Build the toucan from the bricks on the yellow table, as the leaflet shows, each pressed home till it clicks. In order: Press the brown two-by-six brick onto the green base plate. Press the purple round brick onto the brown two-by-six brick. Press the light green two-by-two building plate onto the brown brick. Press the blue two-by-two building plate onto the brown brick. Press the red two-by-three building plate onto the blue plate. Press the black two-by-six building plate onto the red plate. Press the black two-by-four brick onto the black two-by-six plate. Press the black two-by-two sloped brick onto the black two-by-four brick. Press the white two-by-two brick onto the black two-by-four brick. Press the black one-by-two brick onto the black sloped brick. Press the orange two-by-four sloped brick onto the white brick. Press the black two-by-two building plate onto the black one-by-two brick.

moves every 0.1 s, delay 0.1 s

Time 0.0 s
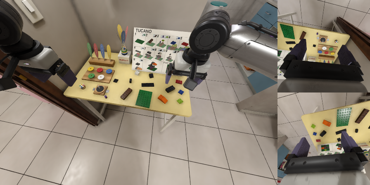C556 R542573311500600500402500518094e608540264 L430564306500600500402500518094e364532260

hold
B500499496
B500496487
B500493473
B500489459
B500485446
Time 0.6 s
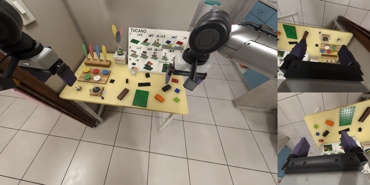C556 R542573311500600500402500518094e607540266 L429564306500600500402500518094e362532258

B501482436
B503480429
B504479424
B504478421
B505478421
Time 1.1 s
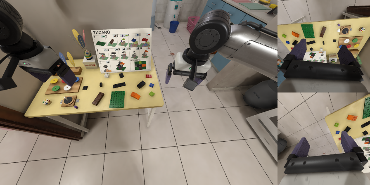C556 R542573311500600500402500518094e605540267 L430564306500600500402500518094e361532256

B507479424
B508481429
B508484437
B507488448
B505491460
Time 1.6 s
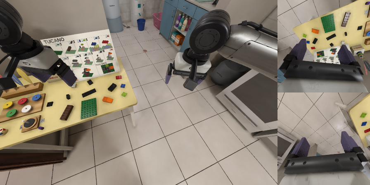C556 R543572311500600500402500518094e606540266 L430564306500600500402500518094e362532257

B503494473
B502497486
hold
hold
hold
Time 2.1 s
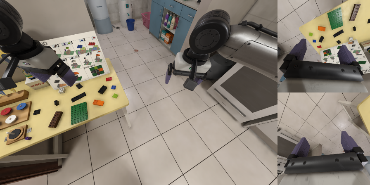C556 R542573311500600500402500518094e608540264 L430564306500600500402500518094e364532260

hold
hold
hold
hold
hold
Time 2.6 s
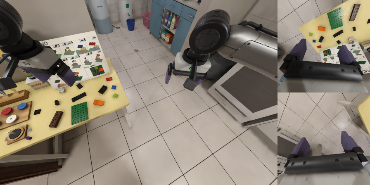C556 R542573311500600500402500518094e608540264 L430564306500600500402500518094e364532260

hold
L499502501
L498507501500500499500
L496513502e495514502
L494519502499500498500e492521502
L492524503499500497500e490526501
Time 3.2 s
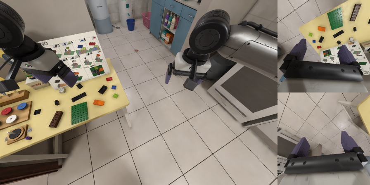C556 R542573311500600500402500518094e608540264 L429567307501600500402501518094e363535261

L489528503499500497500e489527498
L486531502499499497500e488532496
L483534500499498498500e485535491
L481536498500497498500e486533487
L479536496500496499500e485530482
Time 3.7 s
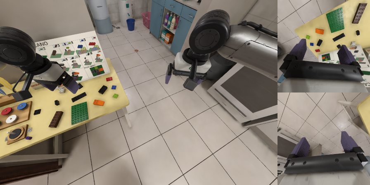C556 R542573311500600500402500518094e608540264 L423581308506600498402506517094e357550259

L476534493500496499500e486530479
L474532492500495500500e486527476
L474530490501495502500e488520474
L474526489501495503500e490514475
L475522489500495503500e491512475
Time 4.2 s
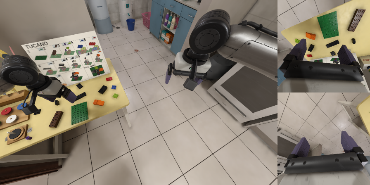C556 R542573311500600500402500518094e608540264 L410599305506600499401506509094e350564248

L477518489500495503500
L481514490500496503500
L486510492501497503500
L490507495
L495504497500499501500
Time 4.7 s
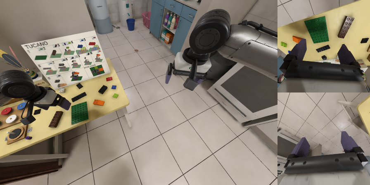C556 R542572311500600500402500518094e608540264 L400607299501600500400501501094e346569237

L498501499
hold
hold
hold
L492504498500500500460
L482511496500500500460
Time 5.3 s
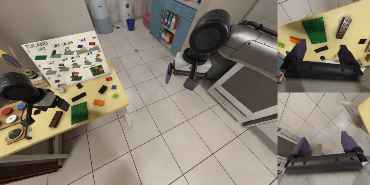C556 R542572311500600500402500518094e608540264 L398608299500600500400500500094e346569236

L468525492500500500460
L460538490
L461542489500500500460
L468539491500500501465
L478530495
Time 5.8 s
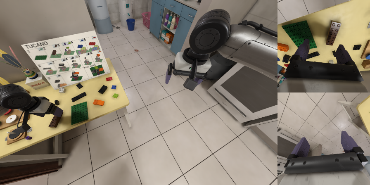C556 R542572311500600500402500518094e608540264 L383622295500600500400500501074e344572223

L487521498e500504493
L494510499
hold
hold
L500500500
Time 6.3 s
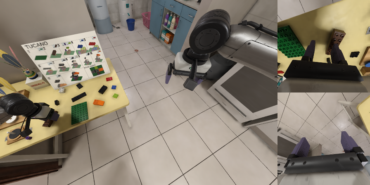C556 R542572311500600500402500518094e608540264 L376632293500600500400500501048e344574219

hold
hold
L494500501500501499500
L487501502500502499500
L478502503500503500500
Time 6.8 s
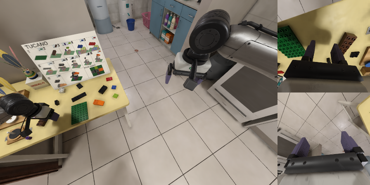C556 R542572311500600500402500518094e608540264 L375632293500600500400500501048e344574219

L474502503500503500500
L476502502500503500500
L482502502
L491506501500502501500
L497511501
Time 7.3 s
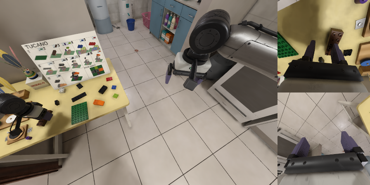C556 R542572311500600500402500518094e608540264 L364633295501600500400501506048e344574217

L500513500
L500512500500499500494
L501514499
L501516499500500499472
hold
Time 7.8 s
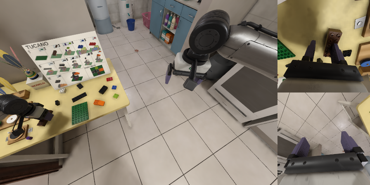C556 R542573311500600500402500518094e609540264 L364635295498600500400498506046e344573217

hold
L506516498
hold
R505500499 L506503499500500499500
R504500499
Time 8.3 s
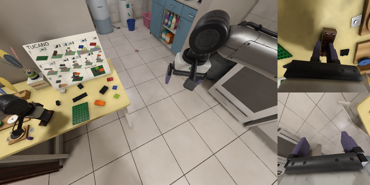C556 R542573311500600500402500518094e609540264 L362635296496600501400496506021e344573217

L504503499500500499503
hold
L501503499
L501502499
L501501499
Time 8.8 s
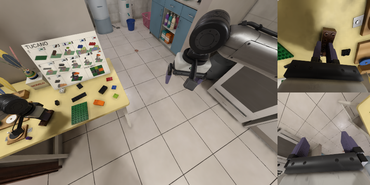C556 R542573311500600500402500518094e608540264 L363635296496600500400496507020e344573218

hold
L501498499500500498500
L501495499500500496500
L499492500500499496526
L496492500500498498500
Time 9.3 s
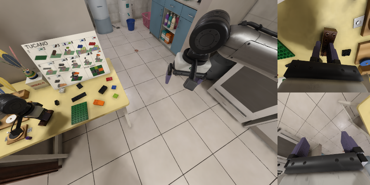C556 R543573311500600500402500518094e608540264 L363634295499600500400499507022e344573217

L494495501
L494498501500498500500
L496500501
L498500500
hold
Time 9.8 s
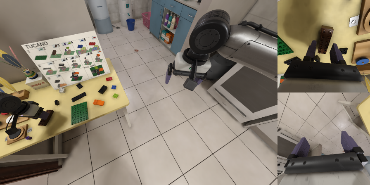C556 R543573311500600500402500518094e608540264 L360632296500600500400500504047e344573216

hold
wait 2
L500507500
L500513501
L500515501
L500514500500500500494
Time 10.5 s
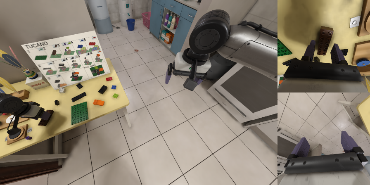C556 R543573311500600500402500518094e608540264 L360635296500600500400500504048e344573217

L500511499
L500507500
hold
hold
hold
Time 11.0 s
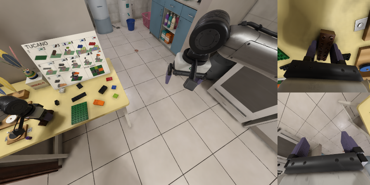C556 R543573311500600500402500518094e608540264 L360639296500600500400500504042e344573218

L500500500500500500477
hold
hold
hold
hold
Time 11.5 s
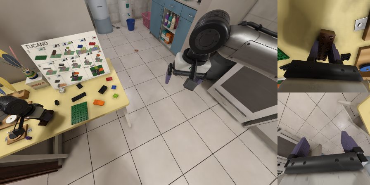C556 R543573311500600500402500518094e608540264 L360639296500600500400500504031e344573218

hold
L503492500500502500500
L510484502500507500500
L527480505500519500500
L544483509500531500500
L554488511500538500500
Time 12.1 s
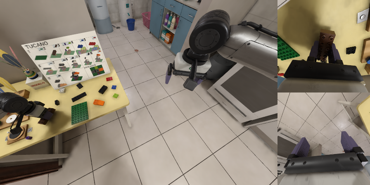C556 R542573311500600500402500518094e608540264 L368633297500600500402500521031e344572219

L555493511500539500500
L555497511500539500500
L554500510500539500500
L549504510500535500500
R500500500 L542507508500530499500
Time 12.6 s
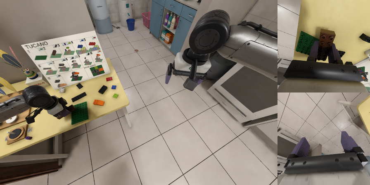C556 R543573311500600500402500518094e608540264 L396631302500600500439500579031e346570236

L530510505500521499500
L518510503500513500500e506498518
L507507501500506500500
L502503501
hold
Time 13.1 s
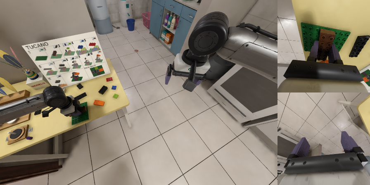C556 R542574311500600500402500518094e608541264 L407636305500600500463500593031e350571249

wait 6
L499500500
hold
hold
hold
L500501499
L501503499
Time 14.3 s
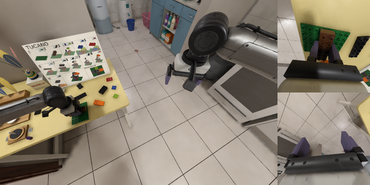C556 R542574311500600500402500518094e608541264 L407636305500600500463500593031e350571249

L501505500
L500505500
L500505500
L500505499
L501506499
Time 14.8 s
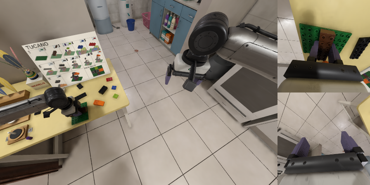C556 R542574311500600500402500518094e608541264 L407638304500600500463500593031e350571249

L501507498
L501508498
hold
hold
L500504499
L500501499500500500510
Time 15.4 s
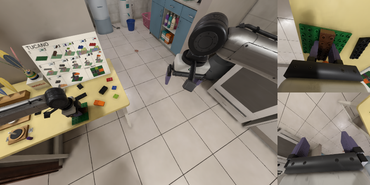C556 R542574311500600500402500518094e609541264 L407638304500600500463500593031e350571249

L500500499500500500508
hold
hold
hold
hold
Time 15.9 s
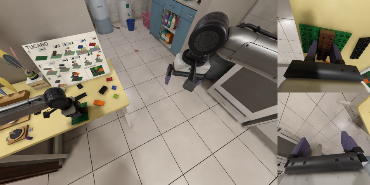C556 R542573311500600500402500518094e608541264 L407638304500600500463500593039e350571249

L500498500
L500491501
L500484501
L500487500
L500494500
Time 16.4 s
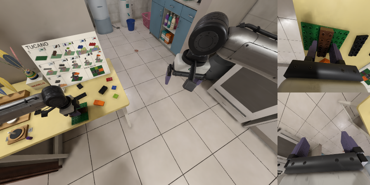C556 R542574311500600500402500518094e608541264 L407634304500600500463500593039e350571248

hold
hold
L500500500500500500461
hold
hold
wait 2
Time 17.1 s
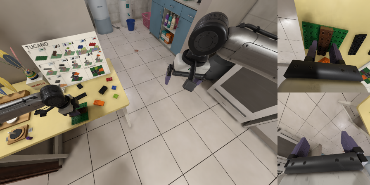C556 R542574311500600500402500518094e608541264 L407633304500600500463500593037e350570248

hold
hold
hold
hold
hold
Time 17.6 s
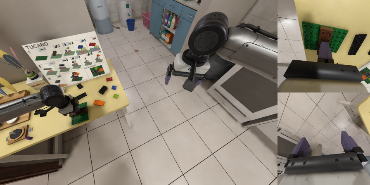C556 R542574311500600500402500518094e608541264 L407633304500600500463500593000e350570248

L500501500
L500503500
L500505500
L501508498
L501512497
L502517495
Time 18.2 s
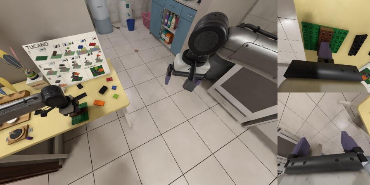C556 R542574311500600500402500518094e609541264 L407634304500600501463499593000e350571248

L502521493
L503519493
hold
hold
hold
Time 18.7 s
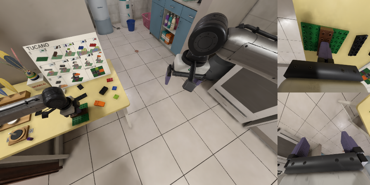C556 R542574311500600500402500518094e609541264 L407635304500600501463499593000e350571247

L501510496
L500502499
L500500499
L499498499
L497490499
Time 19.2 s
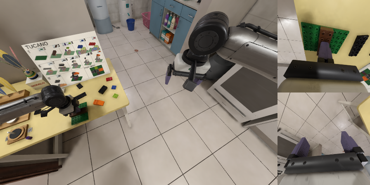C556 R543573311500600500402500518094e608541264 L407634304500600500463500593000e349571248

L492482496500500500531
L476481484
L459485472
L448491464
L446495463
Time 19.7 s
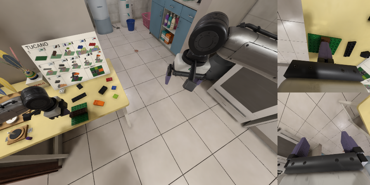C556 R543573311500600500402500518094e608541264 L395626296500600500463500593002e346570235

L447499464e497502434
L447501465e502504439
L447505465e505504442
L447507465e508502449
L453510468
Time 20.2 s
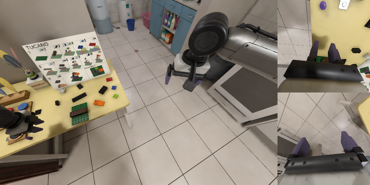C556 R542574311500600500402500518094e608541264 L367627278501600500463500593031e344571202

L460511473
L472513482
L483512489
L493507495
hold
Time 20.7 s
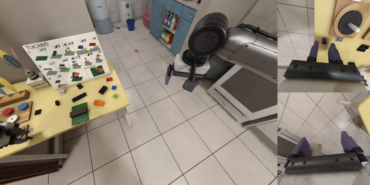C556 R542574311500600500402500518094e609541264 L352633268501600500463500593031e348571187

hold
L500500501
L500501501
L500507501
L500513501
L500515501e499504504
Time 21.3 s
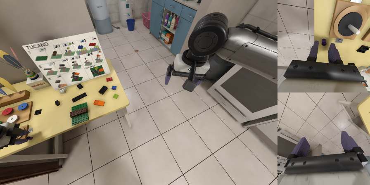C556 R542574311500600500402500518094e609541264 L351634268500600500463500593031e348571188

L500513501500501500494e499503504
L500510500e499502503
L500507500e500502500
Le500502500
hold
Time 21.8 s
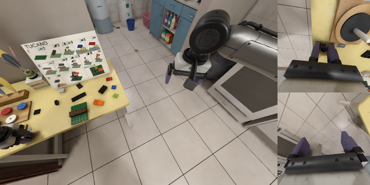C556 R542573311500600500402500518094e608540264 L351639268500600500464500593025e347571189

hold
L500500500500500500481
hold
hold
hold
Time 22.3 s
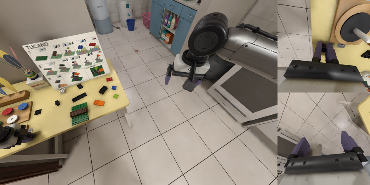C556 R542574311500600500402500518094e608541264 L351640268500600500464500593015e347572189

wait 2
L503492501500499500500
L509484505500497500500
L525480515500494500500
L540481525500491500500e493501526
L550484531500489500500e492503539
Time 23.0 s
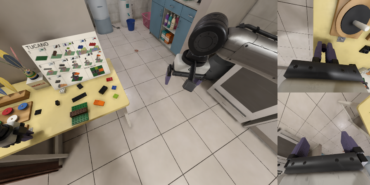C556 R542574311500600500402500518094e609541264 L356635270500600500460500592015e347571191

L552488531500488500500e493504545
L552491530500488499500
L551493530500488499500
L552494531500488499500
L553495532500488500500
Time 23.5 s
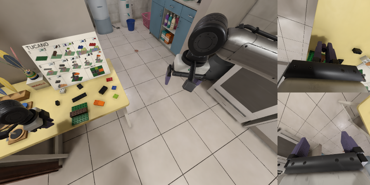C556 R542574311500600500402500518094e608541264 L382629286500600500442500581015e344572214

L553498532500488500500
L551500530500488499500
L546503527500489499500
L540505523500491500500
L528508517500494500500
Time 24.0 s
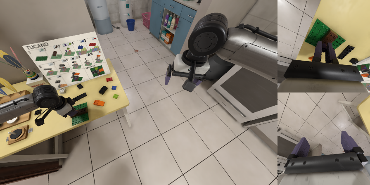C556 R542574311500600500402500518094e608541264 L408628301500600500426500567015e349570246

L517508510501496499500
L507506504
hold
L500500500
hold
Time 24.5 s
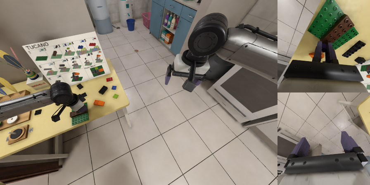C556 R542574311500600500402500518094e609541264 L417631306500600500422500562015e353570257

hold
hold
hold
L500501498
L500502497
L500504498
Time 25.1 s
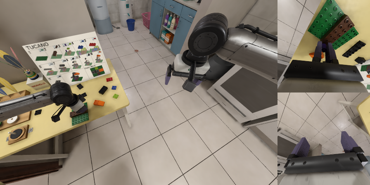C556 R542574311500600500402500518094e609541264 L417631306501600500422500562015e353570256

L500504499
L500504500
L500504500
L500506499
L501507499
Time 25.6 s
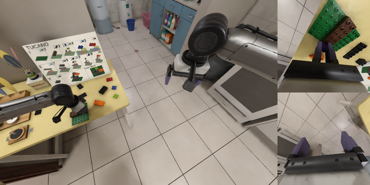C556 R542574311500600500402500518094e609541264 L417633306501600500422500562015e353571256

L501506498
hold
L500504498499500500500
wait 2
L500502499
L500500499499500500510
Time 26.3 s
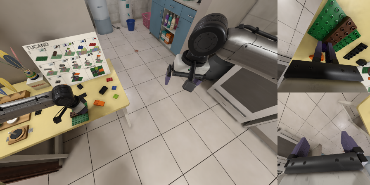C556 R542574311500600500402500518094e609541264 L417634305500600501422500562015e353571256

L500500500499500500508
hold
hold
L500498500
L500490499
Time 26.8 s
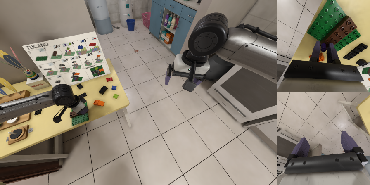C556 R542574311500600500402500518094e609541264 L417634306500600500422501562023e353571257

L501480500501500500525
L508469506501499500500
L518464513500497500500
Re499500500 L533476523499494500500e521489537
L544493531500492500500e531491549
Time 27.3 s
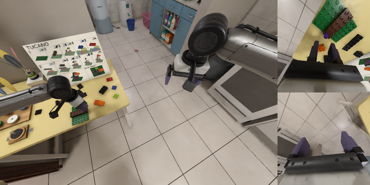C556 R542574311500600500402500518094e609541264 L422621309500600500420500560035e355569259

L549506534500492500500e539495553
L549511533500492500500
L548514532500492500500
L547516532500492500500
L542518529500493500500
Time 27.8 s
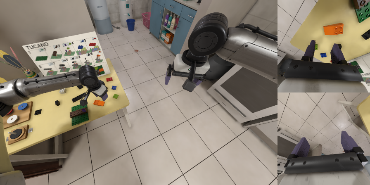C556 R542574311500600500402500518094e608541264 L447624326500600500412500548048e374567284

L536518525501494500500
L524517516501496499500
L512515509
L503510503500499500500
L500504501
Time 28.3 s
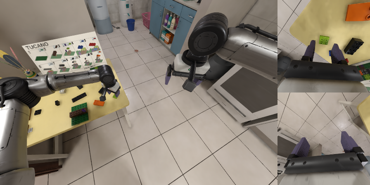C556 R542574311500600500402500518094e608541264 L460633335500600500409500541048e389571296

hold
hold
L500508500
L499515500e502505501
L500519500e502505501
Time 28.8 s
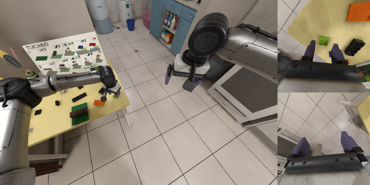C556 R542574311500600500402500518094e609541264 L460635335500600500409500541048e390572296

L500516500500500500494
L500512501
L500508501
L500504500
hold
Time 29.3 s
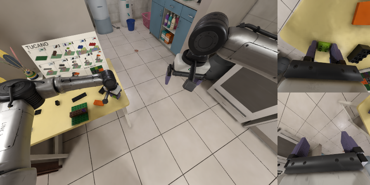C556 R542574311500600500402500518094e608541264 L460641335500600500409500541042e391574296

hold
L500500500500500500477
hold
hold
hold
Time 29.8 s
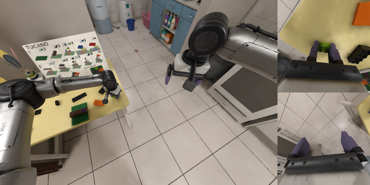C556 R542574311500600500402500518094e608541264 L460641335500600500409500541031e391575296

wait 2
L498491499
L493482496500502500500
L478476488501508500500
L461477479500514500500
L451480472500517500500
L449483470500518500500
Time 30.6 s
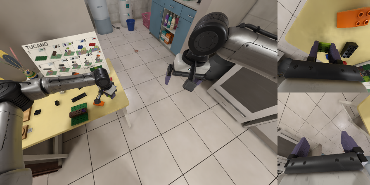C556 R543574311500600500402500518094e608541264 L452633330500600501413500550031e382571290

L450486471500519500500e458492458
L449488471499519501500
L449489471499519501500
L448492470499519500500
L448495470500519500500
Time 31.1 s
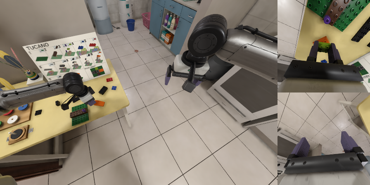C556 R543575311500600500402500518094e609541264 L425627316500600500434500576031e360569268

L449500471500519501500
L456508475500517501500
L465516480500513500500
L480519488500508500500
L491517495
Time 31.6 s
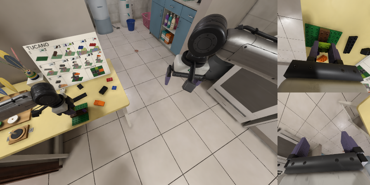C556 R542575311500600500402500518094e609541264 L402628302500600500460500592031e348570242

L499511500
L500504501
hold
hold
hold
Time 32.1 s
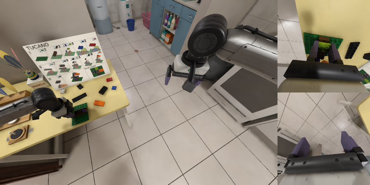C556 R543575311500600500402500518094e609541264 L399633301500600500463500593031e347570240

hold
hold
L500502500
L500504499
L500505499
L500505499
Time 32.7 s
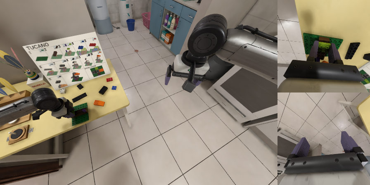C556 R542575311500600500402500518094e609541264 L399634301500600500463500593031e347570240

L500505500
L501505499
L501506499
L501507498
L501507498
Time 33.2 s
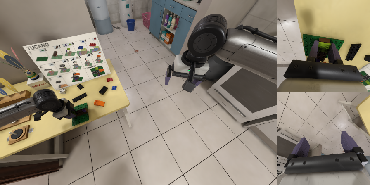C556 R542575311500600500402500518094e609541264 L400636300500600501463499593031e347571240

hold
hold
L500502499
L500500500499500500510
L500500500499500500507
hold
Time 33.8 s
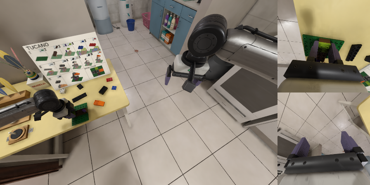C556 R543575311500600500402500518094e609541264 L399636301500600500463500593031e347571240

hold
hold
hold
L500498500
L500489500
L502480502500501500509
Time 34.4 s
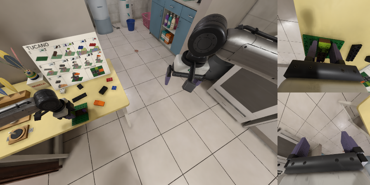C556 R542574311500600500402500518094e609541264 L399636301500600500463500593038e347571241

L515475515500504500500
L531477530500508500500
L543484542500511500500
Re500500499 L547493545500511500500e529494561
L548500544500512500500e534493560
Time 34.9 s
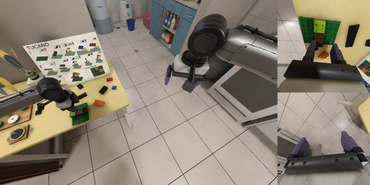C556 R542575311500600500402500518094e609541264 L410625311500600500472500596047e352570254

L547501544501512500500e537495556
L547503545501512500500e541498552
L548504546500512500500e544500549
L548506545500512500500e549502546
L547508544500512499500e549503541
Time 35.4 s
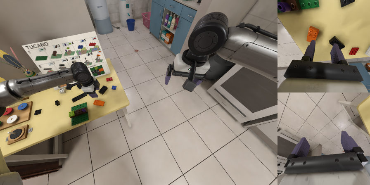C556 R542574311500600500402500518094e608540264 L435625334499600500493500600047e372567283

Re500503501 L542511539501511499500e546506533
L536511534501509500500e542505527
L523515523501506500500
L512514513501503500500
L503510504
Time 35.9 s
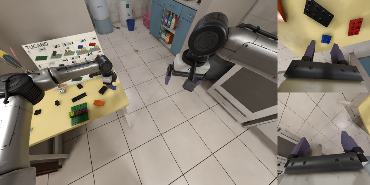C556 R542573311500600500402500518094e608541264 L455630352500600500511500599047e395569299

L500505501
hold
hold
L500507500
L500515500
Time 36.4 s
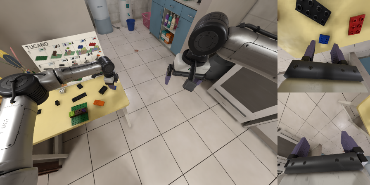C556 R542574311500600500402500518094e608541264 L456633354500600500511500599047e396570299

L500519500
L500517500500500500494
L500512500
L500508500
hold
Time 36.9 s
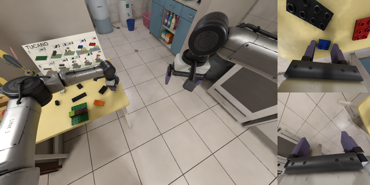C556 R542574311500600500402500518094e608541264 L456640354500600500511500599046e397574300

hold
L500500500
L500500500500500500477
hold
hold
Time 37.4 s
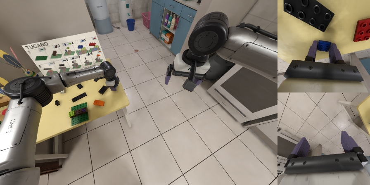C556 R542574311500600500402500518094e608541264 L456641354500600500511500599032e397575300

hold
hold
hold
L500490500
L497479497
L487469486500496500500
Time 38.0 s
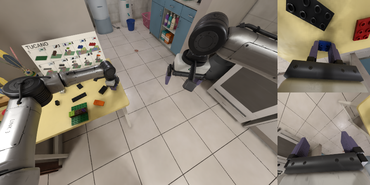C556 R542574311500600500402500518094e608541264 L456639354500600500511500599031e397574300

L474468473500492500500e464481481
L464473463499489500500e456482472
L459482458499488500500
L458489456499488500500
L458492455499487500500
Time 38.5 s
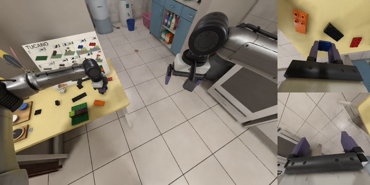C556 R542574311500600500402500518094e609541264 L440626338500600501495499600031e380567289

L458496454499487500500
L457498454499487500500
L457500454499487500500
L458503456500487500500
L464510461500489500500
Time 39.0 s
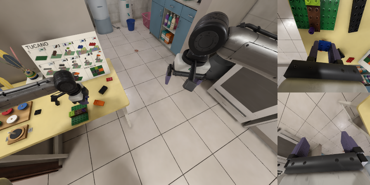C556 R542573311500600500402500518094e608541264 L419624315500600500473500596031e358568265

L472516470499492500500
L484519483499495500500
L494517494
L500511500
hold
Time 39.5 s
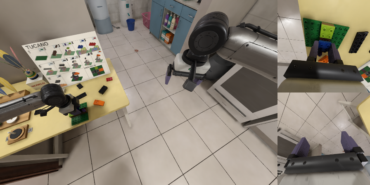C556 R542573311500600500402500518094e608541264 L409632304500600500463500593031e350570249

hold
hold
hold
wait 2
L498501500
L497502499
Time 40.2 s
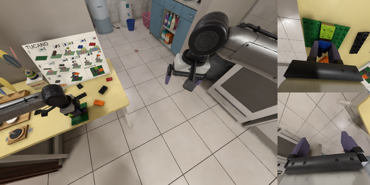C556 R542573311500600500402500518094e608541264 L409632304500600500463500593031e350570249

L498503499
L499503500
L500503500
L500504500
L500505499
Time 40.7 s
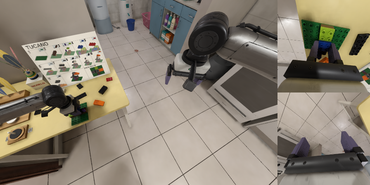C556 R542573311500600500402500518094e608541264 L408634304500600500463500593031e350571249

L500505499
L500505499
L500507498
hold
hold
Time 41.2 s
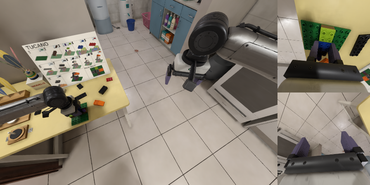C556 R542574311500600500402500518094e608541264 L408635304500600500463500593031e350571249

hold
L500502499
L500500500500500500510
L500500500500500500507
hold
hold
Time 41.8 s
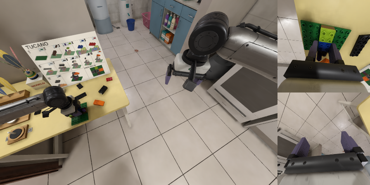C556 R542573311500600500402500518094e608541264 L408635304500600500463500593040e350571249

L500498500
L500489500
L501478502500499500525
L505467512500493500500
Re500500500 L511462524500486500500e509489522
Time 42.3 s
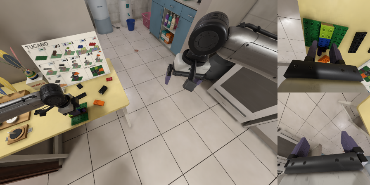C556 R542573311500600500402500518094e608541264 L408629305500600500461500592038e350570249

L519471539500477500500
L524485550500470500500
L527496555499467500500
L528500555500467500500
L528503555500467500500e537496547
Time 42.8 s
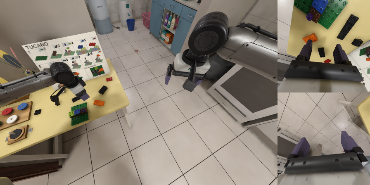C556 R542573311500600500402500518094e608541264 L419619327500600499424500565063e359566267

L527505555501467500500e540497545
L526506556501467500500e542498541
L527508556501466500500
L527510555501466500500
L526512553501468500500
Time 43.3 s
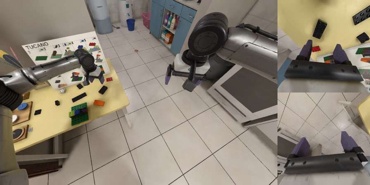C556 R542574311500600500402500518094e608541264 L433621355500600500401500511063e381565290

L523517547500472500500
L518521537501478500500
L510523521501487500500
L502521507
L498514501e502502500
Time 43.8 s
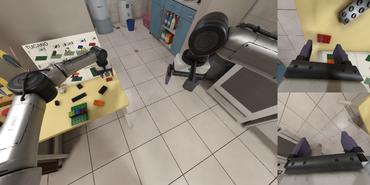C556 R543573311500600500402500518094e608541264 L443630374500600500404500473063e403571302

Le501499501
hold
hold
L500507500500499500500
L500516501500498500500
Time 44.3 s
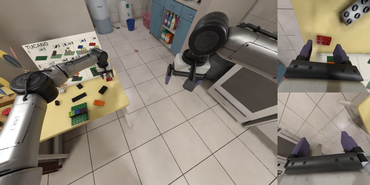C556 R542573311500600500402500518094e608541264 L442633374500600500404500473063e404572303

L501519501
L501516501500499500494
L500513500
L499508500
L499504500
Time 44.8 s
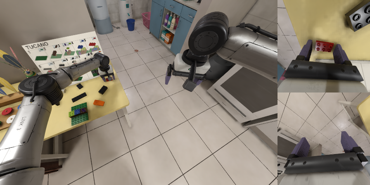C556 R542574311500600500402500518094e608541264 L443641374500600500404500471063e406576303

hold
hold
L500500500500500500477
hold
hold
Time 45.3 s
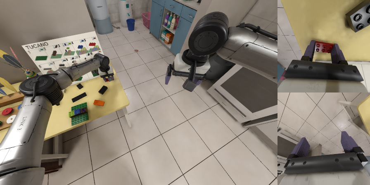C556 R542574311500600500402500518094e608541264 L442641374500600500404500471047e406577303

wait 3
L499491498500502500500
L497481492500505500500
L489474477500513500500
L481474462500522500500e453481479
L476478452500528500500e447482472
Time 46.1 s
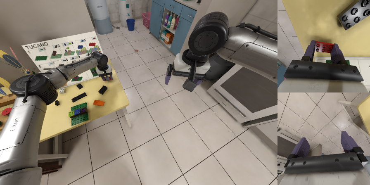C556 R543573311500600500402500518094e608541264 L441635370500600500402500480047e399573301

L475482448499530500500e449486467
L475487447499530500500e453493466
L476489448499531500500e457495464
L475492447499531500500e460497462
L475494447499531500500e463499460
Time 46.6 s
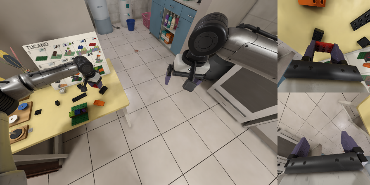C556 R543574311500600500402500518094e609541264 L428627345500600501405500531047e374568284

L474496447499531500500e465500457
L474497446500531500500e467502454
L475498446500531500500e470502451
L476501448499531501500
L478506454499528501500
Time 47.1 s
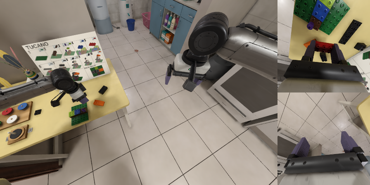C556 R542574311500600500402500518094e608541264 L415624317500600501435500576047e356567261

L482511462499523500500
L489515477499513500500
L496516492500505500500
L500511500
hold
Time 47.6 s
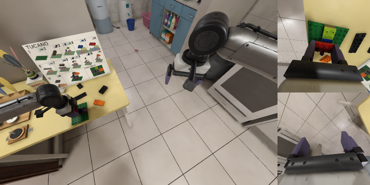C556 R542574311500600500402500518094e608541264 L408629302500600500463500593047e349570247

hold
hold
hold
hold
hold
L499502500
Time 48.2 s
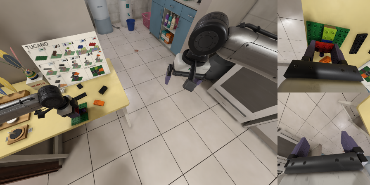C556 R542573311500600500402500518094e608541264 L408630302500600500463500593047e349570247

L499505500
L499506500
L500505499
L501504499
L501505499
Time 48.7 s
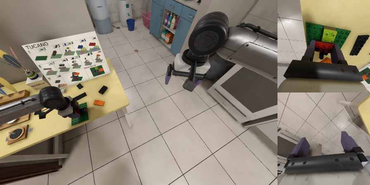C556 R542573311500600500402500518094e608541264 L407632302500600500463500593047e349570247

L501506499
L501508498
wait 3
L501510498
L501511497
hold
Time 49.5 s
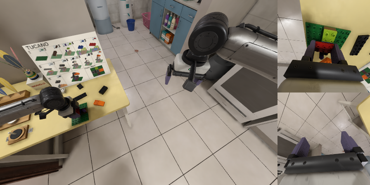C556 R542574311500600500402500518094e609541264 L408633302500600501463499593047e349570246

hold
L501504498
L500501499499500500510
L500500500499500500507
hold
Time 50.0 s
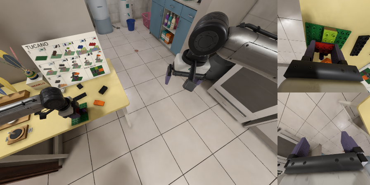C556 R542573311500600500402500518094e608541264 L407633302500600501463500593047e349570246

hold
hold
hold
L500499500
L500493500
L500488500
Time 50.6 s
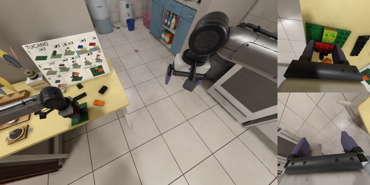C556 R542573311500600500402500518094e608541264 L407633302500600500463500593054e349570247

L501490498
L501496496
hold
hold
L501500500
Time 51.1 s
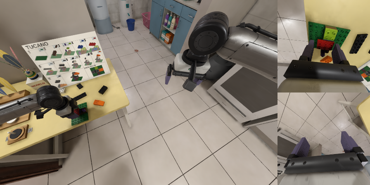C556 R542573311500600500402500518094e608541264 L408630301500600500463500593054e349570246

L501500500500500500460
L500500500500500500460
L500500500500500500460
L500500500500500500460
L500500500500500500460
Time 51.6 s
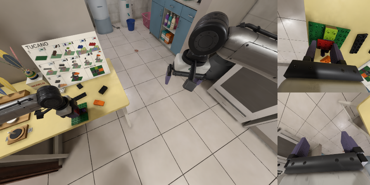C556 R542573311500600500402500518094e608541264 L408630301500600500463500593038e349570246

L500501500500500500466
hold
L500500500
hold
hold
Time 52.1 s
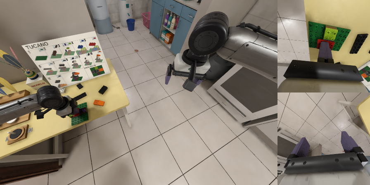C556 R542573311500600500402500518094e608541264 L408630301500600500463500593000e349570246

L500501500
L500504500
L500506499
L500507498
L501510498
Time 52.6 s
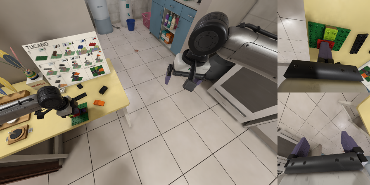C556 R542574311500600500402500518094e609541264 L408630301500600500463500593000e349570246

L501512497
L501514496
hold
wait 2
L501507498
L500501499
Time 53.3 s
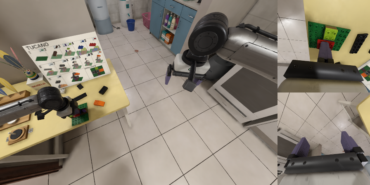C556 R542574311500600500402500518094e609541264 L408630300500600501463499593000e349570245

L500498500
L499497502
L497497507
L495499510
L497502507
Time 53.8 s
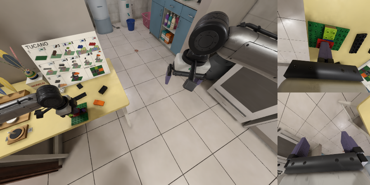C556 R542573311500600500402500518094e608541264 L408629302500600500463500593000e349570246

L499504502
L500504499
L500503499
hold
L501503500
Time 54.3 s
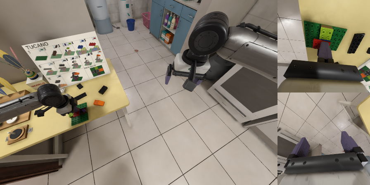C556 R542573311500600500402500518094e608541264 L407630303500600500463500593000e349570247

hold
L502503500
hold
L502504500
L501506499
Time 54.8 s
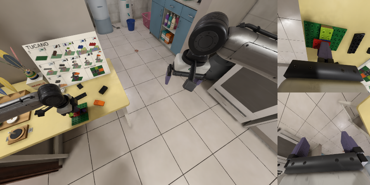C556 R542574311500600500402500518094e609541264 L407630304499600500463500593000e349570247

L501509499
L501511498
L502513498
hold
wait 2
L501506499
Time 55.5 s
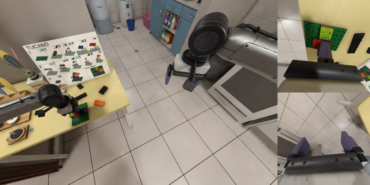C556 R542574311500600500402500518094e609541264 L407630303499600501463499593000e350570247

L500501500
L501498499
L501497499500500499540
L501497497500500500540
L502498495500500500540
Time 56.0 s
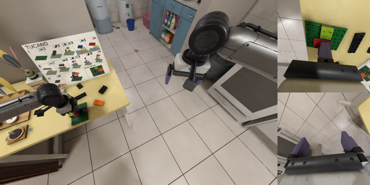C556 R542573311500600500402500518094e608541264 L407629303500600500463500593000e349570247

L502499496500500500540
L501501498500500500540
L500505500500500500540
L500508500500500500540
L500509500500500500534
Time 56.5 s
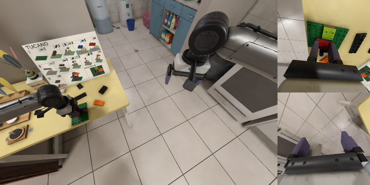C556 R542573311500600500402500518094e608541264 L408630302500600500463500593034e349570246

L500508500500500500495
hold
L500501500
hold
hold
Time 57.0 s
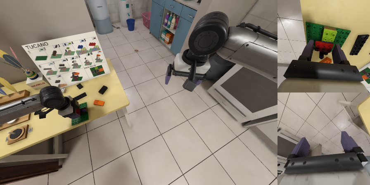C556 R542573311500600500402500518094e608541264 L408632302500600500463500593052e349570247

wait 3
L500502500
L501504499
L501507498
L501509498
hold
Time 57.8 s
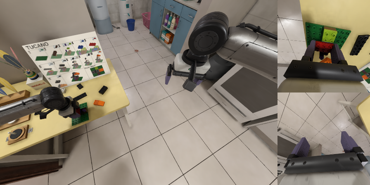C556 R542574311500600500402500518094e609541264 L408633302500600501463499593047e349571247

L501507498499499499500
hold
hold
L501503499
L500501500500500500510
L500500500500500500507
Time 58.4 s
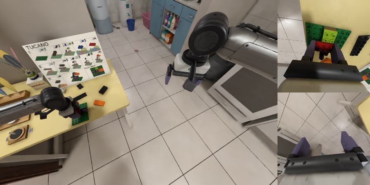C556 R542574311500600500402500518094e609541264 L408633302500600500462500593047e349571247

hold
hold
hold
hold
L500498500
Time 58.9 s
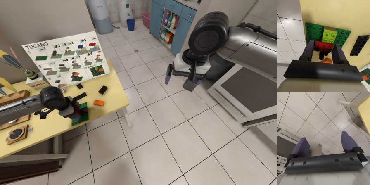C556 R542573311500600500402500518094e608541264 L408633302500600500462500593054e349571247

L500490500
L499482504500499500493
L493479522500495500500
Re500500500 L487482541500491500500e508493520
L483490554500488500500
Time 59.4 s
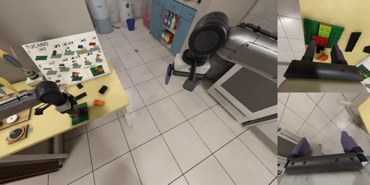C556 R542574311500600500402500518094e608541265 L406626308500600500458500591047e349570248

L483500557500488500500
L484511550500489500500
L487517541500491500500
L492519525500494500500
L496517512
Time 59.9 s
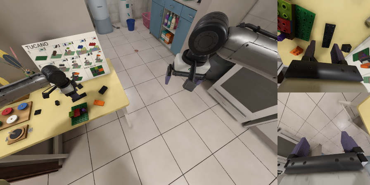C556 R542573311500600500402500518094e608541264 L398629332501600499442501581047e356568262

L499511503501499501500
hold
L500501500
hold
L500502500
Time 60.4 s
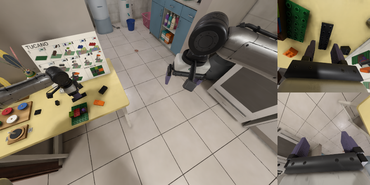C556 R542573311500600500402500518094e608541264 L398633334500600500441500581047e358570265

L500508500
L500515501
L500518501
L501516500500500500494
L501512500
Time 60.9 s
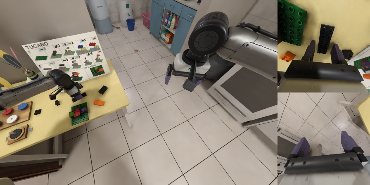C556 R542573311500600500402500518094e608541264 L398638334500600500441500580047e358571265

L500508500e501498502
hold
L500501501
hold
L500500500500500500477
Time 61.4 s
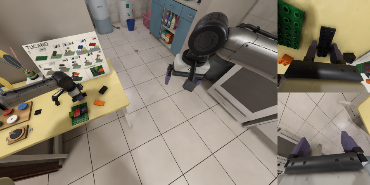C556 R542574311500600500402500518094e608541264 L398641334500600500441500580041e359571266

hold
hold
hold
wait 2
L500490498500498500500
L501478495500494500500
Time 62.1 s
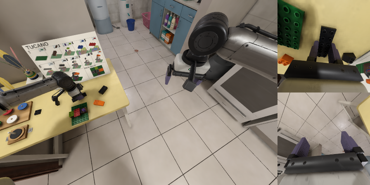C556 R542574311500600500402500518094e608541264 L398641334500600500441500580031e359571266

L505468484500481500500
L509465472500467500500
L511472463500458500500
L512481460499454499500
L513489460499453499500
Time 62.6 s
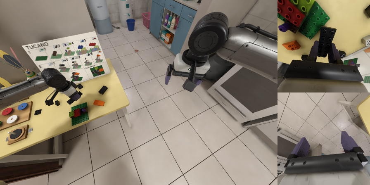C556 R542574311500600500402500518094e608541264 L401627324499600501413499550031e354569258

L513495461499454499500
L511502464499458500500
L509507469499463500500
L507511478500474500500
L504513487500485499500
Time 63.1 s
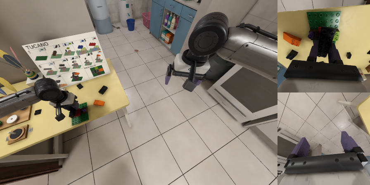C556 R542574311500600500402500518094e608541264 L407625305499600500403499476031e349569248

L502509495500493499500
hold
hold
L500500500
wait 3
L500502500
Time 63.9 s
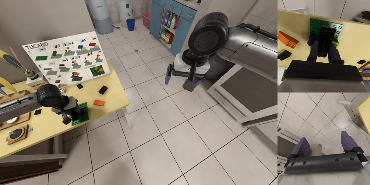C556 R542574311500600500402500518094e608541264 L408629302500600500407500462031e349570246

L500504500
L500505500
L500505500
L500505499
L500505499
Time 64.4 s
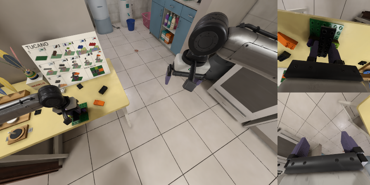C556 R542574311500600500402500518094e608541264 L408631302500600500407500462031e349570247

L501506498
L501507498
hold
hold
hold
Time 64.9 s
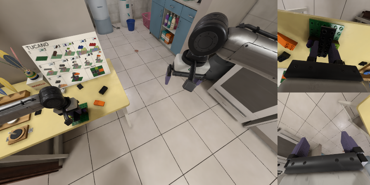C556 R542574311500600500402500518094e609541264 L408632302500600501407500462031e349571246

L501508497
L501510496
hold
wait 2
L501505498
L500501499499499500510
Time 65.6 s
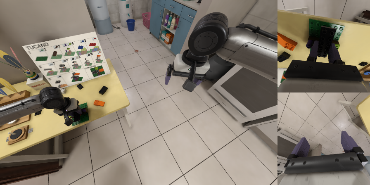C556 R542574311500600500402500518094e609541264 L408632302500600501407501462031e349571246

L500500500499499500508
hold
hold
hold
hold
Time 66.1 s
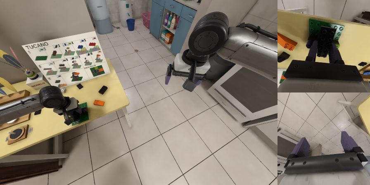C556 R542574311500600500402500518094e608541264 L408632302500600500408500462039e349571247

L500498499
L500491500500501500500
L502483504500502500509
L511481519500510500500e507494521
Re500500500 L521484535500518500500e516491539
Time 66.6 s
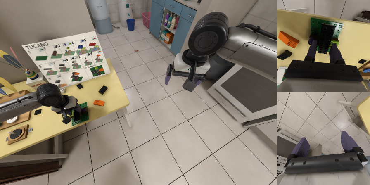C556 R542574311500600500402500518094e608541264 L408627303500600500407500464039e349570247

L528489546500523500500
L529494548500525500500
L529499547500525500500
L529502546500525500500
L529504547501525500500
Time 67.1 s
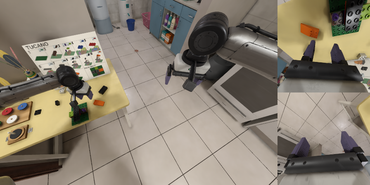C556 R542574311500600500402500518094e608541264 L422624326500600499400500505048e361567269

L528507546501524500500e535498538
L525513540501521500500
L520517532501517500500
L512519520500511500500
L505517509
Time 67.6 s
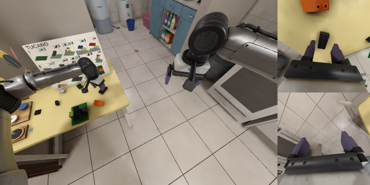C556 R542574311500600500402500518094e608541264 L435629346500600500409500541048e378568287

L500511502
hold
hold
hold
L500507500
L500513500
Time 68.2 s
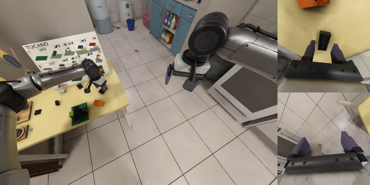C556 R542574311500600500402500518094e608541264 L436633347500600500410500543048e380570289

L500516500
L501513500501500500493
L500510500
L500507500500500500500
L500504500
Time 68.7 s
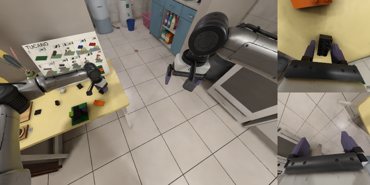C556 R542574311500600500402500518094e608541264 L436639347500600500410500543044e381573290

hold
hold
L500500500500500500478
hold
hold
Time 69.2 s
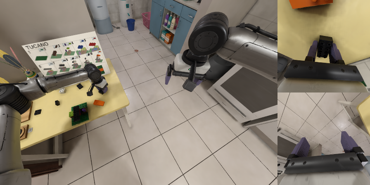C556 R542574311500600500402500518094e608541264 L436640347500600500409500543032e381573290

hold
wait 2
L498490498500499500500
L495479493500496500500
L485471478500488500500
Re500500500 L475470462500480500500e465485469
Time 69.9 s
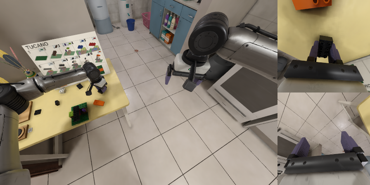C556 R543574311500600500402500518094e608541264 L435636346500600500409500540031e379572289

L467474451500474500500e459488459
L465481447499472500500e461492454
L465488446499471500500
L466493448499471500500
L468497451499473500500
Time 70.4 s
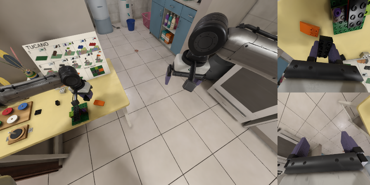C556 R542574311500600500402500518094e609541264 L420624323500600501400500498031e360567268

L472501457499477500500
L481506470499484500500
L488508482500490500500
L495506492500495500500
hold
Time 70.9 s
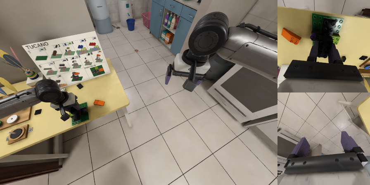C556 R542574311500600500402500518094e609541264 L408625304500600500407500464031e349569248

hold
hold
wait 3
L500502500
L500504500500499500500
L500506500
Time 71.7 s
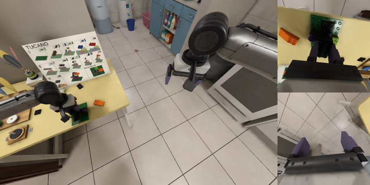C556 R542574311500600500402500518094e608541264 L407626304500600500407500462031e349569247

L500505500
L500505499
L500505499
L500506498
L501507498
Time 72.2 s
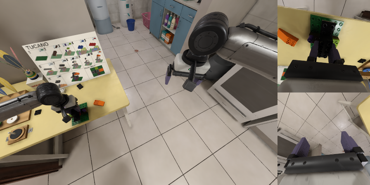C556 R542574311500600500402500518094e609541264 L407628304500600500408500462031e349570247

L501508498
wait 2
L501511497
L501514496
L501513495
hold
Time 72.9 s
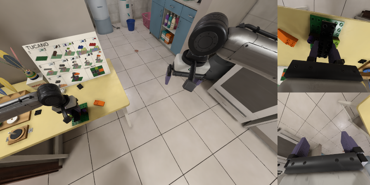C556 R542574311500600500402500518094e609541264 L407629303500600501408500462031e349570247

hold
L501505498
L500501499499500500510
L500500500499500500508
hold
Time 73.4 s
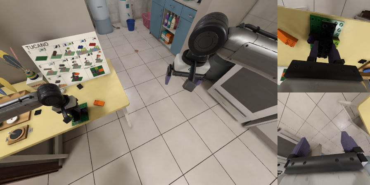C556 R542574311500600500402500518094e608541264 L407629304500600500408500462031e349570247

hold
L500498500
L500490500
L499479502500500500509
L496469512500497500500
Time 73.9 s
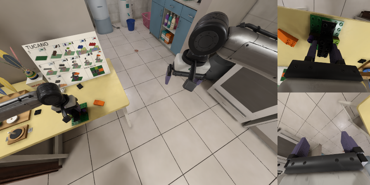C556 R542573311500600500402500518094e608541264 L407628304500600500408500462039e349570247

L492466525500494500500
L487479541500490500500
L483498553500487500500e513494528
L481511558500486500500e516496533
L481516559500486500500e518499535
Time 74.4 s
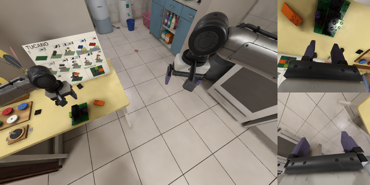C556 R542574311500600500402500518094e608541264 L402617319500600499413500450048e352567254

L481520558501486500500e521501536
L482521556501486501500
L483522550501487501500
L486523542501489500500
L491521527501493500500
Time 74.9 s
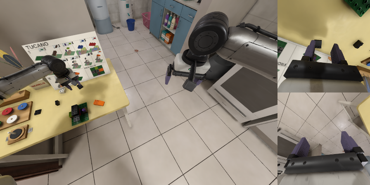C556 R542573311500600500402500518094e608541264 L393626348500600499428500430048e363568272

L495518515
L497511506500499501500
hold
hold
hold
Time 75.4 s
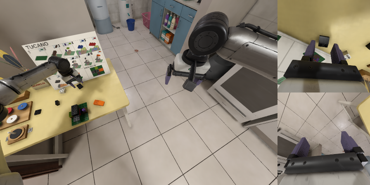C556 R542574311500600500402500518094e608541264 L390633356500600499433500426048e368570279

L500507499
L500513499
L501516500
L501514500501500500494
L500511500
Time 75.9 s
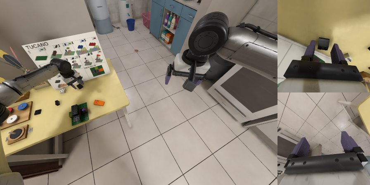C556 R542574311500600500402500518094e608541264 L390637355500600499433500426048e369572279

L499507500500500500500
hold
hold
L500500500
L500500500500500500477
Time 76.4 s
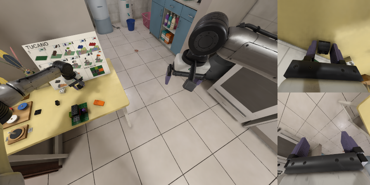C556 R542574311500600500402500518094e608541264 L390640355500600500433500426042e369573279

hold
hold
hold
hold
hold
L501491498
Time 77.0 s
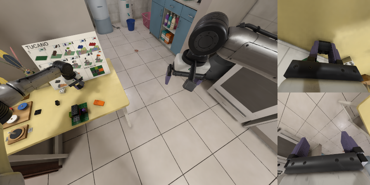C556 R542574311500600500402500518094e608541264 L390640356500600500433500426031e369573279

L502481493500502500500
L507471479500505500500
Re500500500 L512468463500508500500e477485472
L515469451500511500500e474487465
L517474447499512500500e476492464
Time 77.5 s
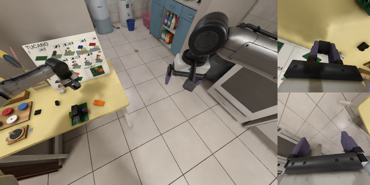C556 R542574311500600500402500518094e608541264 L394628345500600501427500432031e363569272

L518479446499512500500e479496465
L519482445499513499500
L519486443499513499500
L518490444499513500500
L517497448499512500500
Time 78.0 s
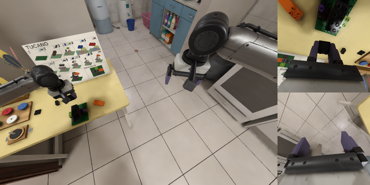C556 R542573311500600500402500518094e608541264 L403618317500600501414500450031e352567255

L515503455499510500500
L511509469499507500500
L506511483499504500500
L502508493
L501503498
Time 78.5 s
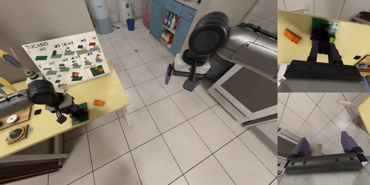C556 R542573311500600500402500518094e608541264 L408621300500600500408500462031e348569245

hold
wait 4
L500502500
L500504499
L500505499
L500505499
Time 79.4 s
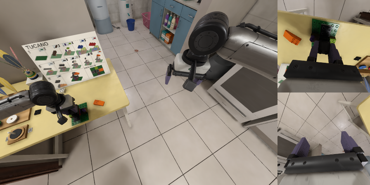C556 R542573311500600500402500518094e608541264 L409622300500600500408500462031e348569245

L500506499
L501506499
L501508498
L501510498
hold
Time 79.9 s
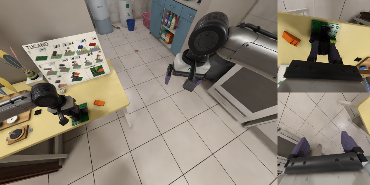C556 R542574311500600500402500518094e609541264 L409624300500600500408500462031e349569245

hold
L500504499
L500501500499500499510
L500500500500500500508
L500500500500500500500
hold
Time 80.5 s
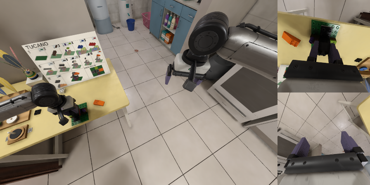C556 R542573311500600500402500518094e608541264 L409624300500600500408500461031e348569245

hold
hold
L500498500
L500490500
L498480502500501500509
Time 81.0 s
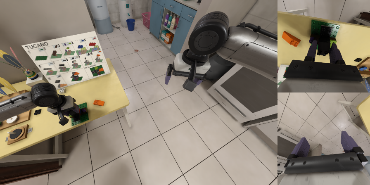C556 R542573311500600500402500518094e608541264 L409623300500600500408500461039e348569245

L490470510500502500500
L479467519500503500500
L468479530500504500500
L460495538500506500500
L457508541500506500500
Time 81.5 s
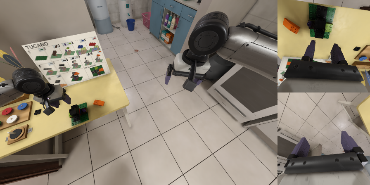C556 R542573311500600500402500518094e608541264 L399611309500600500406500466048e348568244

L457513541500506500500
Re500500500 L457517541500507501500e506497517
L458519541501507501500
L459521540501506501500
L460525538500506501500
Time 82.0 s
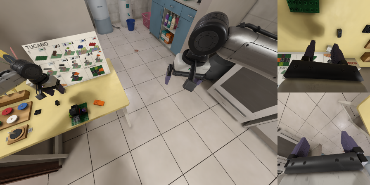C556 R542573311500600500402500518094e608541264 L377618330501600500403501478048e351567251

L465526533500505501500
L472527527501504501500
L482525516501503501500
L492520507
L498512502
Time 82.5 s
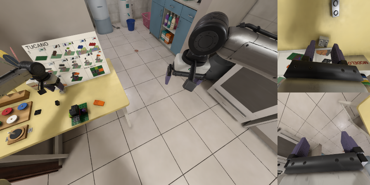C556 R542573311500600500402500518094e608541264 L363631343500600500401500485048e357569263

L500505501
hold
hold
L500507500
L501513501
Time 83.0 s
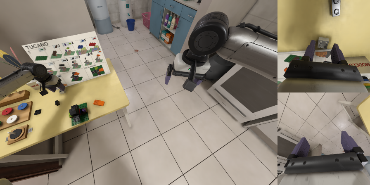C556 R542573311500600500402500518094e608541264 L363633344500600500401500485048e357570264

L501516501
L501514501500500500494
L500511500
L500507500
hold
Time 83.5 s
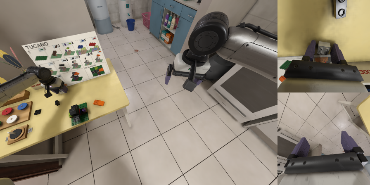C556 R542573311500600500402500518094e608541264 L363639344500600500401500485042e358572265

hold
L500500500500500500477
hold
hold
hold
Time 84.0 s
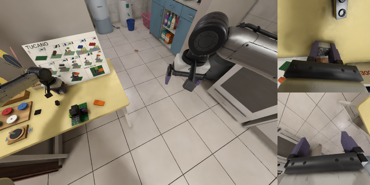C556 R542573311500600500402500518094e608541264 L363640344500600500401500485031e358572265

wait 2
L501492498500504500500
L504483496500510500500
L512477491500523500500
L519476485500536500500
L522478482500544500500e491492484
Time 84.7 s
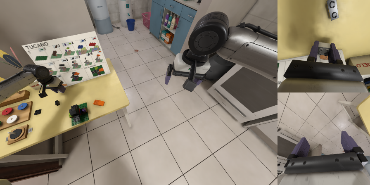C556 R542573311500600500402500518094e609541264 L366633341500600500400500508031e357571262

L523481481500545500500e491494485
L523483481500545500500e492496487
L523485481499545500500e494498488
L522485481499545500500e495497489
L523485481499546500500e497498490
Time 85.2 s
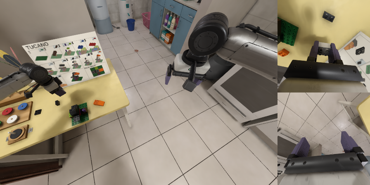C556 R542574311500600500402500518094e609541264 L378624331500600500437500577031e352569255

L523486481500546500500e497499491
L523488481500545499500e497499491
L522489481499545499500e497498493
L523490481499546500500
L523491482500545500500
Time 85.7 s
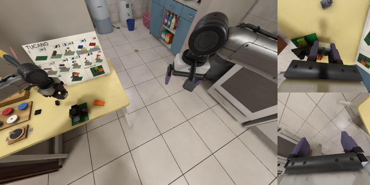C556 R542574311500600500402500518094e608541264 L390617322500600500513500599031e350568250

L523493481500545500500
L523495481500546500500
L522498481500545500500
L520504483499540500500
L517511486499533500500
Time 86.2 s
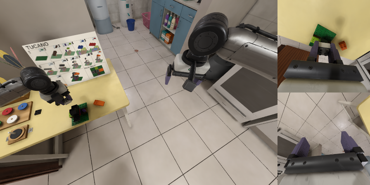C556 R542574311500600500402500518094e608541264 L401615312500600500581500559031e350568248

L510517492500520500500
L504517497
L500511500
hold
L499501500500500500500
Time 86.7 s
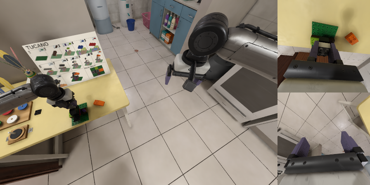C556 R542574311500600500402500518094e608541264 L405621309500600500592500538031e350569249

hold
L500500500
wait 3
L500501498
L501502497
L501503498
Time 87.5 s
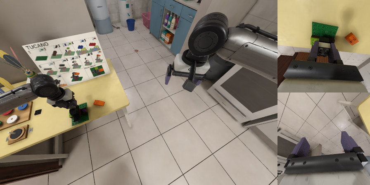C556 R542574311500600500402500518094e608541264 L405622309500600500592500538031e350569248

L500503500
L500504500
L500504500
L501505499
L501506499
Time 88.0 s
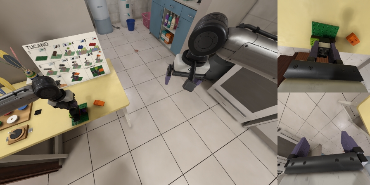C556 R542574311500600500402500518094e608541264 L405623308500600500592500538031e350569248

L501509498
L501511497
hold
hold
L500504498
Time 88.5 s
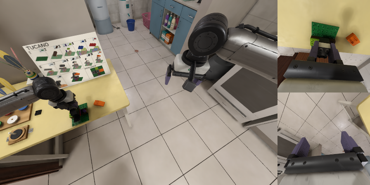C556 R542574311500600500402500518094e609541264 L405624308500600501592500538031e350569248

L500499500
L500496500
L499494500
L499495501
hold
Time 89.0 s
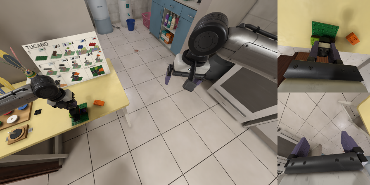C556 R542574311500600500402500518094e609541264 L405622308500600500592500538031e350569248

hold
hold
hold
L500501500
L501502499
L501503499
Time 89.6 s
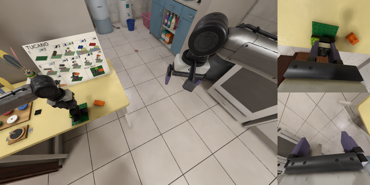C556 R542574311500600500402500518094e608541264 L405622308500600500592500538031e350569248

L500503499
L500504500
L500504500
L501505499
L500506499
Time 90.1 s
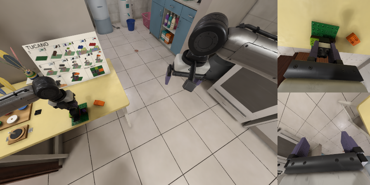C556 R542574311500600500402500518094e608541264 L405624308500600500592500538031e350569248

L501508498
L501510497
hold
hold
hold
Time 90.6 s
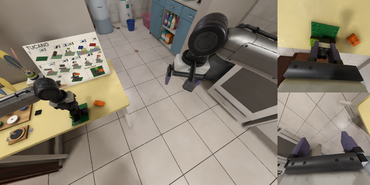C556 R542574311500600500402500518094e609541264 L405625308500600501592500538031e350570248

L500504498
L500501500499500500510
L500500500499500500508
hold
hold
L499498500
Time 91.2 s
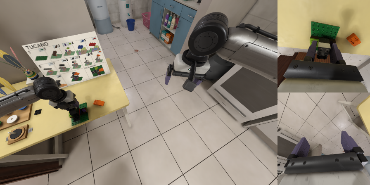C556 R542574311500600500402500518094e608541264 L405625308500600500592500538039e350570248

L500491500
L499481500500500500493
L494468502500499500500
L485462505
L470478510500497500500
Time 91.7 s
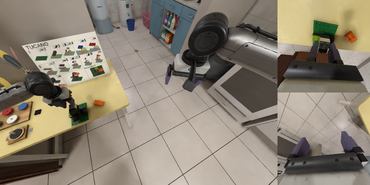C556 R542574311500600500402500518094e608541264 L403615309500600500592500539032e349569247

L457501513500496500500
L451518514500495500500
L452524514500495500500
L453528515500496500500
L455530514500496501500
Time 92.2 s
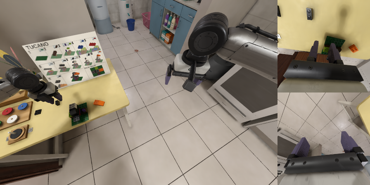C556 R542574311500600500402500518094e609541264 L382618315501600500589500546032e347569241

L459530512500496501500
L466527510
L477522507501498500500
L488517504
L496510502
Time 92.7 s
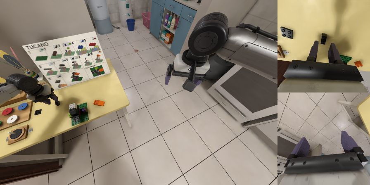C556 R542574311500600500402500518094e609541264 L365631321501600500587500550032e348570242

L499504501
hold
hold
L501506500500499500500
L501513500500498500500
L501516500
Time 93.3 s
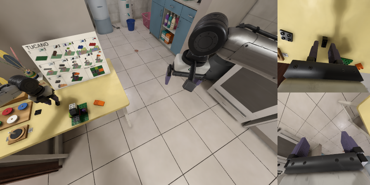C556 R542574311500600500402500518094e609541264 L364634321500600500586500551032e348571242

L501514500500500500494
L500510500
L500507500
hold
hold
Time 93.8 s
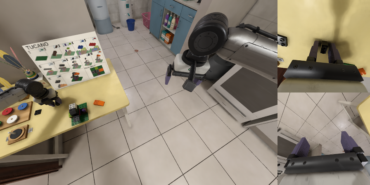C556 R542574311500600500402500518094e608541264 L364640321500600500586500551028e348571244

hold
L500500500500500500481
hold
hold
hold
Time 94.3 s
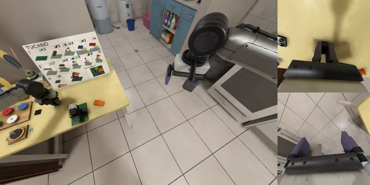C556 R542574311500600500402500518094e608541264 L364640321500600500586500551015e348572244

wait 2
L500489500
L502476499500498500500
L510461495500489500500
L521452491500479500500
L533456486500469500500
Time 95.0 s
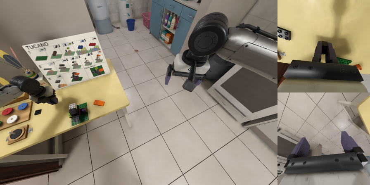C556 R542574311500600500402500518094e609541264 L366631320500600500583500556015e347570242

L541467482499462500500
L546478480499458499500
L547485479499457499500
L547491479499456499500
L547496479499456500500
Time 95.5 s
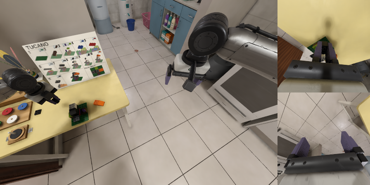C556 R542574311500600500402500518094e608541264 L386615311500600500531500595015e347569239

L543500481500460500500
L538503483500465499500
L527506488500475499500
L517508493499484499500
L508506497
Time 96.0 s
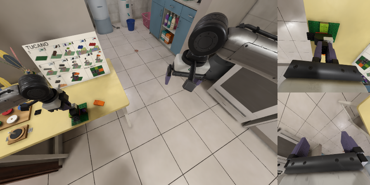C556 R542574311500600500402500518094e608541264 L406615302500600500468499595015e348569244

L503503499500498500500
hold
L500500500500500500500
hold
hold
hold
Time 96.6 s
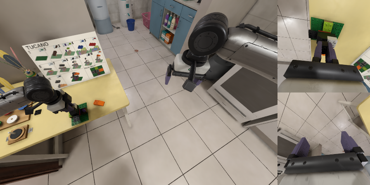C556 R542574311500600500402500518094e608541264 L408617302500600500462500592015e349569245

L499502500
L499504500
L499505499
L500505499
L500505499
L500505499
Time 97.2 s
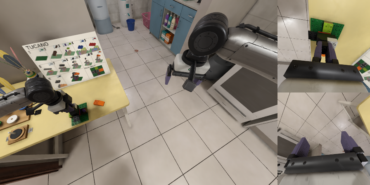C556 R542574311500600500402500518094e608541264 L408618301500600500462500592015e348570245

L500506499
L501507499
hold
hold
L500503499
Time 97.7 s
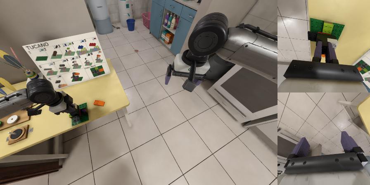C556 R542574311500600500402500518094e609541264 L408619301500600500462500592015e349570245

L499500500500500500510
L499500500500500500508
hold
hold
L500498500
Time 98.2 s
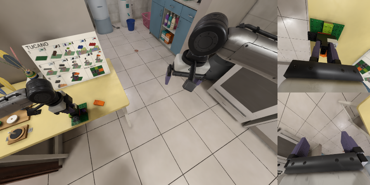C556 R542574311500600500402500518094e608541264 L407619301500600500462500592024e348570244

L501490500
L502480501500501500525
L510473509500506500500
Re500500500 L521475518500513500500e511494530
L533491528500520500500
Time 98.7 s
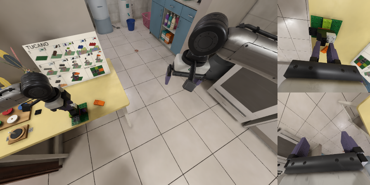C556 R542574311500600500402500518094e609541265 L410611303500600500467500594023e349569247

L539510533500525500500
L539528532499525500500
L536536529500523500500
L526541522501517500500
L517541514501512500500
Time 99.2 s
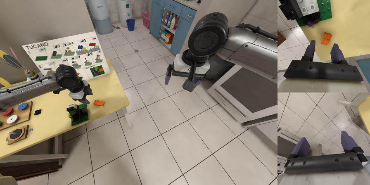C556 R542574311500600500402500518094e608541264 L429620319500600499507501600048e361571269

L508533507
L503523502
L500512500
L499505500500500500500
hold
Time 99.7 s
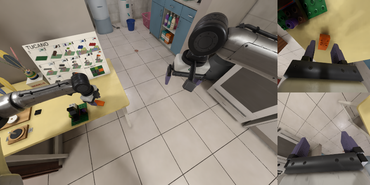C556 R542574311500600500402500518094e608541264 L432633321500600500514500599048e365576275

hold
L500506500e499497500
L500512499e501501501
L500515499e500503500
L500514500500500500494e500504500
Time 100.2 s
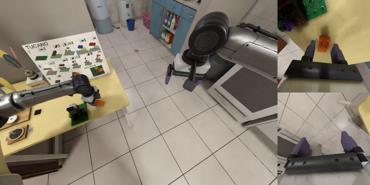C556 R542574311500600500402500518094e608541264 L432636321500600500514500599048e366576275

L500511500
L500506500
L500502500
hold
hold
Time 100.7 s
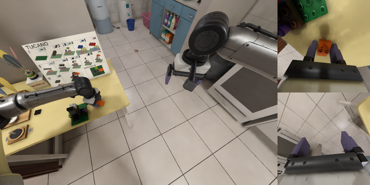C556 R542573311500600500402500518094e608541264 L432640321500600500514500599042e366577275

L500500500500500500477
hold
hold
hold
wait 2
L500490500500499500500
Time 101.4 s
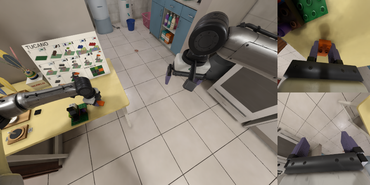C556 R542573311500600500402500518094e608541264 L431640321500600500514500599031e366577275

L498478499500496500500
L492465497500484500500
L486458494500471500500
L482459492500461500500
L481466491499457500500
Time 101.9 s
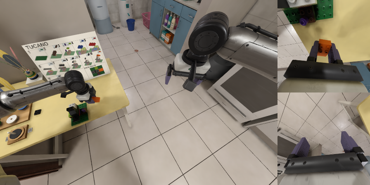C556 R542573311500600500402500518094e608541264 L428625320500600501486499599031e363573272

L481472490499456500500
L481476491500456500500
L480481491500455500500e487491481
L479485490500455500500
L480487490500455500500
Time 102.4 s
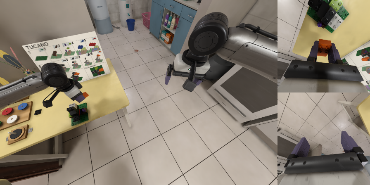C556 R542574311500600500402500518094e608541264 L418612315500600500419500559031e356570262

L480490491500455500500
L480493491500454500500
L481499491500455499500
L483508491500461499500
L486516493500469500500
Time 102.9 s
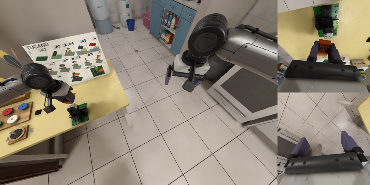C556 R542574311500600500402500518094e609541264 L407609310500600500401500483031e351568252

L492519496499482500500
L497518499500493500500
L500511500
hold
L500500500
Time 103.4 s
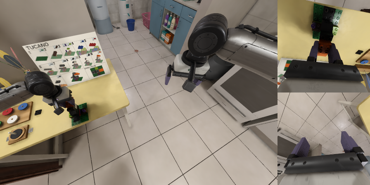C556 R542574311500600500402500518094e609541264 L405617309500600500408500461031e349570248

hold
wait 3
L501501499
L501502497
L501503497
L500503499
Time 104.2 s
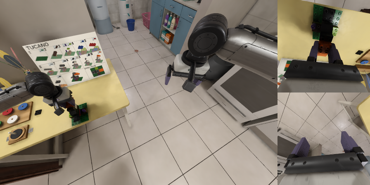C556 R542574311500600500402500518094e609541264 L405617308500600500408500462031e349570248

L500503500
L500504500
L501505499
L501506499
L501508498
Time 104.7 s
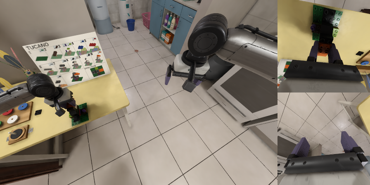C556 R542574311500600500402500518094e609541264 L405619308500600500408500462031e349570247

L501510497
hold
hold
hold
L501504499
L500501500499500500510
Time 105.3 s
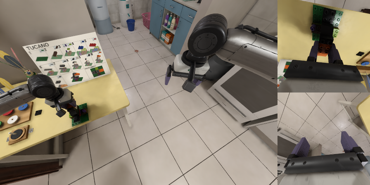C556 R542574311500600500402500518094e609541264 L405620308500600501408500462031e349570247

L500500500499500500508
hold
hold
hold
hold
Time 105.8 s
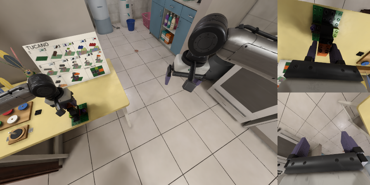C556 R542574311500600500402500518094e609541264 L405620308500600500408500462039e349570248

L500498500
L500490500
L497480500500500500509
L485474500
L471475499500501500500
L455489498500502500500
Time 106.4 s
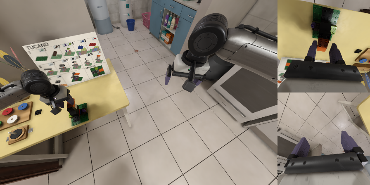C556 R543574311500600500402500518094e608541264 L403613308500600500408500462039e349569246

L445505497
L440516497500502501500e491502468
L441519497500503501500e493502472
L442520498e495502477
L441520499501502500500e496500481
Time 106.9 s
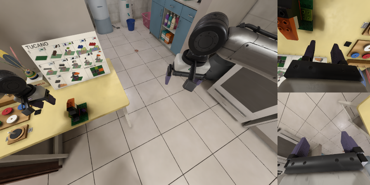C556 R542573311500600500402500518094e608541264 L376614307500600499406500465048e345568231

L442523498500502500500e497500486
L444524498500502500500e498500491
L451525498500502501500e500500496
L459524498e499501500
L474521499e499501502
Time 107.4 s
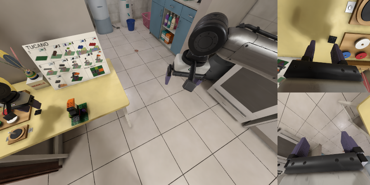C556 R542574311500600500402500518094e609541264 L347626306501600500405501469048e344568225

L486517500e500501503
L495510501e500501502
L499504501
hold
L501500500500501500500
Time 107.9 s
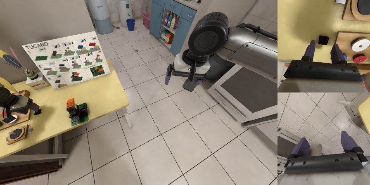C556 R543574311500600500402500518094e608541264 L339633306500600500405500469048e344569226

hold
hold
L500507500
L500515500
L500518500
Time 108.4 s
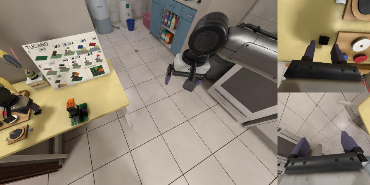C556 R542574311500600500402500518094e608541264 L339634306500600500405500470048e344569226

L500517500500500500494
L500513500
L500508500
L500503500
hold
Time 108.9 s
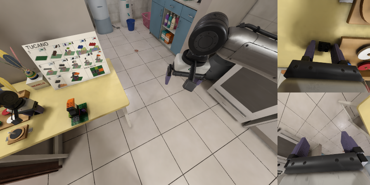C556 R542574311500600500402500518094e608541264 L339641306500600500405500470048e345569228

hold
L500500500500500500477
hold
hold
hold
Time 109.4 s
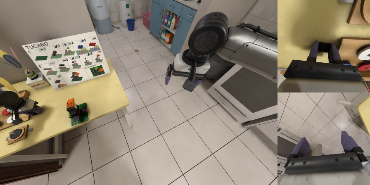C556 R542574311500600500402500518094e608541264 L339641306500600500405500470031e345569228

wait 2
L500490500
L503480500
L518470499500499500500
L535466499500498500500
L547466499
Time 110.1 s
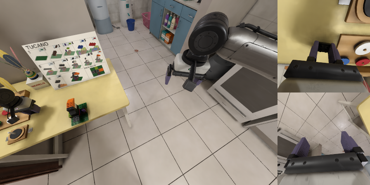C556 R542574311500600500402500518094e609541264 L342634305500600500405500470031e344568226

L553470499500498500500
L555474498
L556475498500498499500
L557477498500498499500
L558479499499498499500
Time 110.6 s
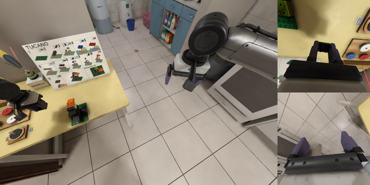C556 R542574311500600500402500518094e608541264 L368619304499600500406500466031e344567226

L559482499499498499500
L558486499500498499500
L554492498500498500500
L547498498500498500500
L533505499
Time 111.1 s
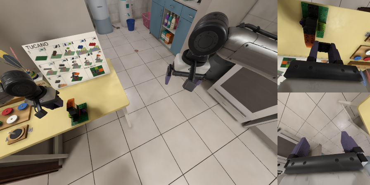C556 R542574311500600500402500518094e608541264 L397610303500600500407500463031e347568239

L518509500
L507508500
L502503499
hold
hold
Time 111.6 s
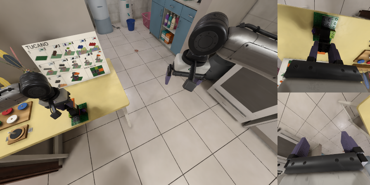C556 R542574311500600500402500518094e608541264 L407613303500600500408500462031e349569246

hold
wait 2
L500502500
L501504500
L501505500
L500505500
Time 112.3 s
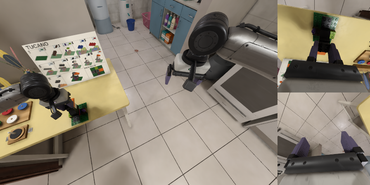C556 R542574311500600500402500518094e608541264 L407614303500600500408500462031e349569245

L500505500
L500505499
L500506499
L500508498
hold
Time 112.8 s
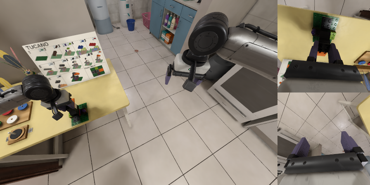C556 R542574311500600500402500518094e609541264 L407616303500600501408500462031e349570245

hold
L500503499
L500500500499500500510
L500500500499500500507
hold
hold
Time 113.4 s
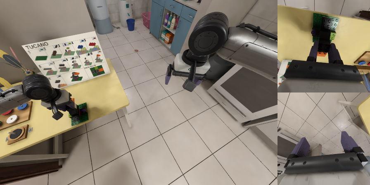C556 R543574311500600500402500518094e608541264 L407616303500600500408500462034e349570246

L500498500
L500491500
L501481499500500500532
L505468496
L512459491
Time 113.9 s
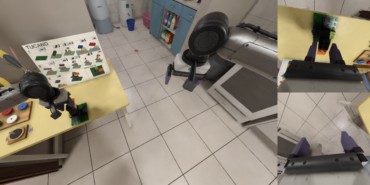C556 R542574311500600500402500518094e608541264 L407612303500600500408500462038e349569246

L523462483
L532473476
L533485475
L527494479
L516499487
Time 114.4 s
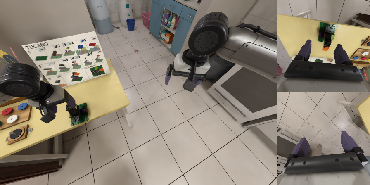C556 R542574311500600500402500518094e608541264 L419596294500600500408500462070e351567252

L506500495
hold
hold
hold
hold
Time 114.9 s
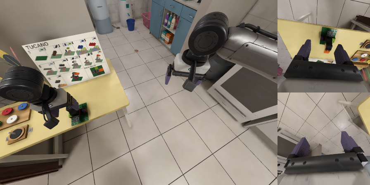C556 R542574311500600500402500518094e608541264 L423596291500600500408500462070e352567254

hold
hold
hold
hold
hold
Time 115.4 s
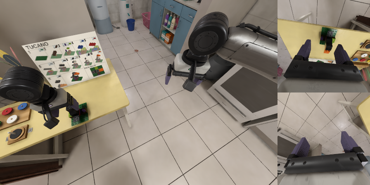C556 R542574311500600500402500518094e608541264 L423596291500600500408500462070e352567254

done
